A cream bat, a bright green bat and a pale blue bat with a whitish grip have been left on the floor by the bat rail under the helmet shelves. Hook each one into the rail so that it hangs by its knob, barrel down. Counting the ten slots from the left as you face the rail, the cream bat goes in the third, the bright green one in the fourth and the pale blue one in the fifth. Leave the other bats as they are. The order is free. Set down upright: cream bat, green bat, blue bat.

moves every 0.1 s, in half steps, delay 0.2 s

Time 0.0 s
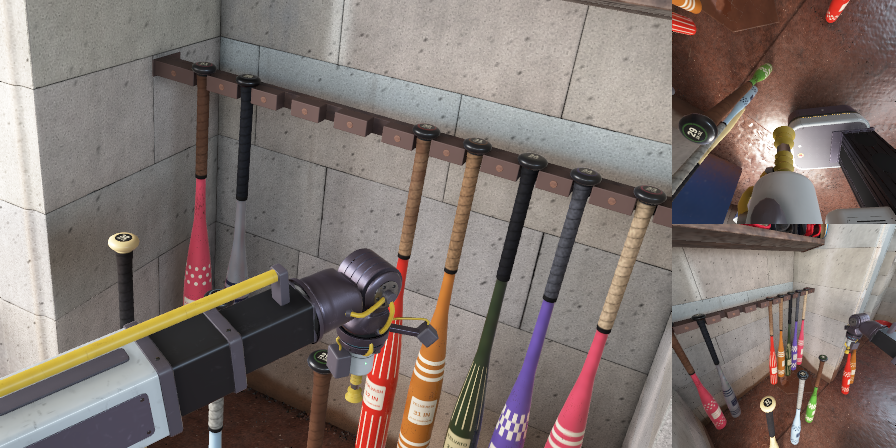C528 R519674453501600501540501409040e499629437

hold
R500500500500502500500
R499500502500504500500
R499498504500512500500
R497496508500524500500
R496494513500540500500
R494492519500556500500
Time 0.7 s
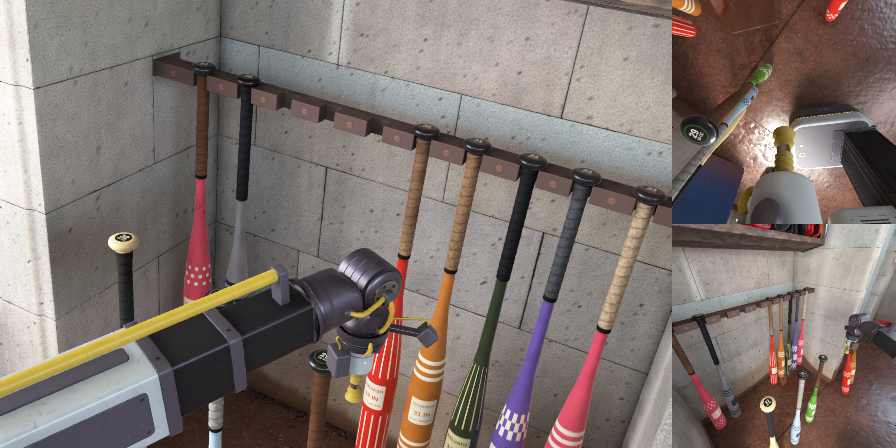C528 R519674453501600501537501407040e499629438

R490492524500568500500
R489492528502578501500
R487492532502584501500
R489490532501586503500
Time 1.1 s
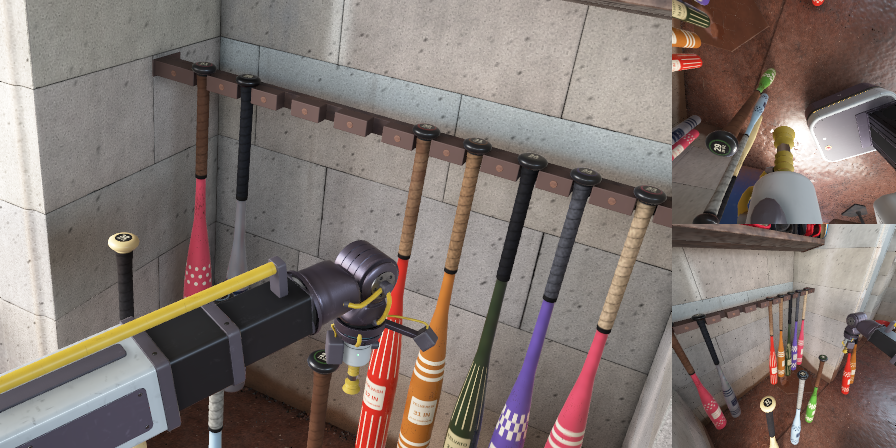C528 R518672456501600501503501400040e498628441

R488490534499588502500
R487492533500586500500
R487492533500586500500
R487492533502586501500
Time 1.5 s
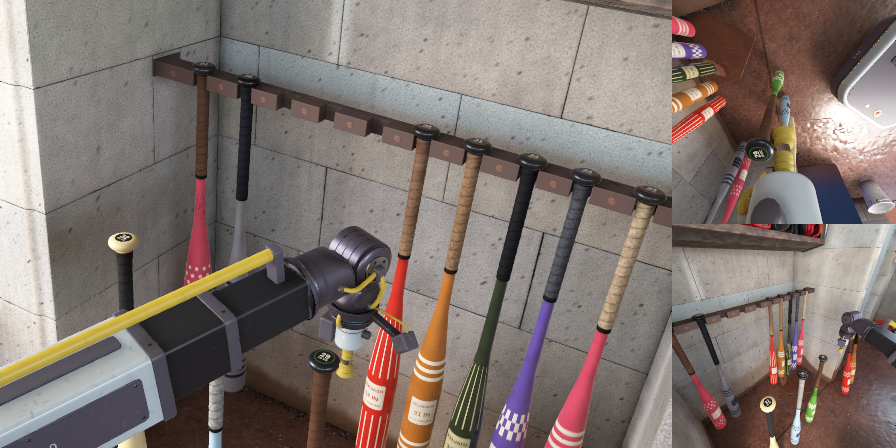C528 R516671462501600501454501411040e497626446

R488490534501588503500
R487490532501586503500
R487492533500582500500
R487492533500578500500
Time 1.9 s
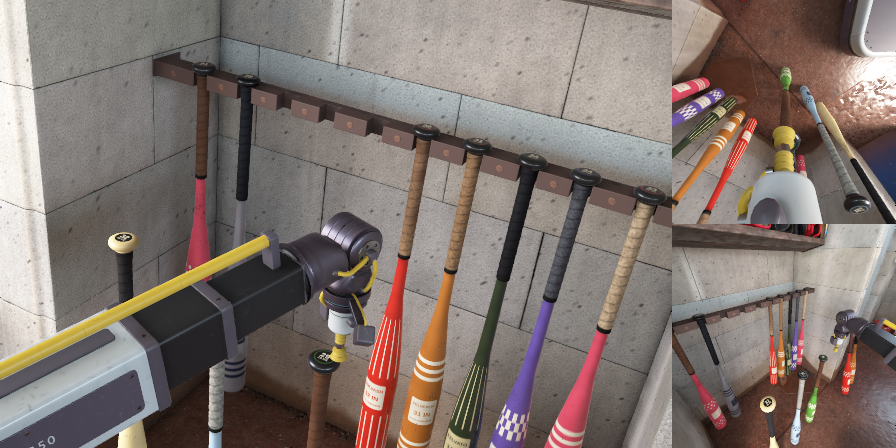C528 R513669469501600501409501458040e495624452

R489492532500566500500
R490492530502552501500
R489496528502534501500
R490498522500520500500
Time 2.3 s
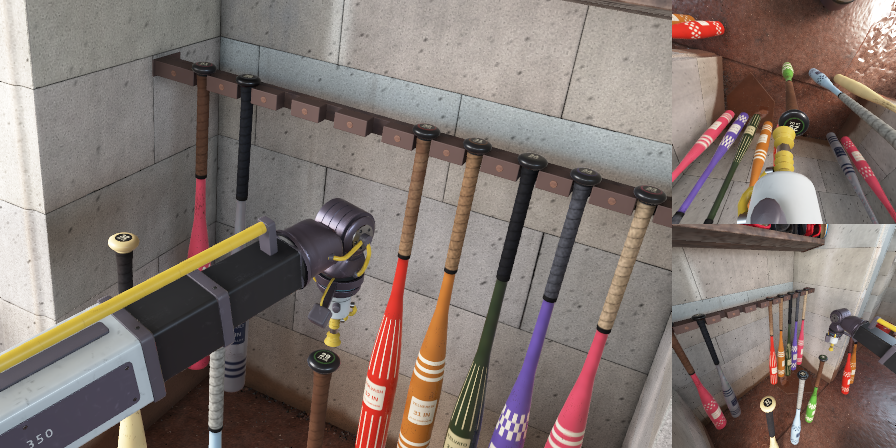C528 R511667475501600501400501504040e493623458

R495498515
R496498511
hold
R499500504502500501500
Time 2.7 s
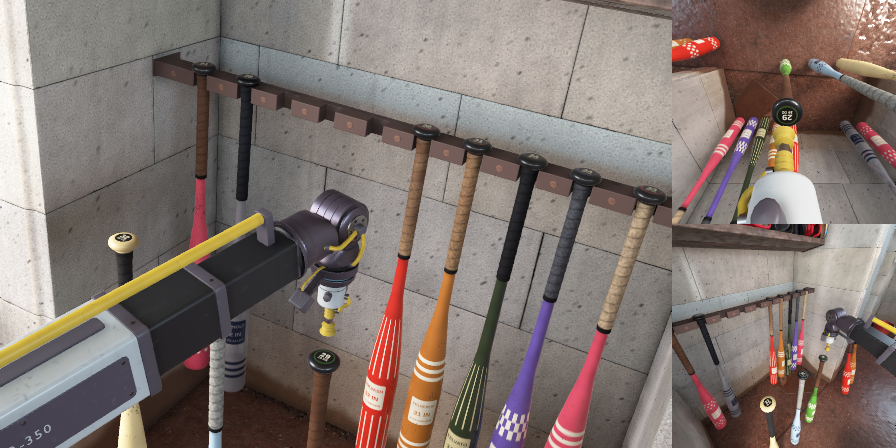C528 R509667480501600501403501525040e492622462

hold
hold
hold
R500512500
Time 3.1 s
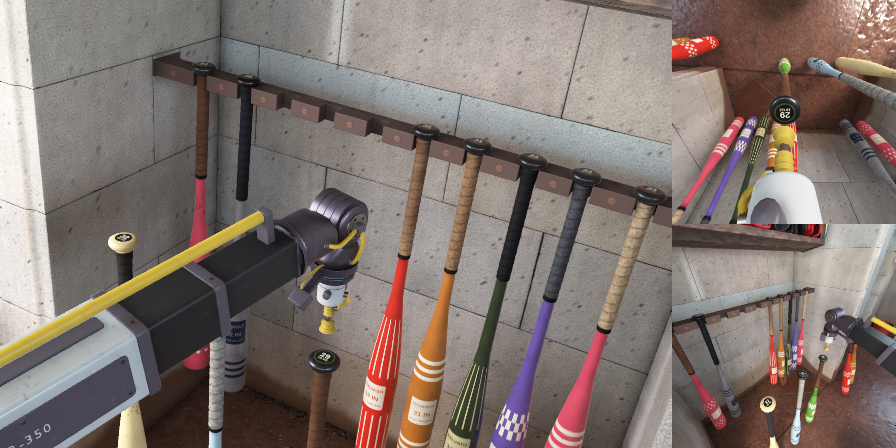C528 R509666481501600501403501526040e492622463

R499526502497500501500
R501544504
R501552504497500501460
R501550504
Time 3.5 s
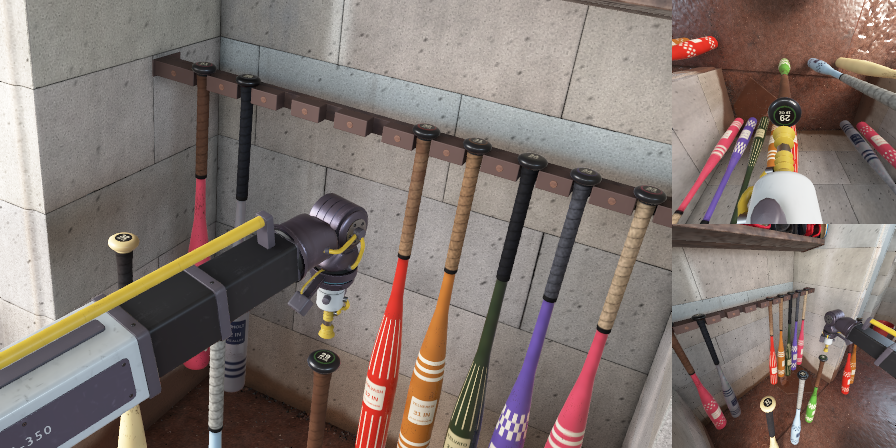C528 R509669481501600501403500526040e492624463

R499538502
R500524500
R500514500
R500508500
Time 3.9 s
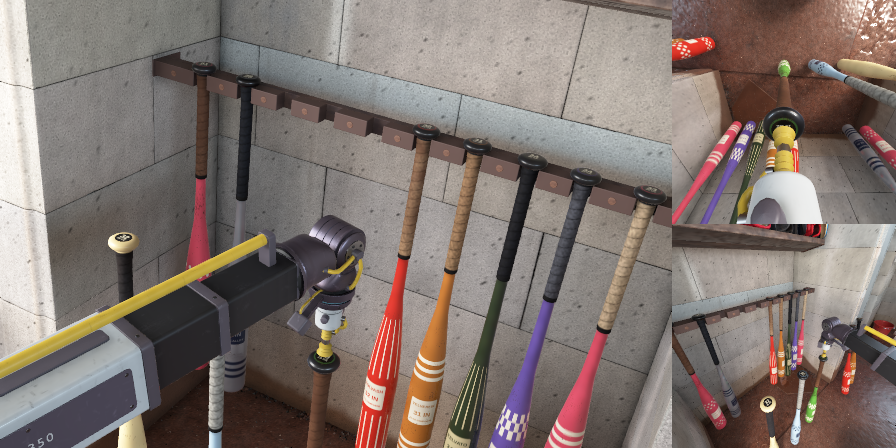C528 R509679482500600500403500526000e492632464

R500506500
hold
hold
R500500500
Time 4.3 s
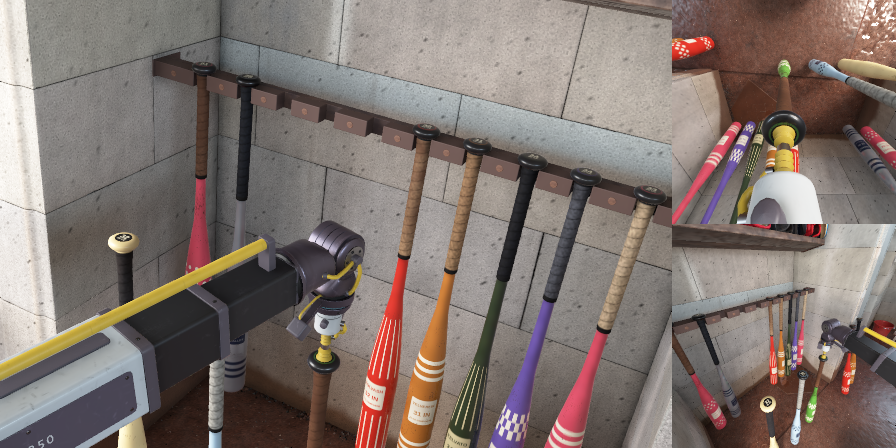C528 R509680482500600500403500526000e492634464

R500490500e500490500
R500474500e500474500
R500456500e500456500
R500450500e500450500
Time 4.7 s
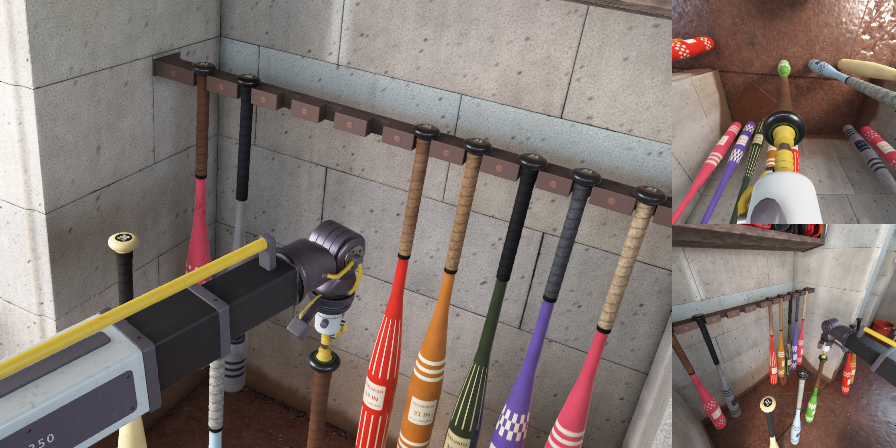C528 R509679482500600500403500526000e492634464

R500454500e500454500
R498470499
hold
hold
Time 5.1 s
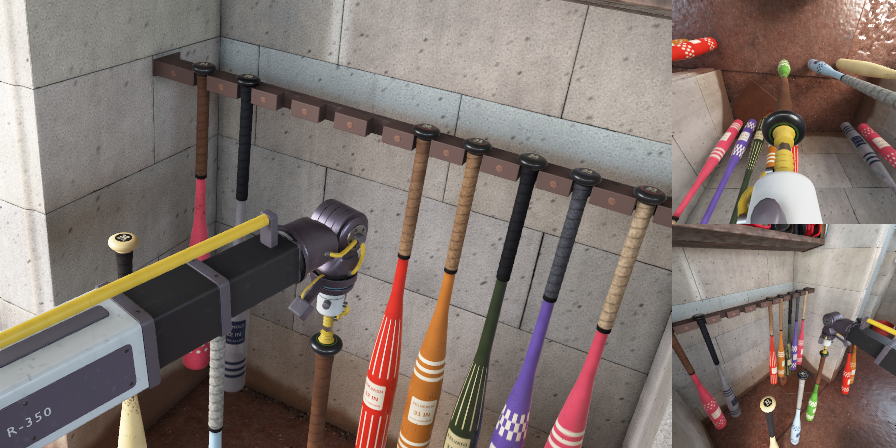C528 R509671482500600500403500526000e492625464

hold
hold
R501494503
R501490504
R499482510
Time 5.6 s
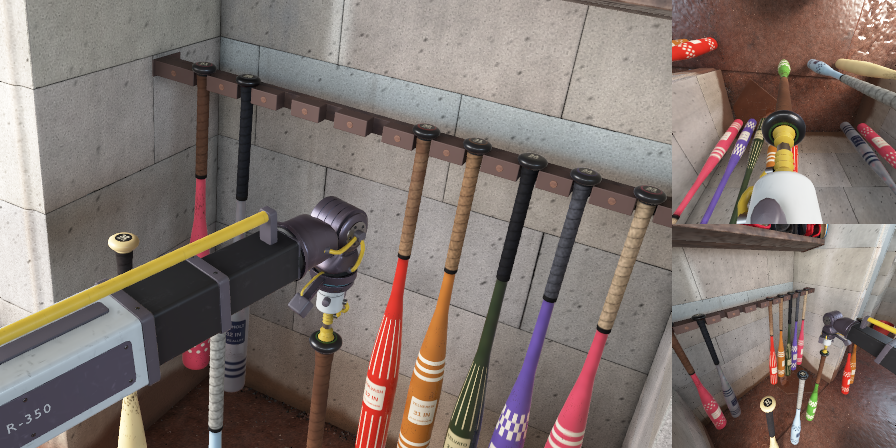C528 R509670482500600500403500526000e492624464

R498472518
R497462528
R498454537
R495446547
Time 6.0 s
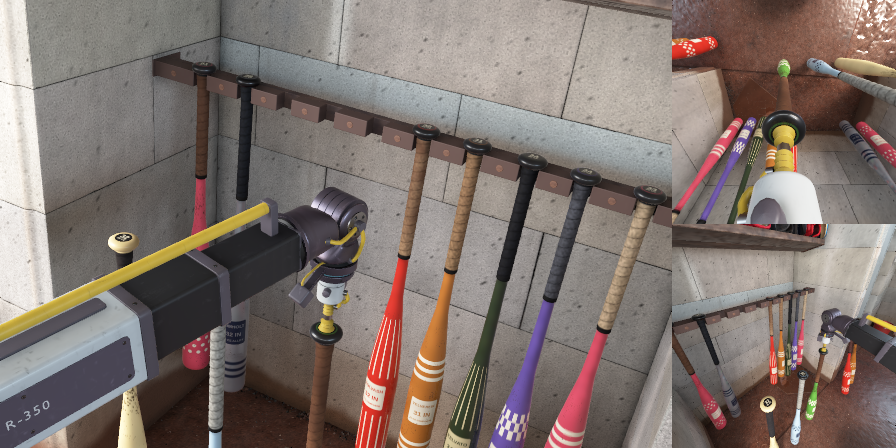C528 R509667485500600500403500526000e492622466

R494442555
R494438568
R494438574
R492440586
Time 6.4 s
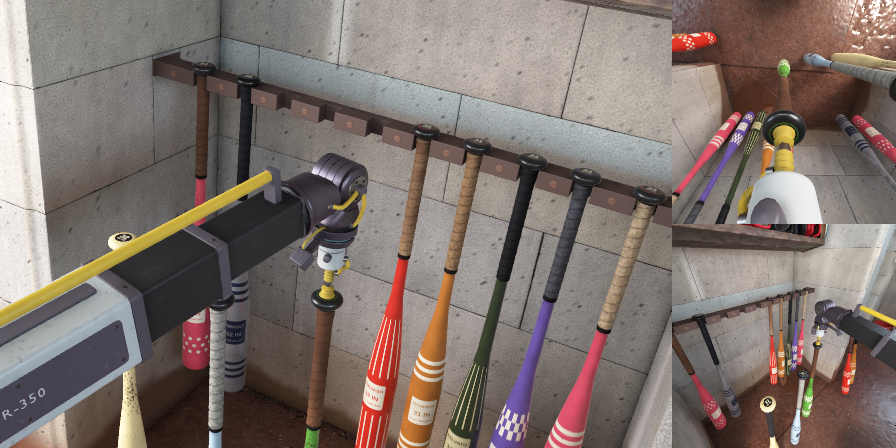C528 R508657494500600499403500526000e492614474

R492440592
R491440602
R490440604
R489438608
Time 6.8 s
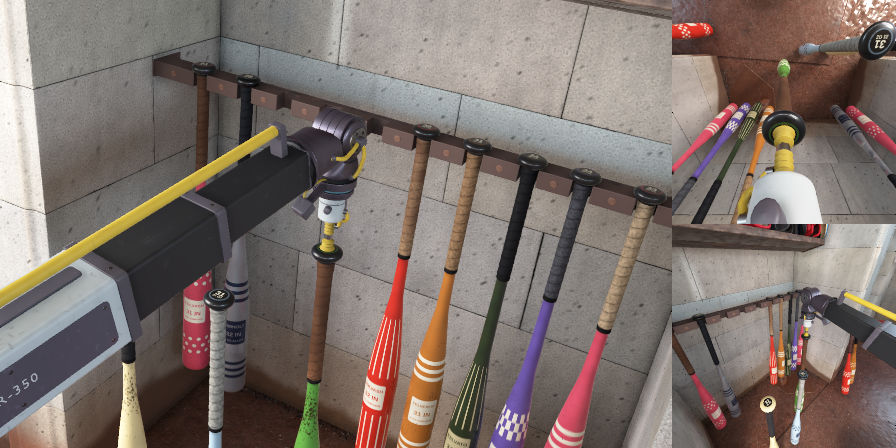C528 R507646512500600499403500526000e492603490

R491440607
R491440609
R489438608
R489440608
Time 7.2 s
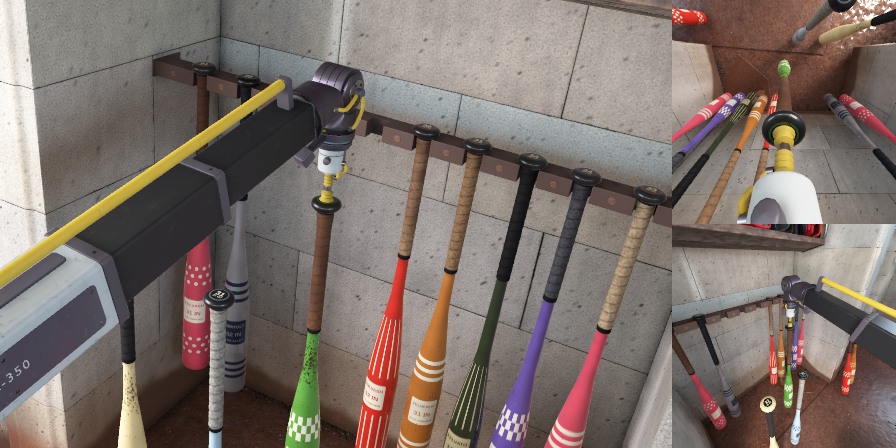C528 R505634533500600500403500526000e492593510

R489440606
R490440604
R492440599
R493446590
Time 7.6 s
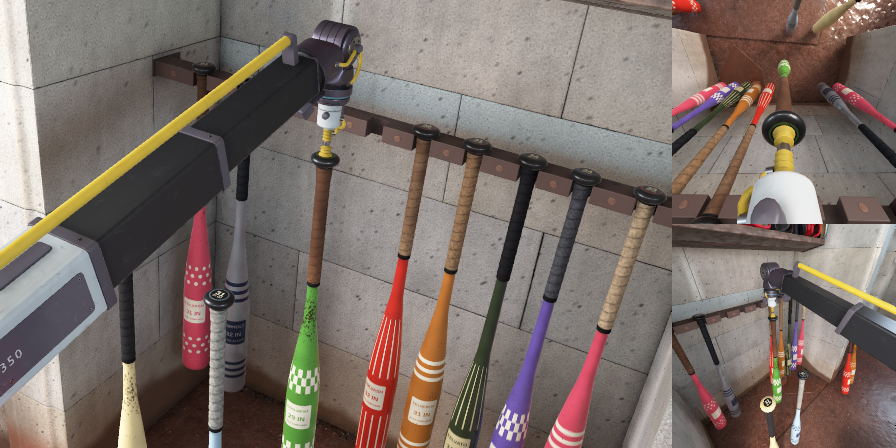C528 R503623554500600500403500526000e491583531

R493454582
R492466573
R493474563
R495484553
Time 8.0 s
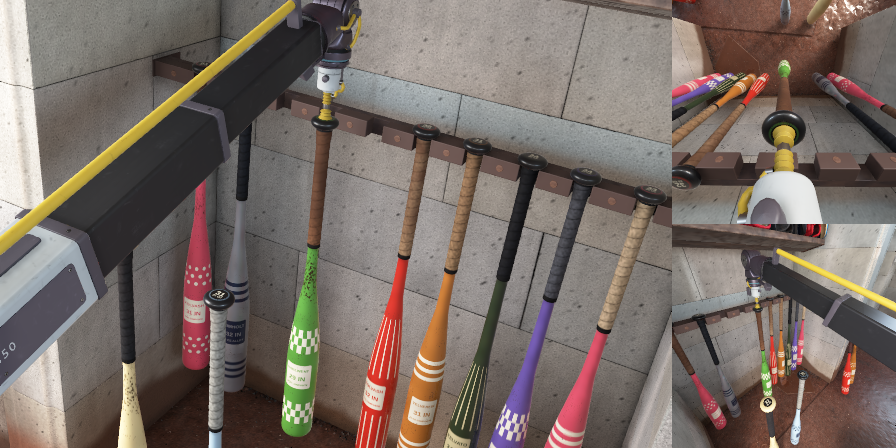C528 R502614572500600500403500526000e491573549

R495490545
R497496535
R497496527
R497496516
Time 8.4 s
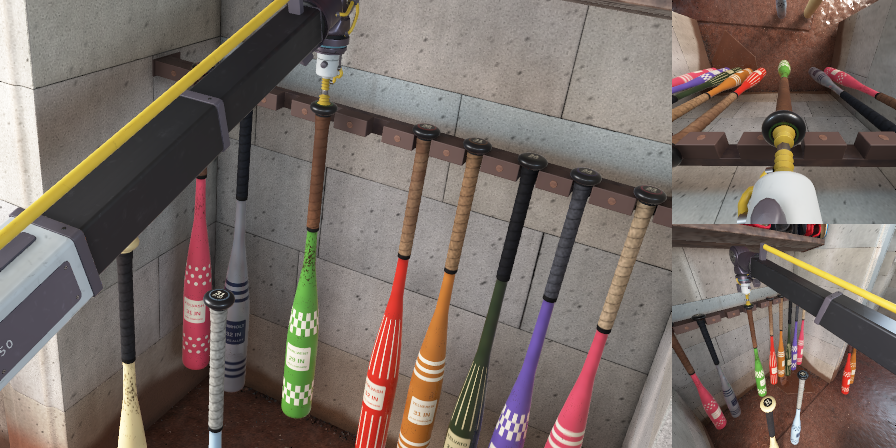C528 R501611583500600500403500526000e491570560

R499496508
R501496503
hold
hold
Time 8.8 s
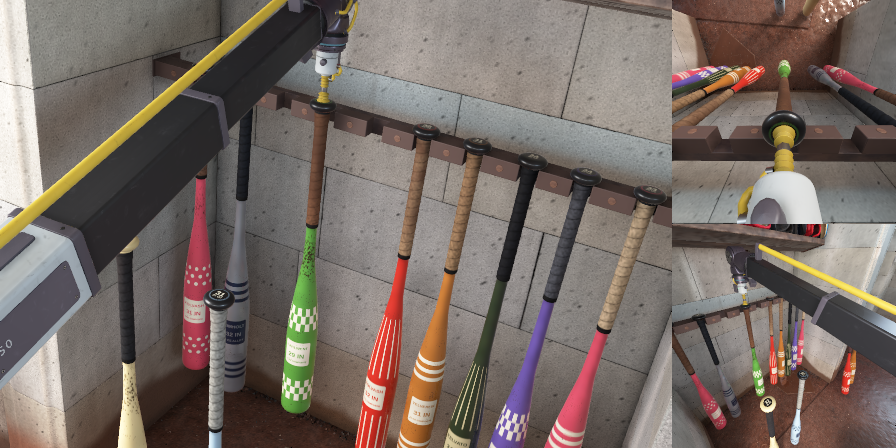C528 R501611586500600500403500526000e490570564

hold
hold
R498496499
R497496501
R495496503
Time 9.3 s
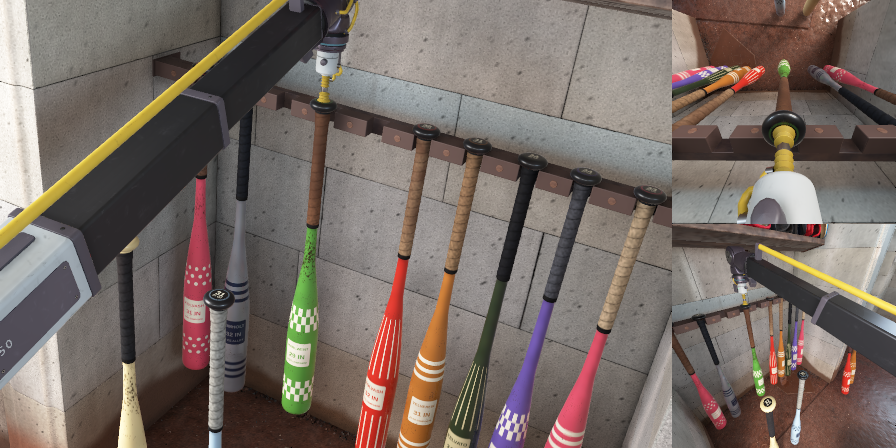C528 R501611586500600500403500526000e491570564

R497496503
R499496508
R502496513
R505496516
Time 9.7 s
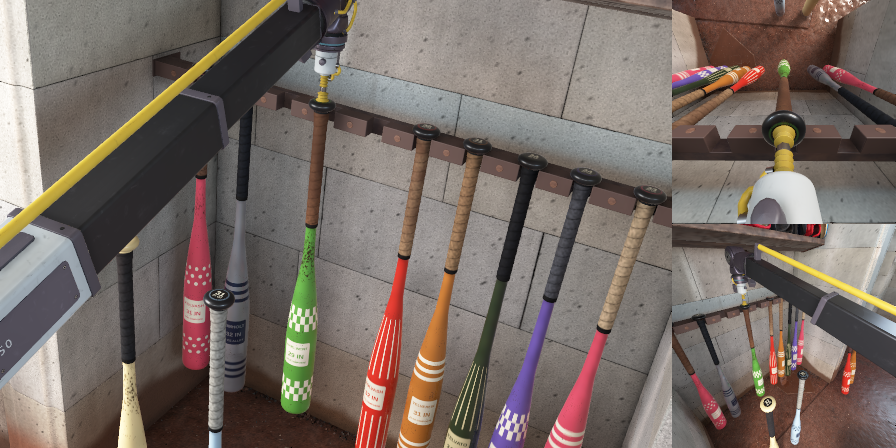C528 R500612586500600500403500526000e490570565

R507494517
R509494516
R508496515
R508496515
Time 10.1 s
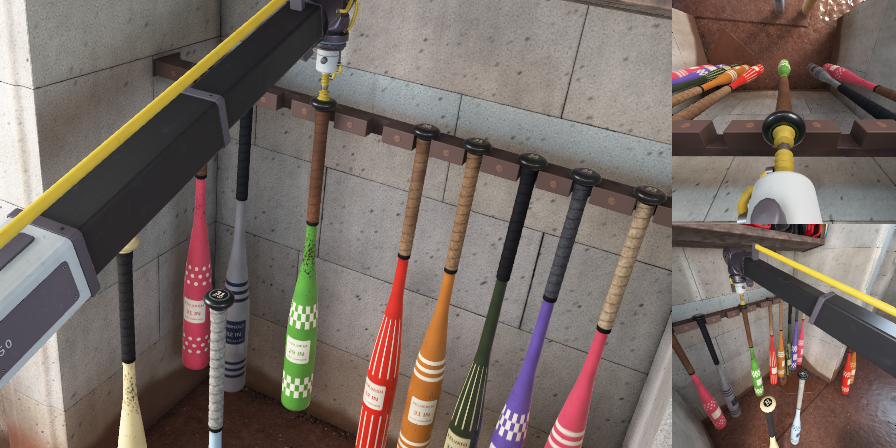C528 R501611589500600500403500526000e491570568

R507496517
R509496518
R509498516
R507502511
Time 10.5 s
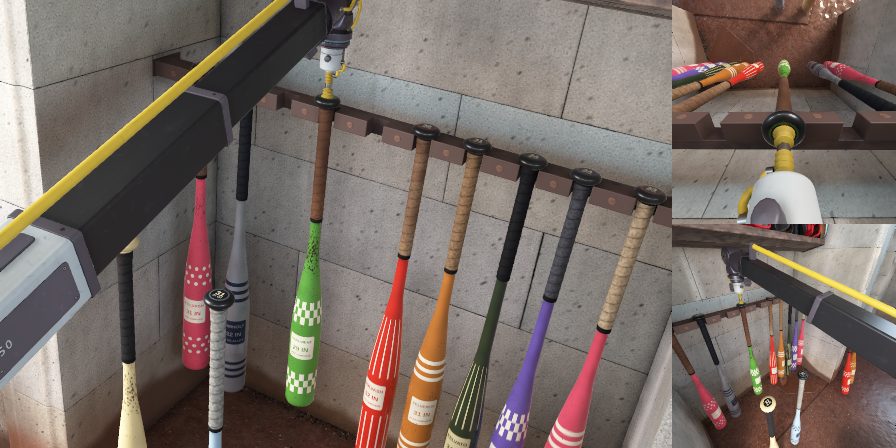C528 R503611593500600500403500526000e492570571

R504506508
R501510503
R500510500
R500506500
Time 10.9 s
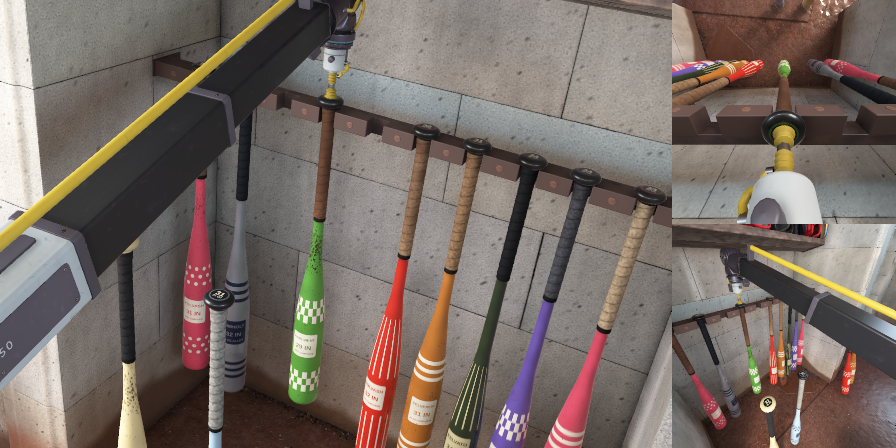C528 R504613595500600500403500526000e494571574

R500504500
hold
hold
R500506500500500500530
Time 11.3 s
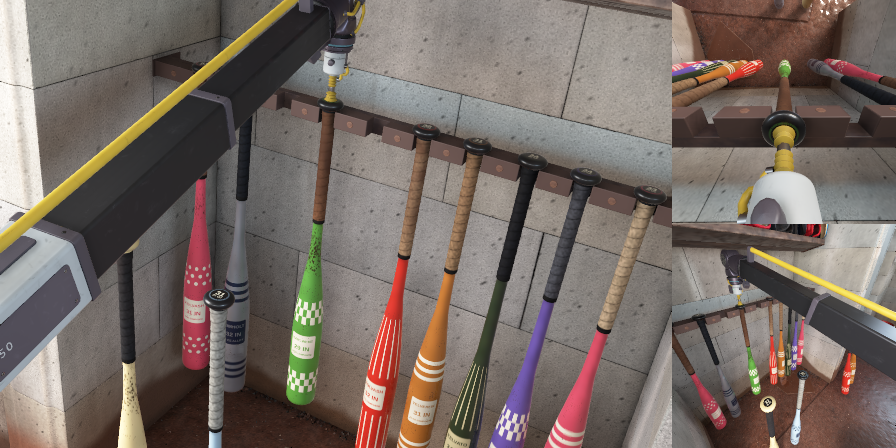C528 R504614596500600500403500526000e494572574

hold
hold
hold
hold
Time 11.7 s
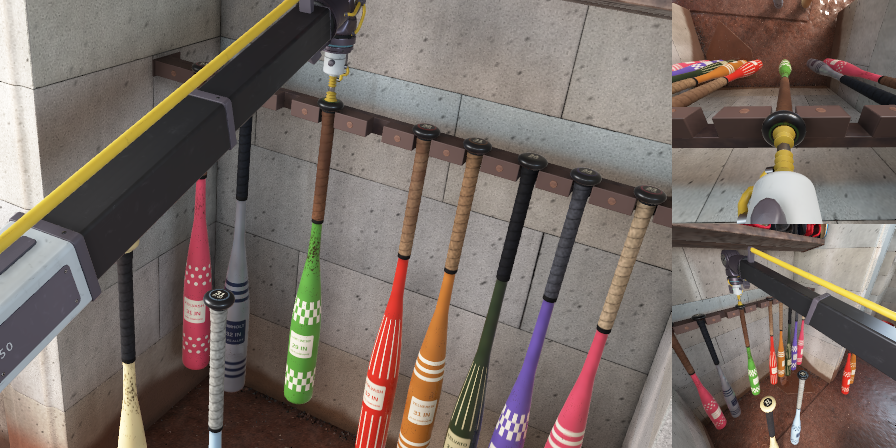C528 R504614596499600500403499526040e494572574

hold
R500500500
R498496499
R498488499
R498482499
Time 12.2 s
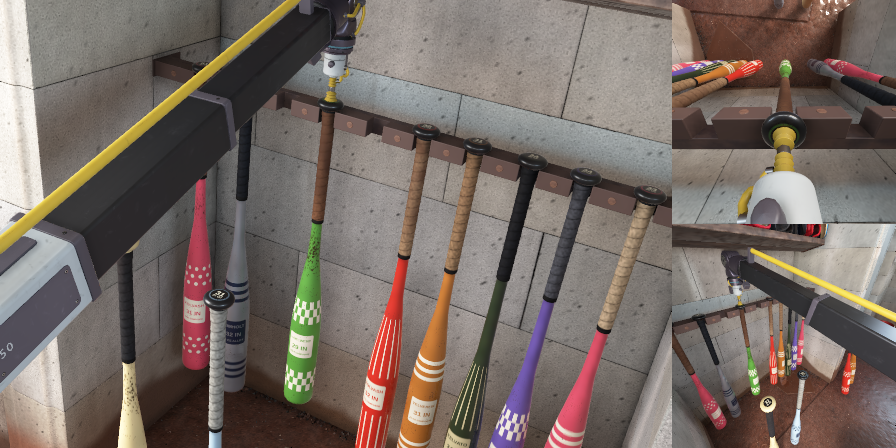C528 R504615596500600500403500526040e494573574

R495482496
R487488489501500498500
R474494478505500497500
R460496468510500495500
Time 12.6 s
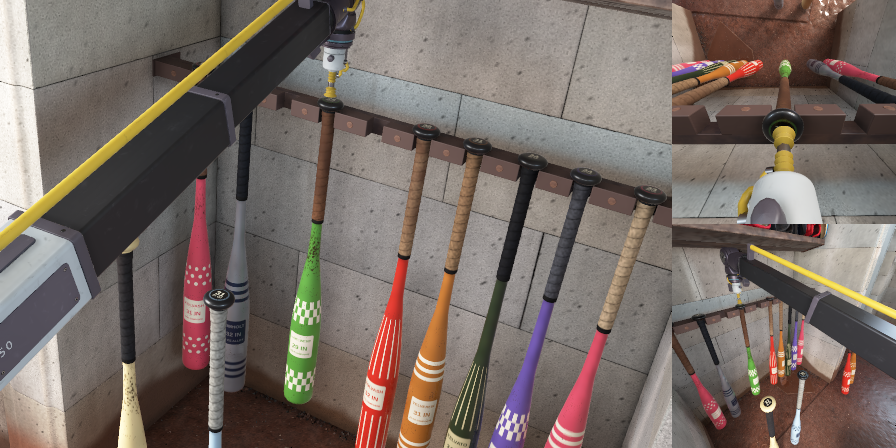C528 R504612595500600500403500526040e494570573

R446500454517500493500
R432504445525500489500
R421510435532498487500
R416514431534498486500
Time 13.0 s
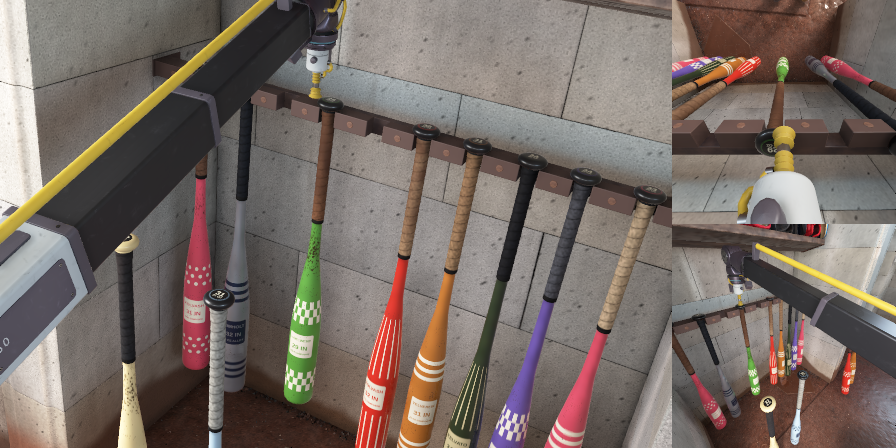C528 R495611588504600508403501526040e486570565

R414524429534498488500
R412534428533500490500
R412542428530500491500
R412544428523498495500
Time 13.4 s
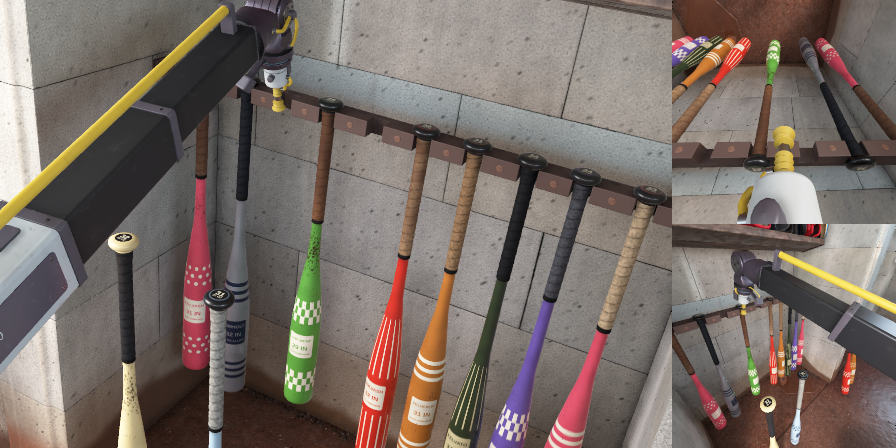C528 R478615575512594530403504525040e466575541

R412544430515498499500
R414546431508498501500
R414546429505500504500
R414548429
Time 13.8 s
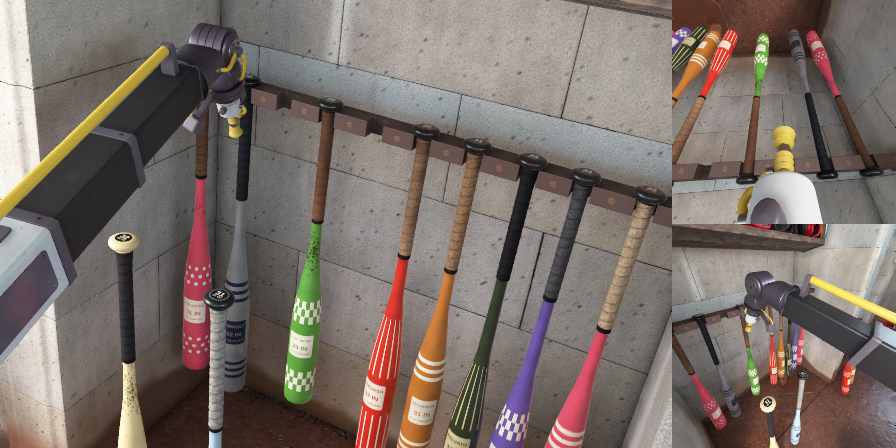C528 R461624561515589544403504525040e448587519

R412548428501498504500
R412546430501498504500
R414544429501498504500
R417546432501498504500
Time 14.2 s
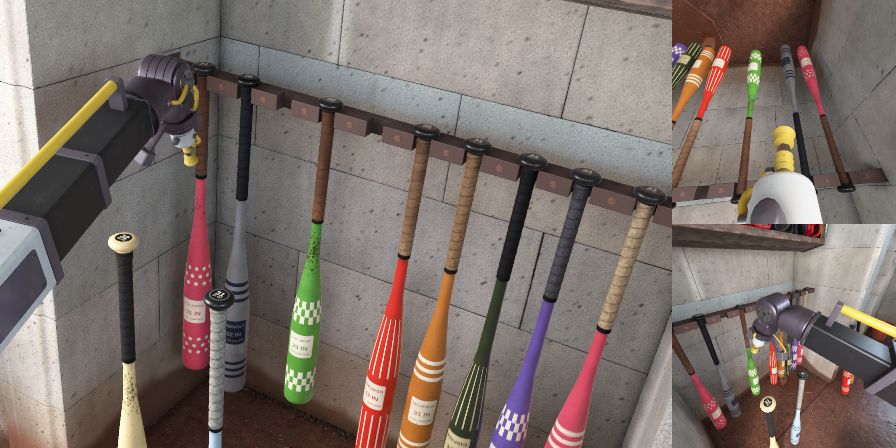C528 R446632549513588545403501525040e433596503

R424544438501498504500
R436540447500500506500
R449532457
R464524469
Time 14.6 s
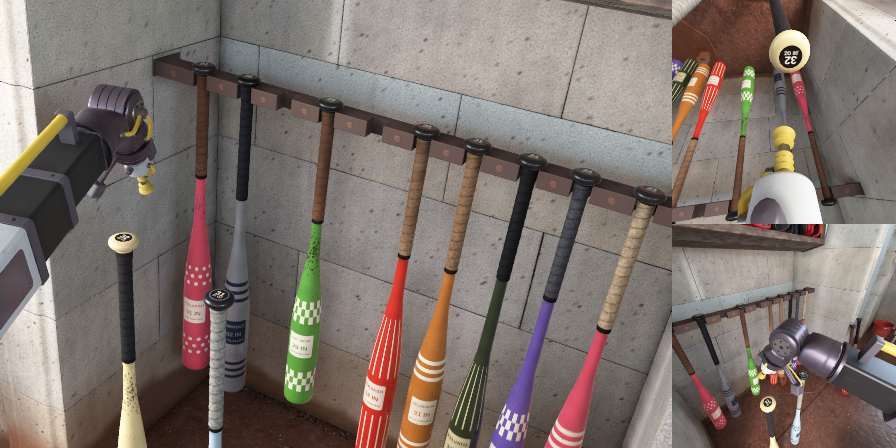C528 R428642534510588546403498524040e420604489

R477514482499498502500
R488508492
R495504496
hold
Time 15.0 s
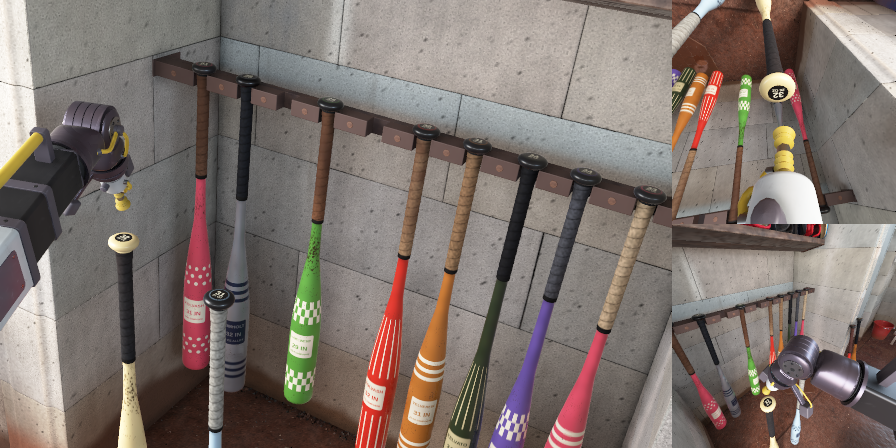C528 R421646529508588546403496523040e413609482

hold
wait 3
R502504501496500501500
R502508501487500502500
R502518501473500504500
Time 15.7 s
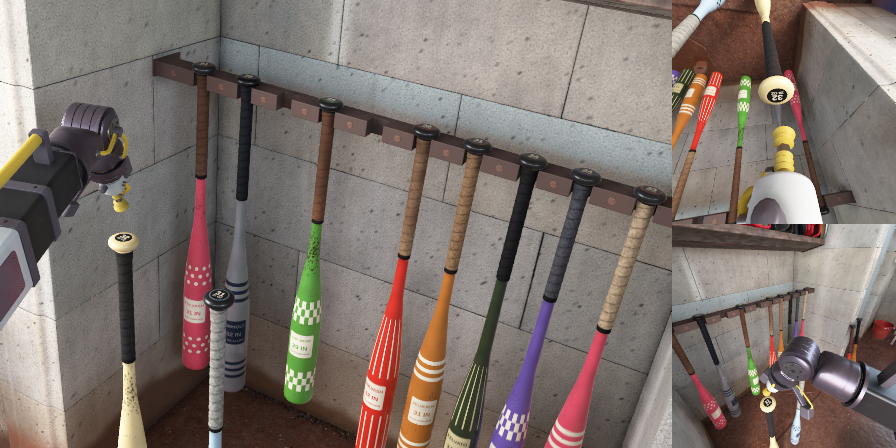C528 R420646528507589546403496523040e413609482

R500526500465500505500
R499534502459500507500
R500536500458502507500
R502536501460502506500
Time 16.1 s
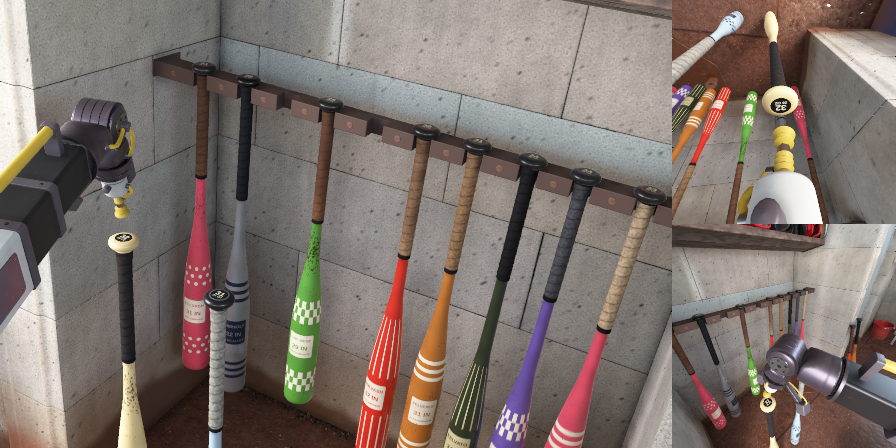C528 R421651528505596529403498524040e414609489

R502534501465500505460
R500530500477500505500
R500526500487500502500
R499522497
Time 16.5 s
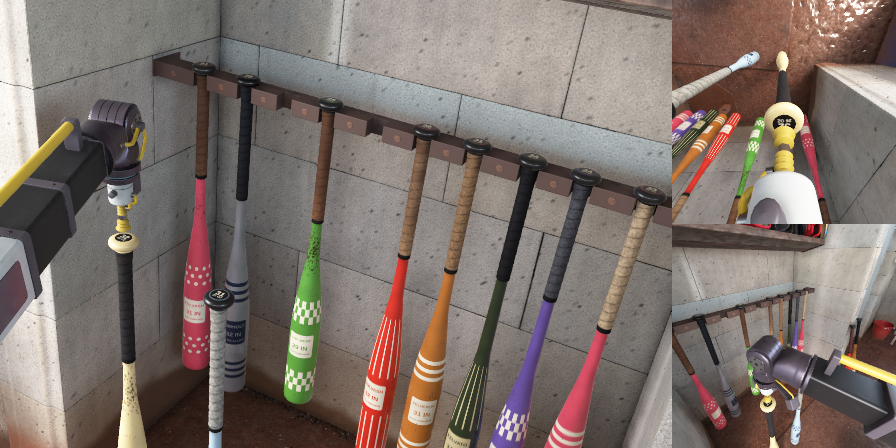C528 R421657529501600504403500525040e416613501

R500516500
R500510500
hold
R499506502
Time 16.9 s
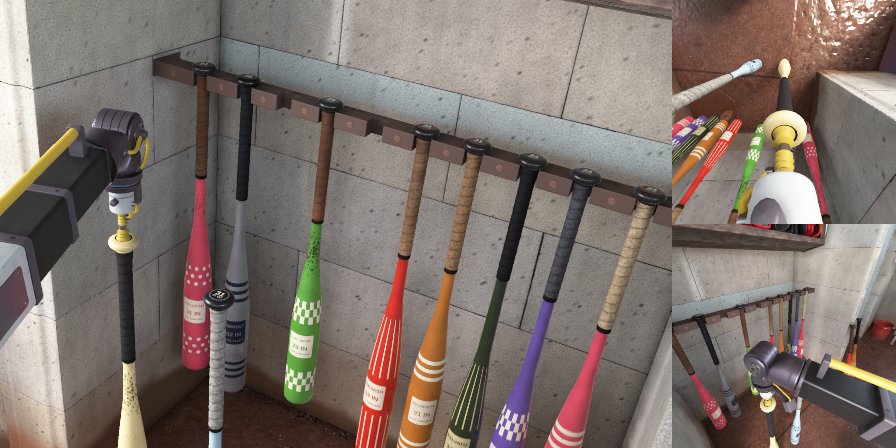C528 R421661528500600500403500525000e417616504

hold
hold
R502502501
R502500501
R501492503
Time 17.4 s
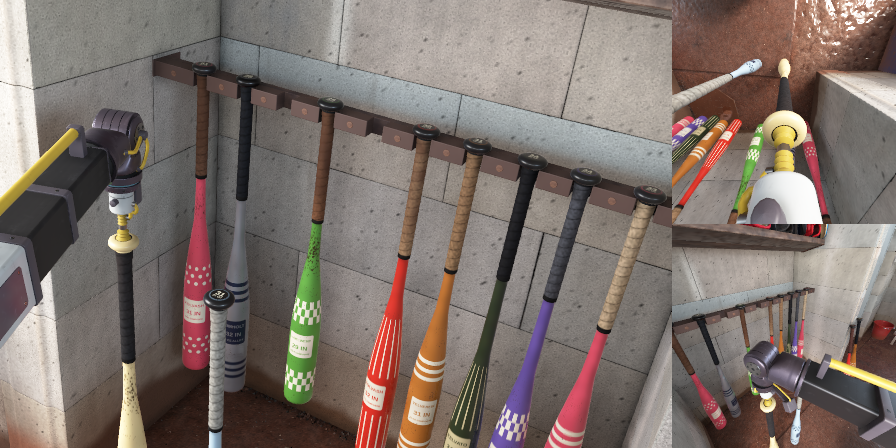C528 R421662528500600500403500525000e417617504

R503482503
R506466508
R511456512
R516446520
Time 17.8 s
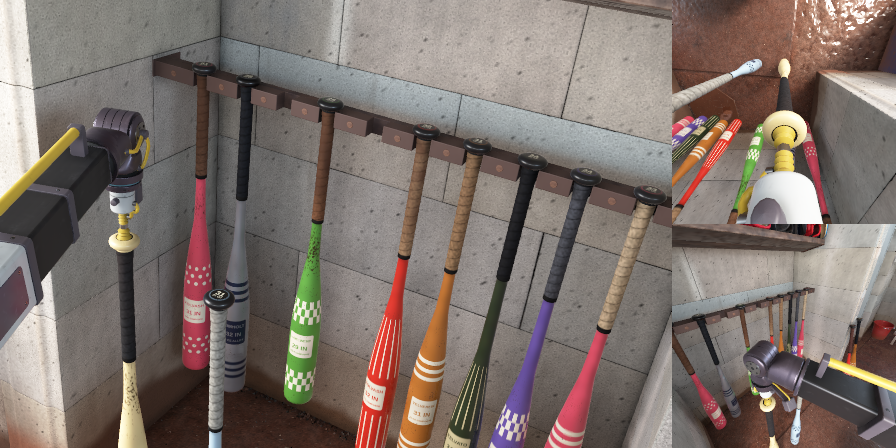C528 R421661529500600500403500525000e417616504

R523444527
R528442535
R533446541
R539446547
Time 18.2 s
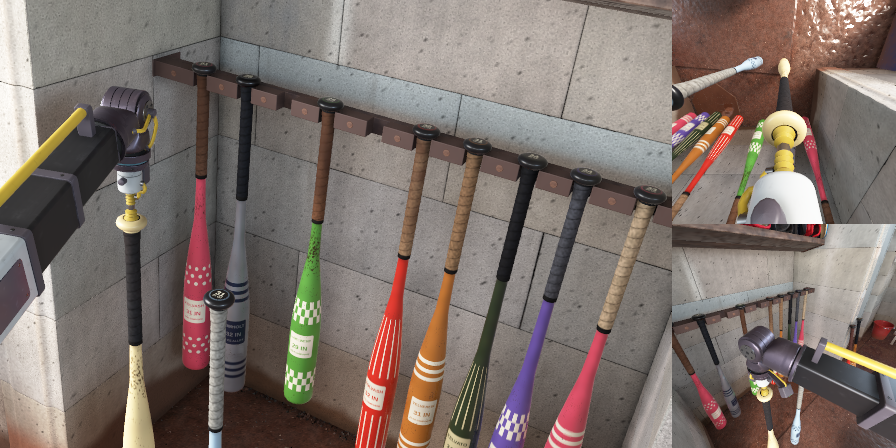C528 R424652532500600500403500525000e420608508

R543446553
R551446562
R555446567
R562446574
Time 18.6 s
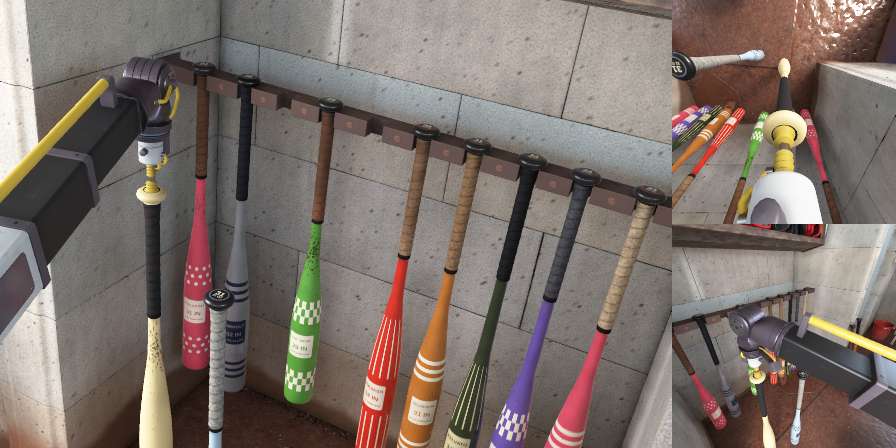C528 R432642541500600500403500525000e427599517

R564448579
R569448584
R572446588
R570446585
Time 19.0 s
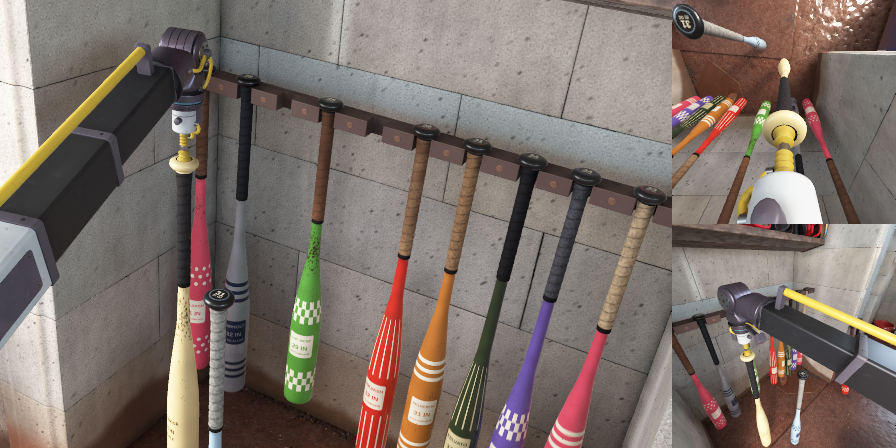C528 R443632556500600500403500525000e437590532

R569444584
R566444579
R560446573
R552454564
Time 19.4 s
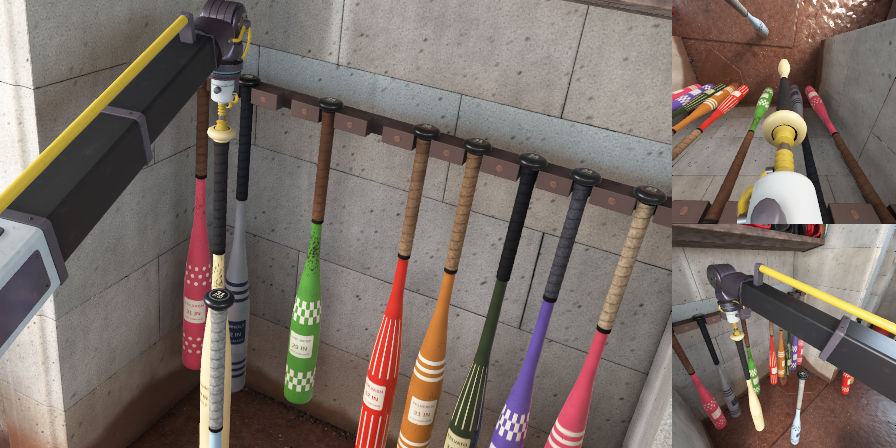C528 R457623573500600500403500525000e450581549

R550458559
R543468553
R537474546
R531484538
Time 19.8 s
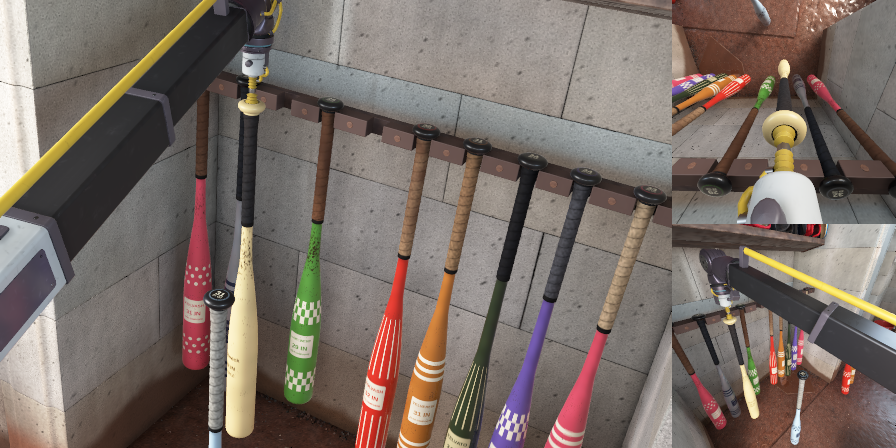C528 R469614586500600500403500525000e461573563

R527490532
R521494524
R515494518
R511494512
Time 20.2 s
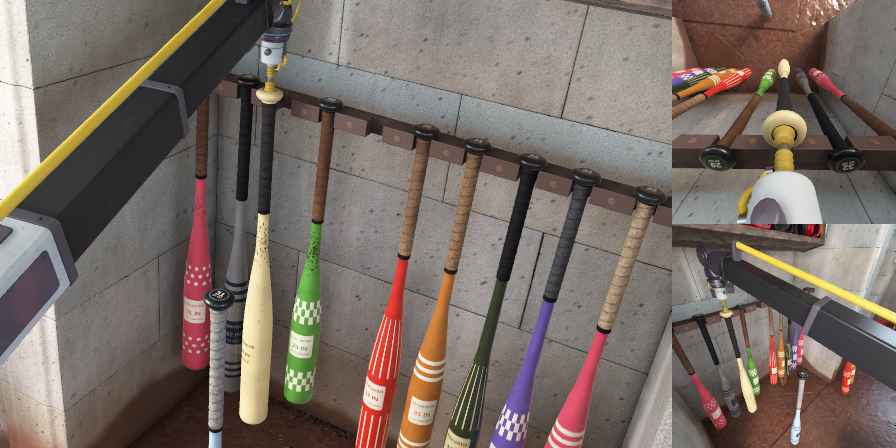C528 R475611594500600500403500525000e468570571

hold
hold
R501494498
hold
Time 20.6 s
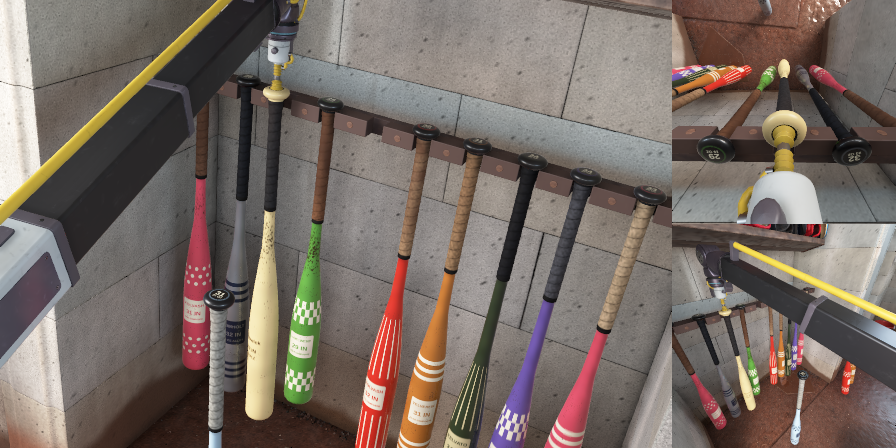C528 R478611597500600500403500525000e470570574

hold
hold
hold
hold
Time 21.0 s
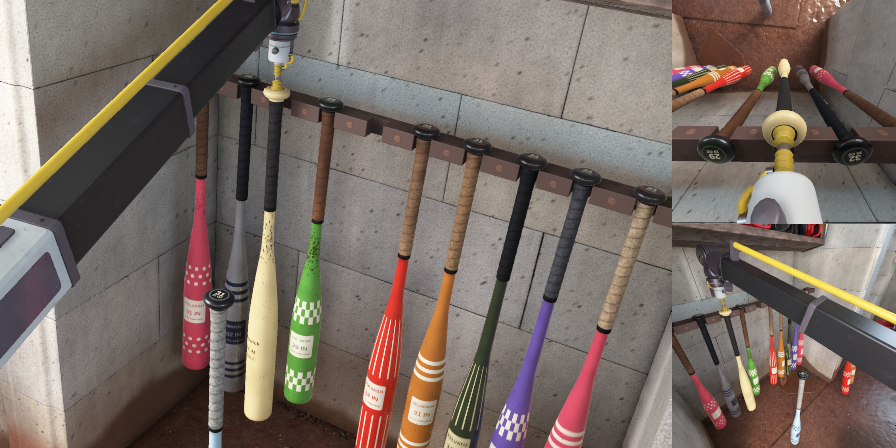C528 R478611597500600500403500525000e470570574

hold
R499492497
hold
hold
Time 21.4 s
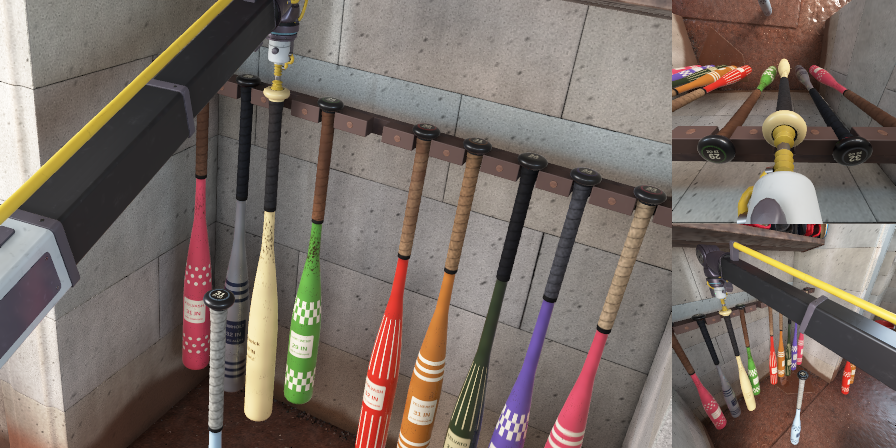C528 R478611597500600500403500525000e470570574

R500494500
hold
R502494501
R503494503
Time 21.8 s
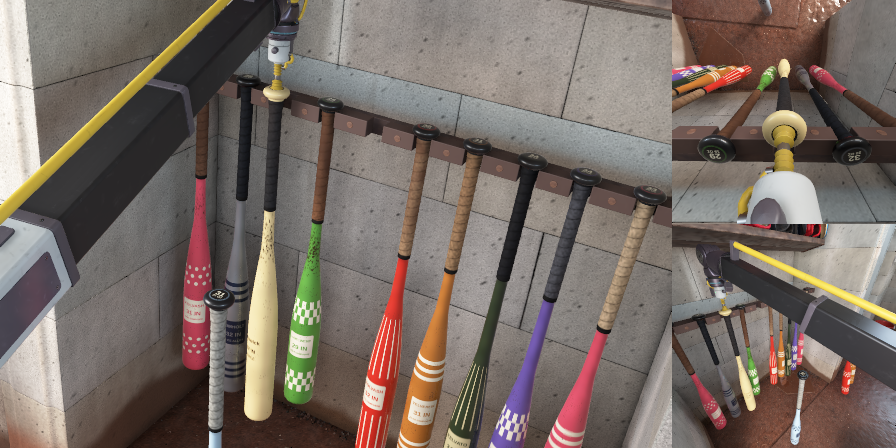C528 R478611597500600500403500525000e470570574

R504494508
R506494513
R508494515
R508494515
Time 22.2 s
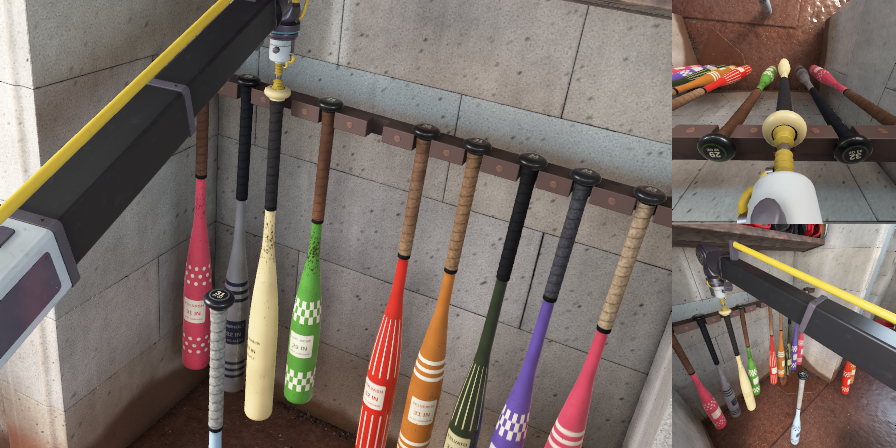C528 R478611598500600500403500525000e470570575

R508494515
R508494513
R508494513
R508494513
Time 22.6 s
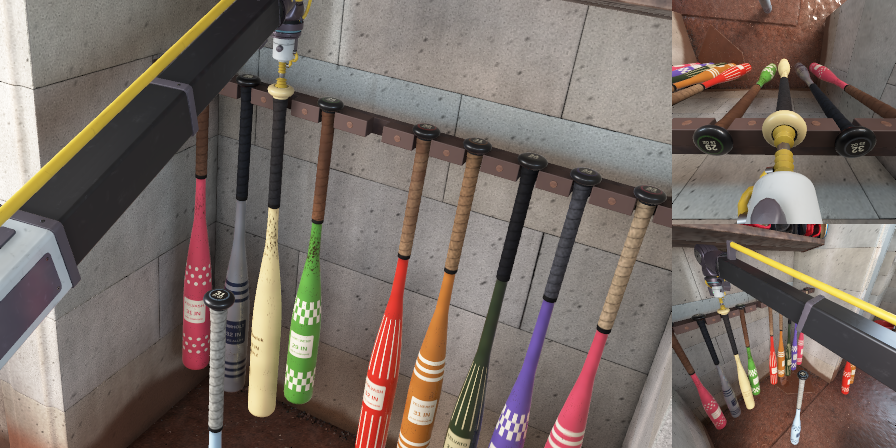C528 R480611601500600500403500525000e472570578

R508494515
R508496515
R506498515
R505500510
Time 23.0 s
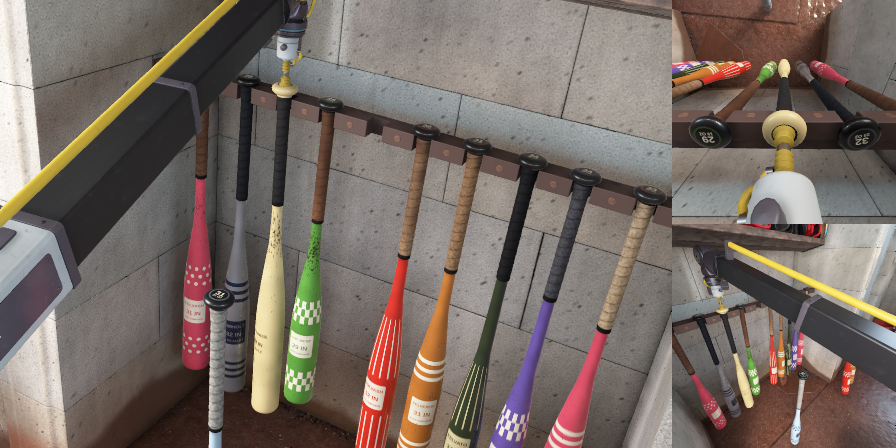C528 R482611604500600500403500525000e473570581

R504504506
R501506503
R500506500
R498502499
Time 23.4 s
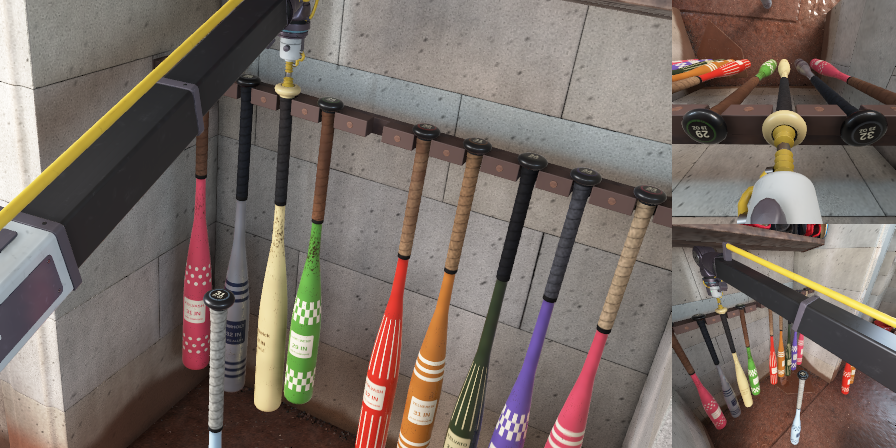C528 R483612607500600500403500525000e475571584

R501502498
hold
hold
hold
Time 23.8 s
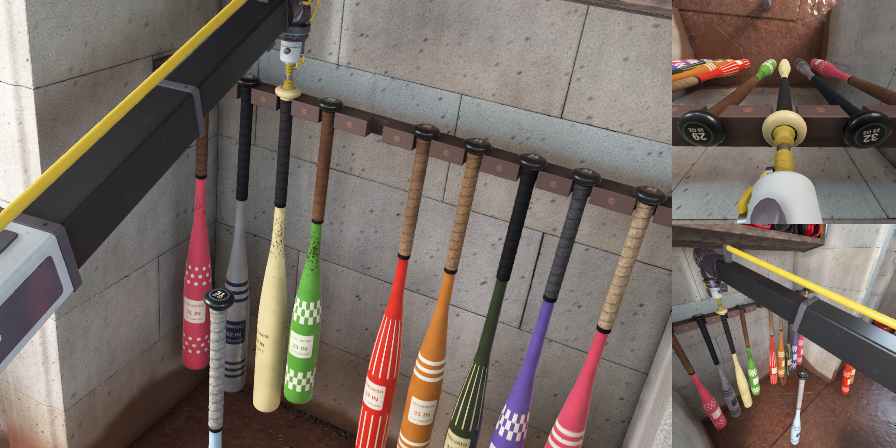C528 R483614607500600500403500525000e475572584

R498504499500500500530
hold
hold
hold
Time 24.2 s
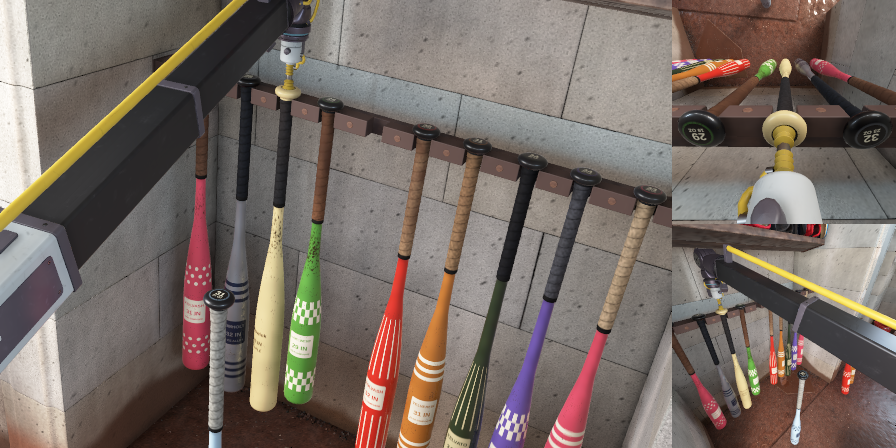C528 R483614607500600500403500525000e475572584

R500502500
hold
R500498500
R500494500
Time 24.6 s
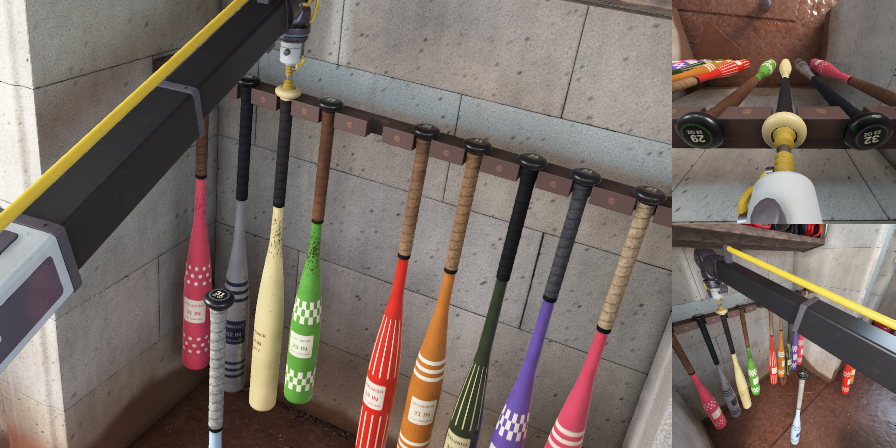C528 R483614607500600500403500525040e475572584

R500488500
R501482498
R498482493
R497488484
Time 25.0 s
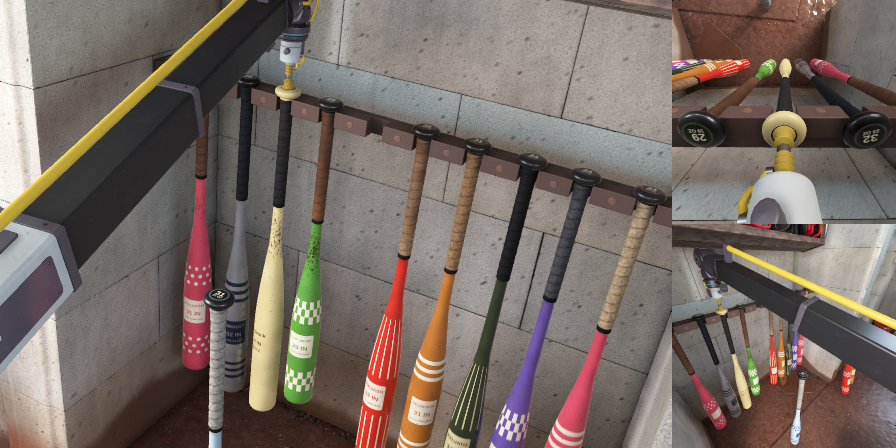C528 R483613607500600500403500525040e475571584

R494494468505500497500
R493498451510500495500
R489500433517500493500
R486504417524500491500
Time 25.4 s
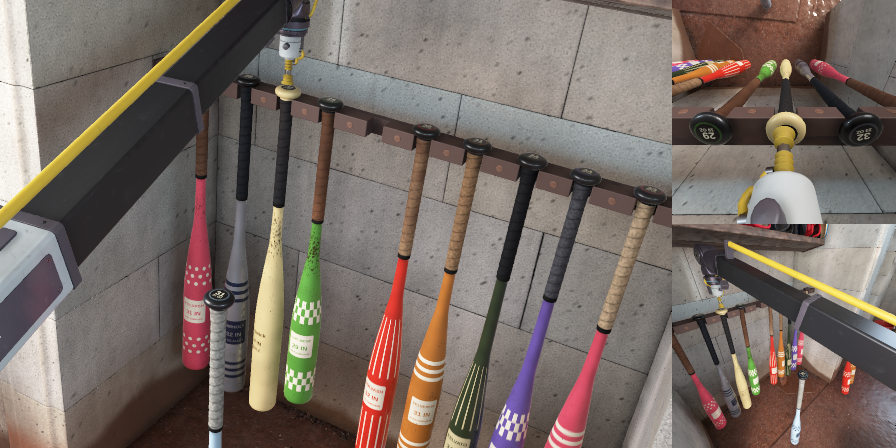C528 R482611604500600501403500525040e474569580

R483510406531498489500
R481520399534498488500
R482532397532500487500
R482542397532500487500
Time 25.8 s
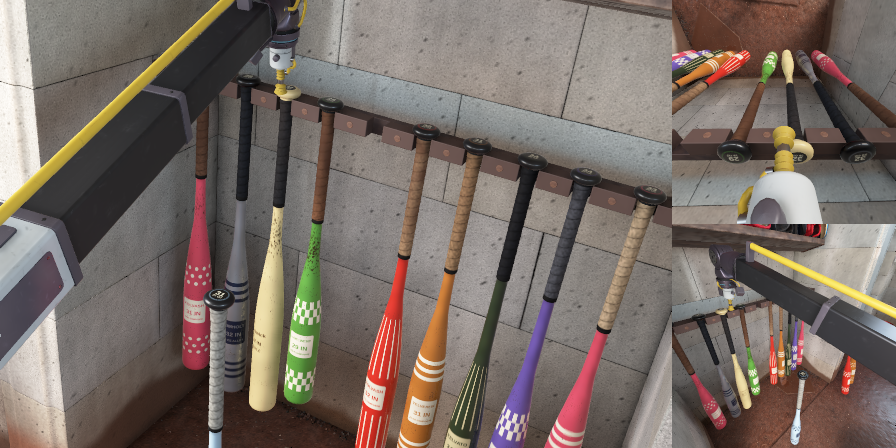C528 R480611588506598517403502525040e468571558

R482550397527500488500
R483556395520500490500
R483558395513500494500
R485560396508500496500
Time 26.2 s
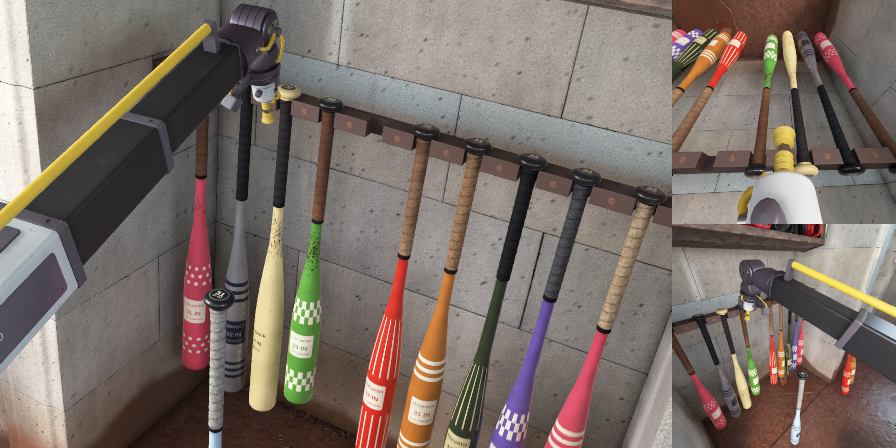C528 R476619568514592537403505525040e460582528

R483560395
R482558397499502497500
R482558397
R483558395
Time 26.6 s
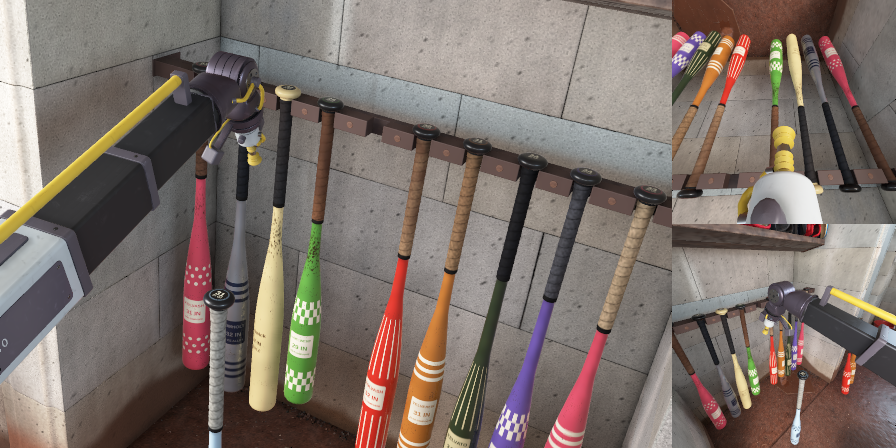C528 R473631547517589543404507526040e455595504

R483558395499500497500
R481558399
R483556406
R486552417498500499500
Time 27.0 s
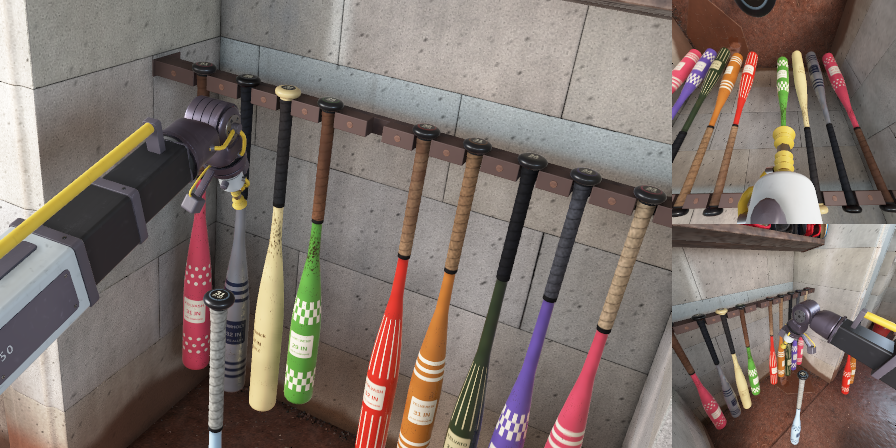C528 R469642527519589542404508526040e450605484

R489544433
R492534449
R494522466
R498512482
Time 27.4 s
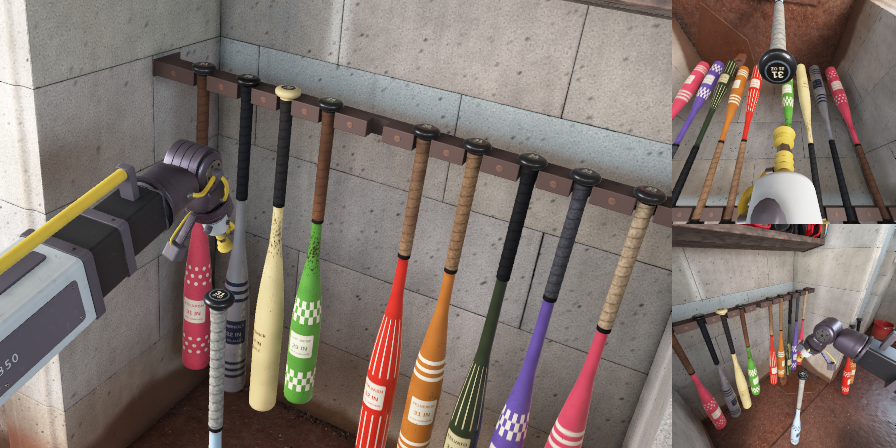C528 R466653510520589542404509526040e445614468

hold
R501502498
hold
hold
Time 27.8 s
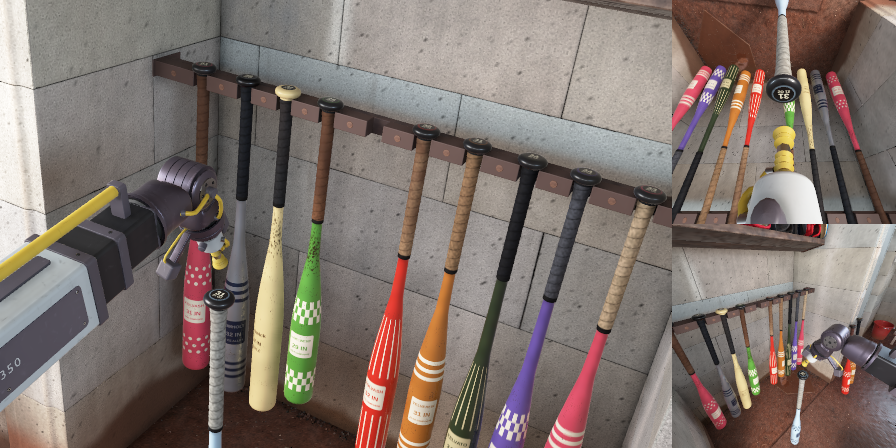C528 R465656505520589542404509526040e445617463

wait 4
R499500502
hold
hold
hold
R500504500493500502500
R500510500485500506500
R500518500475500511500
R500526500470500515500
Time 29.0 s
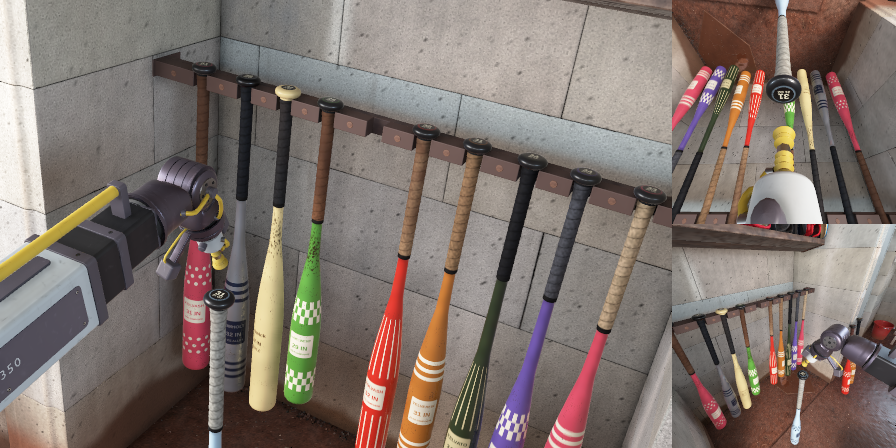C528 R465656505520589540404509526040e445617464

R500532500465500518500
R500536500463500517500
R498534499465500518500
R497532501470502515460
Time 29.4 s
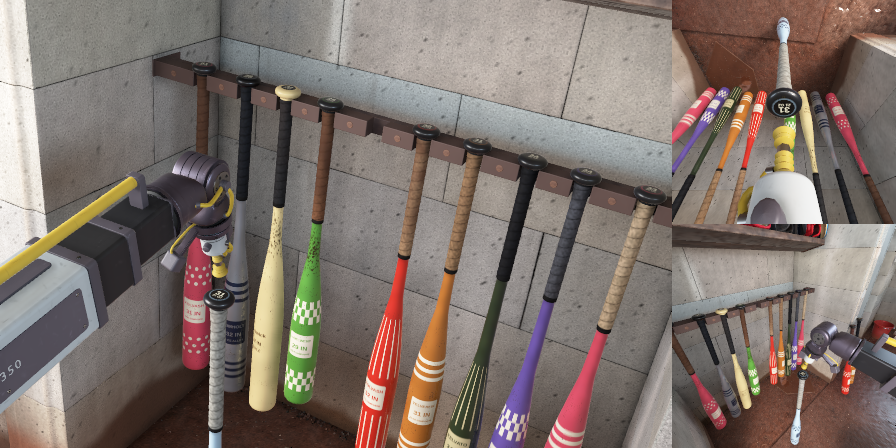C528 R465660505512596525403506525040e449618472

R500530500478502509500
R500526500488500504500
R500518500
R500514500
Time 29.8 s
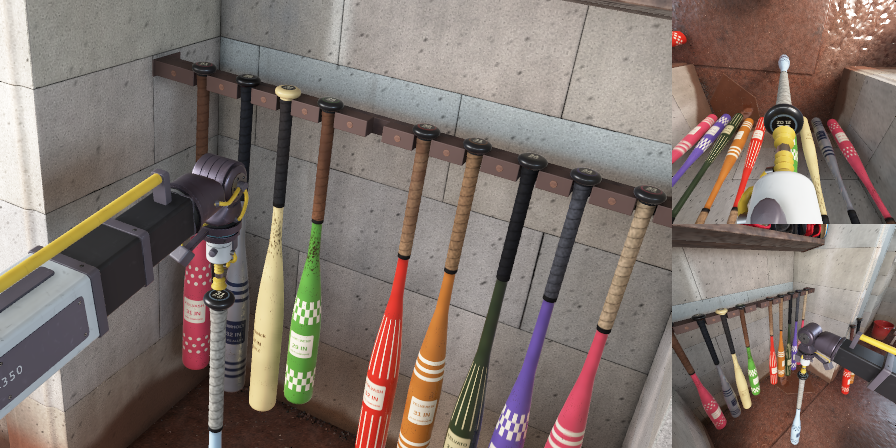C528 R465668505501600502403501525040e453622482

R500510500
R500508500
hold
hold
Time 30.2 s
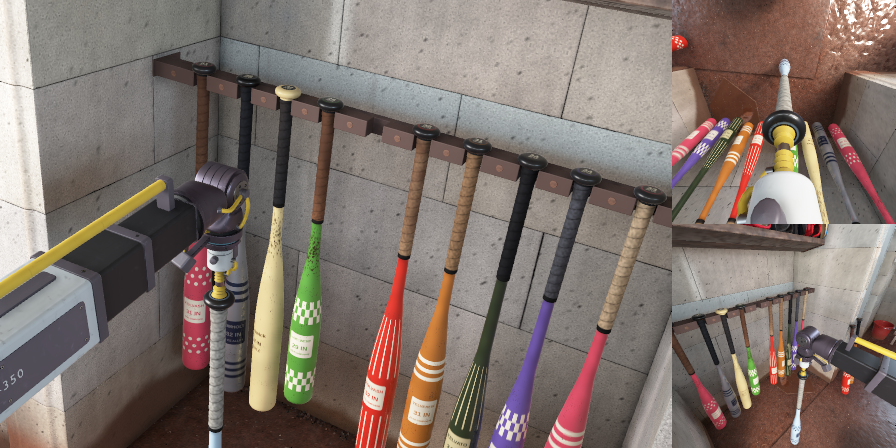C528 R465671505501600500403501524000e454625483

hold
R500500500
R500496500
R500488500
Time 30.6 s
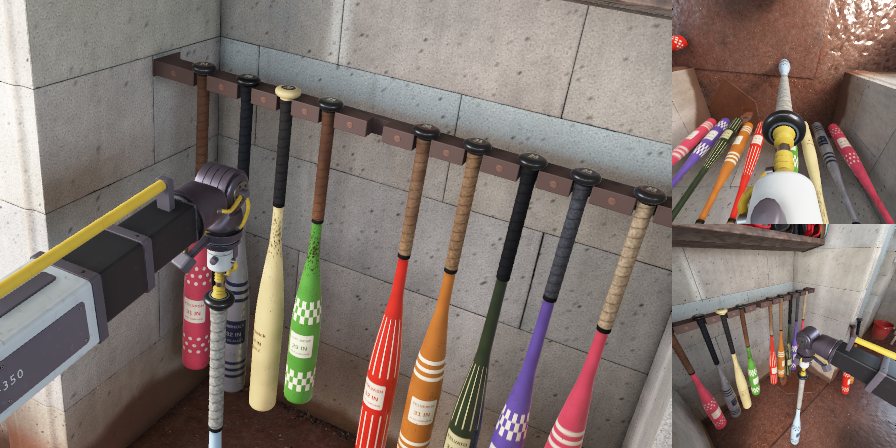C528 R465671505500600500403500524000e454625483

R503476503
R506460508
R512450515
R518440521
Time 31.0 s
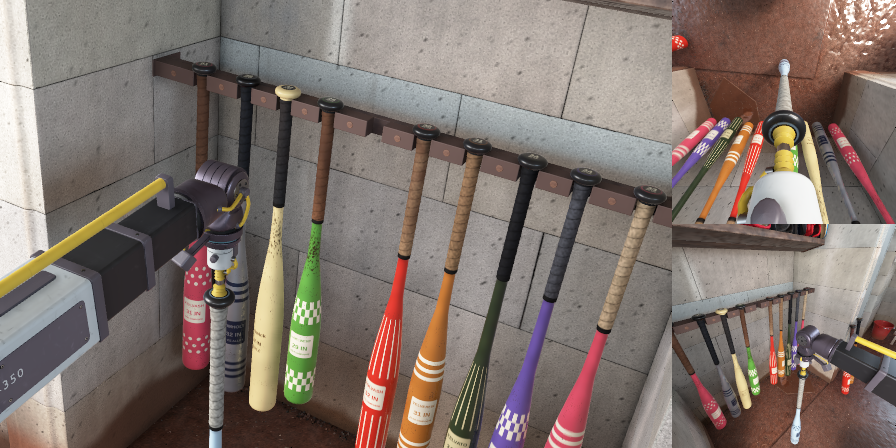C528 R465669506500600500403500524000e454623483

R523436527
R528438535
R535440541
R540440549
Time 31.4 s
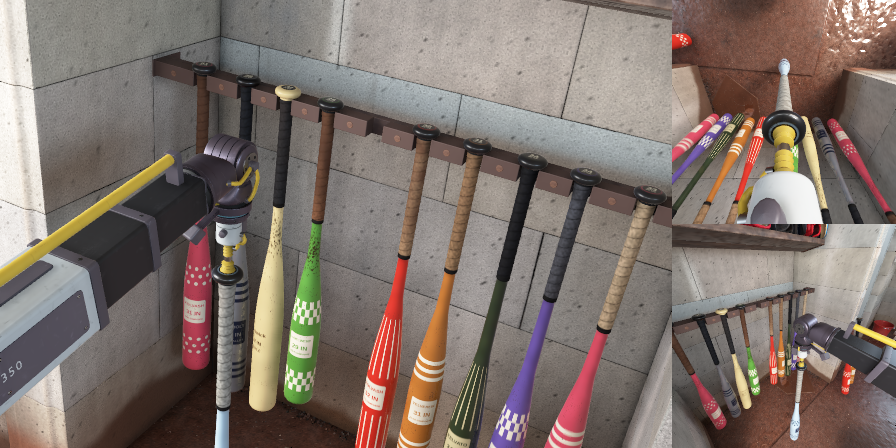C528 R468661509500600500403500524000e457614487

R545438555
R550438563
R557438568
R563438576
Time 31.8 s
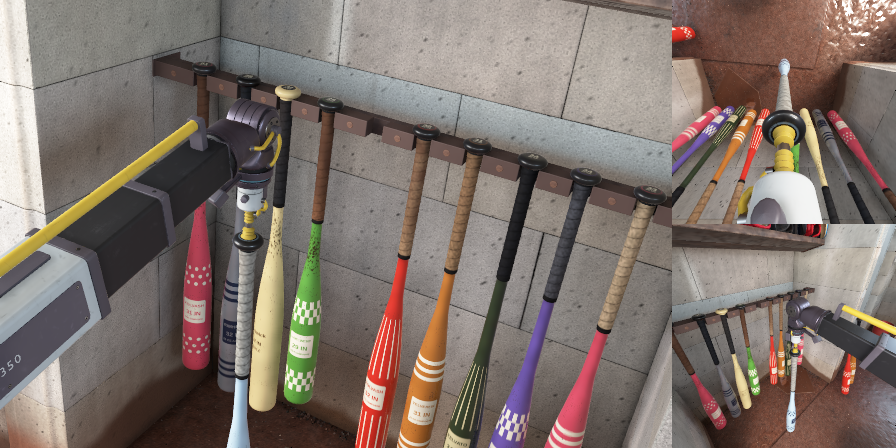C528 R476648519500600500403500524000e464604497

R566440579
R569438584
R569440582
R569440582
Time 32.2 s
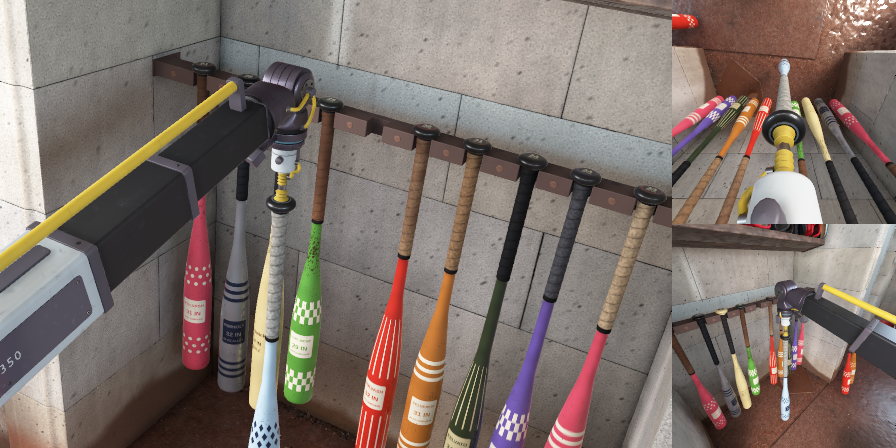C528 R488636533500600500403500524000e476594512

R567440582
R562438578
R559440575
R553446567
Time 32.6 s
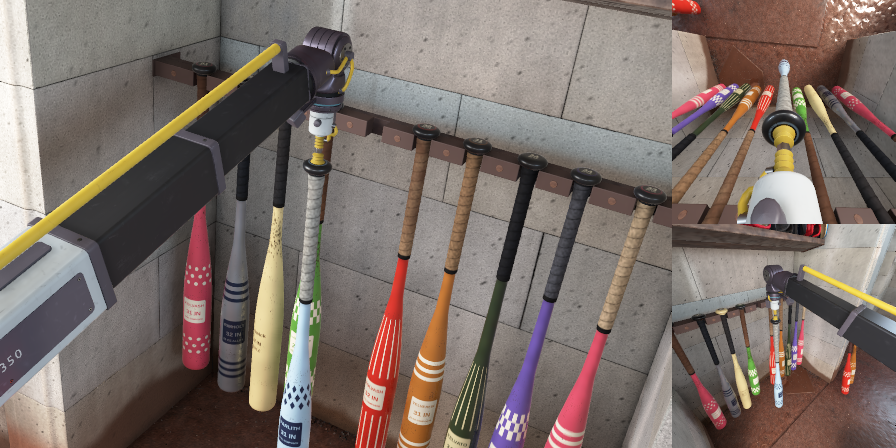C528 R500626548500600500403500524000e490583529

R550454559
R544466551
R538476544
R531486538
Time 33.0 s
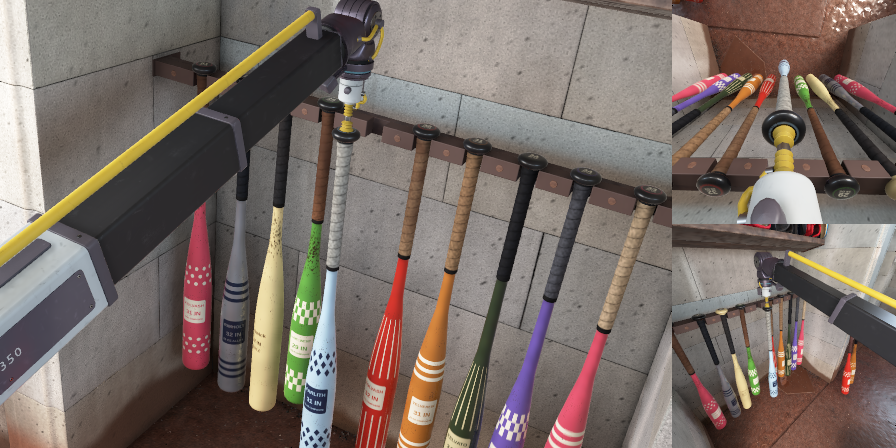C528 R513615563501600500403500524000e501574542

R527492532
R521494526
R514494520
R507496511
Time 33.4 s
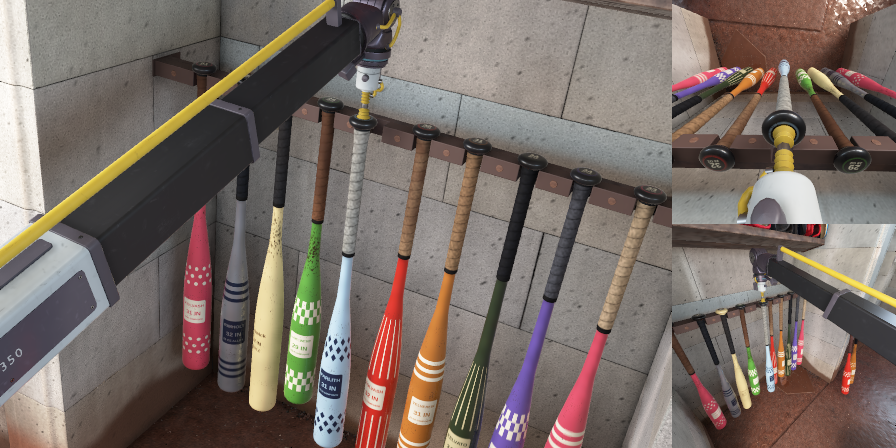C528 R519612571501600500403501524000e507571550

R505496504
R502496501
hold
hold
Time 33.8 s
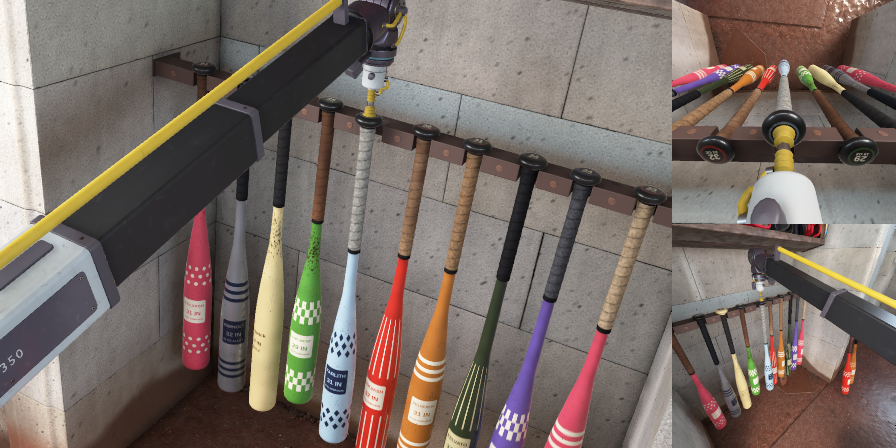C528 R522612574501600500403501524000e509571553

hold
hold
R501496503
R502496507
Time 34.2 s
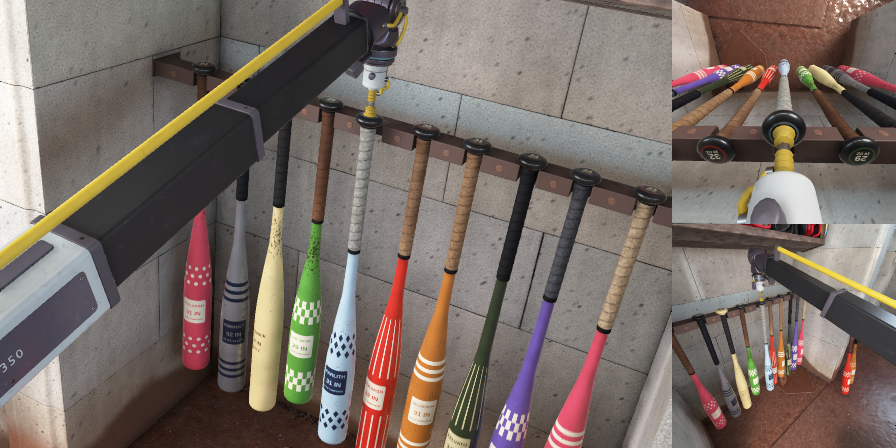C528 R522612574501600500403500524000e510571553

R504494512
R508494515
R509494518
R509496518
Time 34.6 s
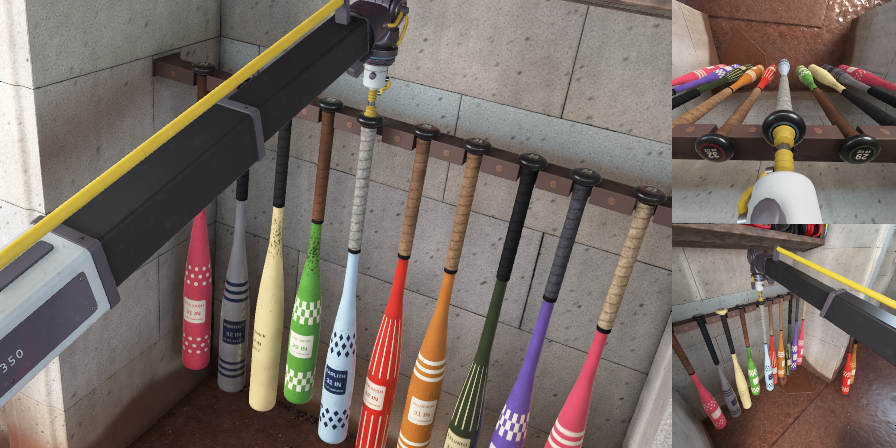C528 R523612575501600500403501524000e510571555

R507496517
R508496515
R508496515
R509494516
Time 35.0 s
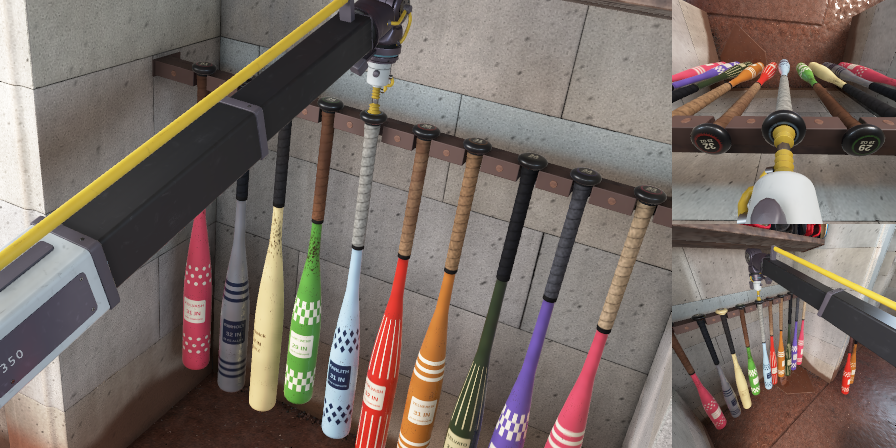C528 R525612579501600500403501524000e512571558

R509496516
R508498515
R504502512
R502504507
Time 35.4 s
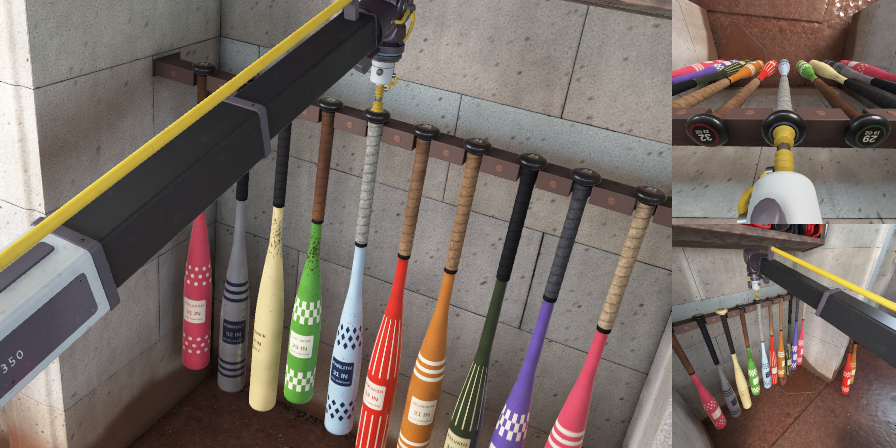C528 R526612582501600500403500524000e514571561

R501506503
R500506500
R501504498
hold
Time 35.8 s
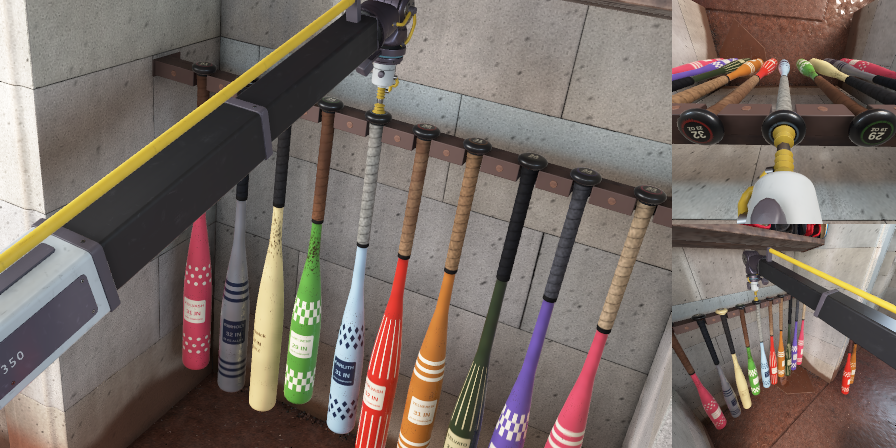C528 R527614584501600500403501524000e514572563

hold
R500506500500500500530
hold
hold
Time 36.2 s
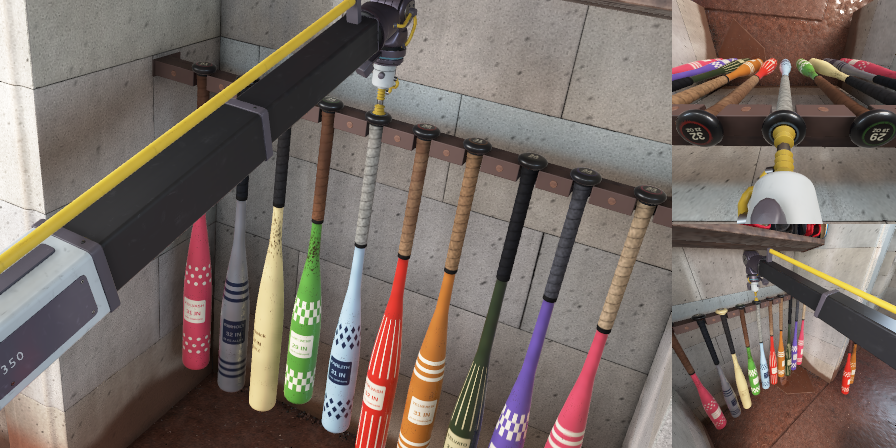C528 R527614584500600500403500525000e515573563

hold
hold
hold
R500498500
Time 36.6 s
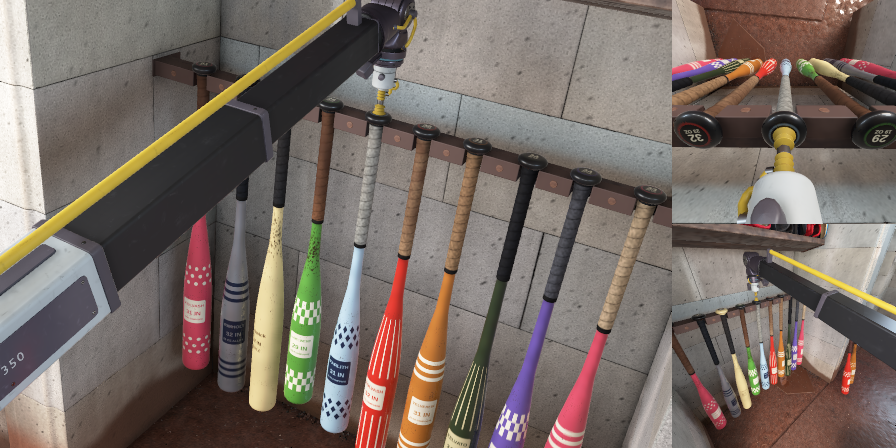C528 R527615584500600500403500525040e515573563

R498494499
R499490497
R499484497
R497482491
R490486480
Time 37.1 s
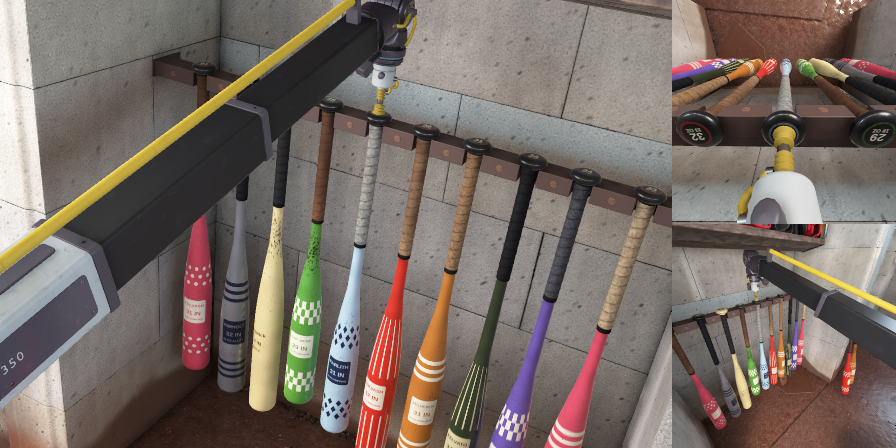C528 R527614584500600500403500524040e515572563

R481492462505500497500
R470498444511500491500
R462500426519500487500
R455500415527500484500
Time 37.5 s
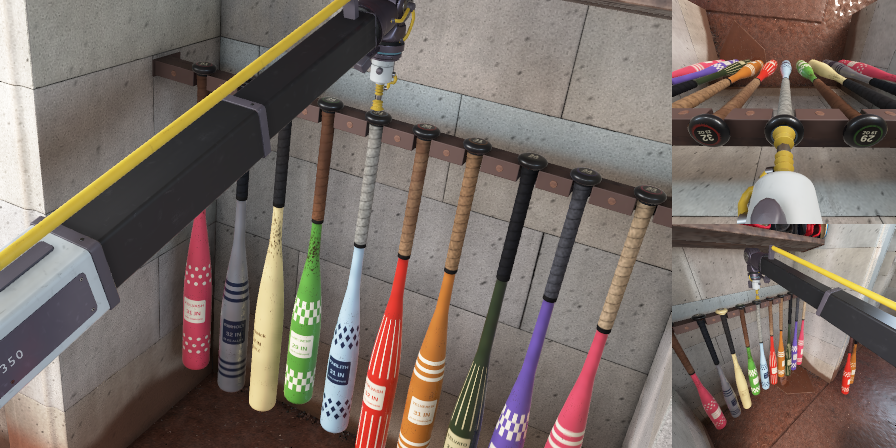C528 R525612580501600501403500525040e513570559

R453500408531500483500
R452498406532500481500
R455500413532500481500
R462500426532500481500
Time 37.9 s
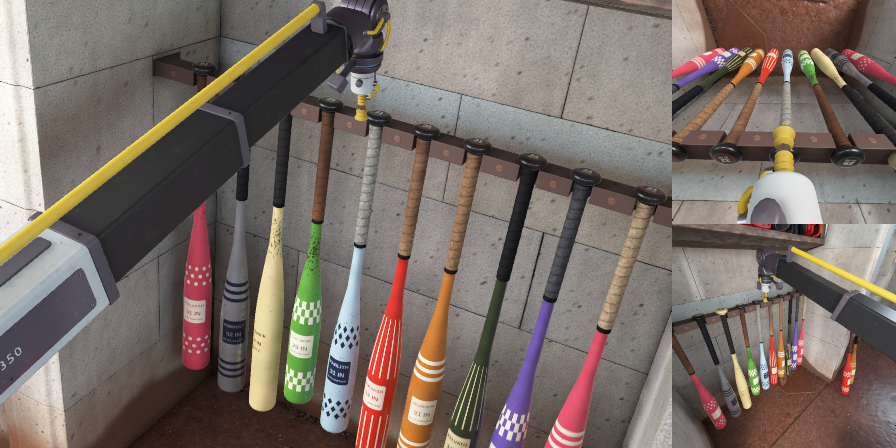C528 R517612564511598518403506525040e499572535

R471500442527500484500
R479498461521500488500
R488500479513500492500
R495500490
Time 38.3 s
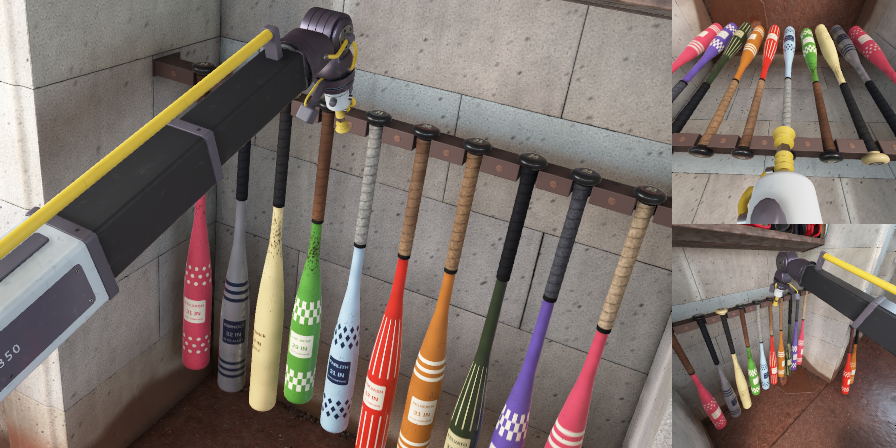C528 R509611549523590537405513527040e486576511

hold
hold
hold
hold
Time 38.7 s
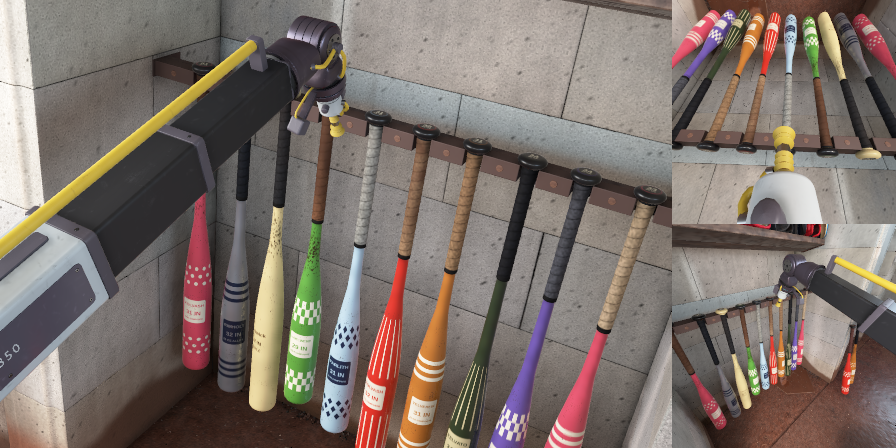C528 R508612546526587542405515528040e482578506

hold
hold
hold
hold
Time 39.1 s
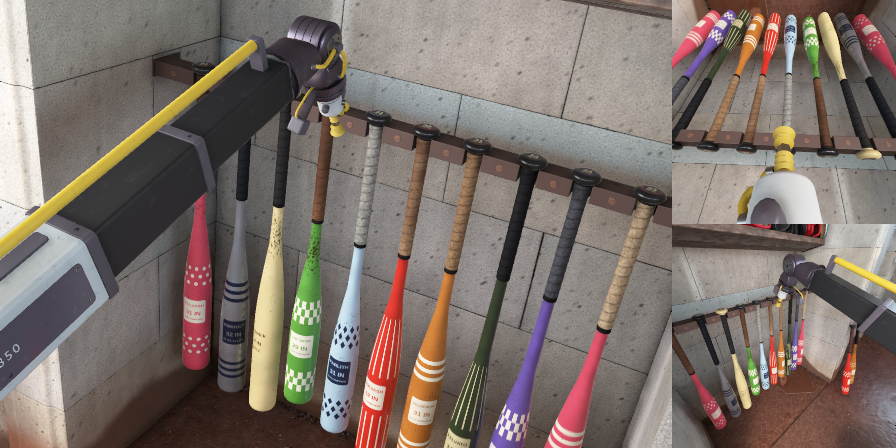C528 R508611546526587542405515528040e483578506

hold
hold
hold
hold
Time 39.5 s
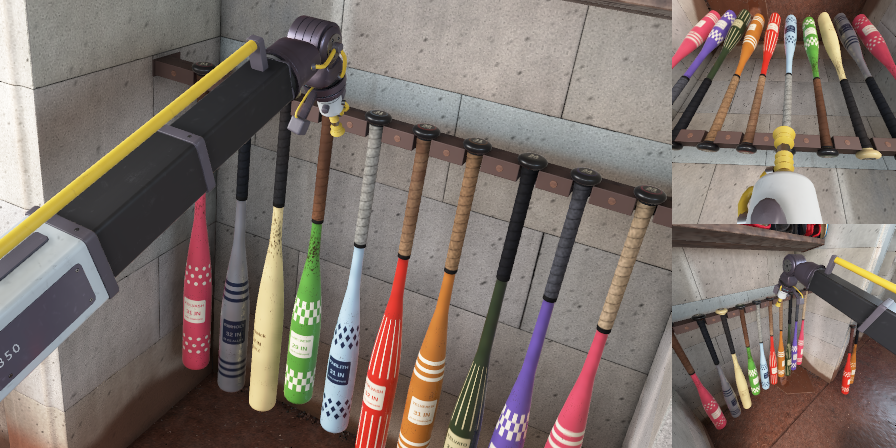C528 R508611546526587542405515528040e483578506

done
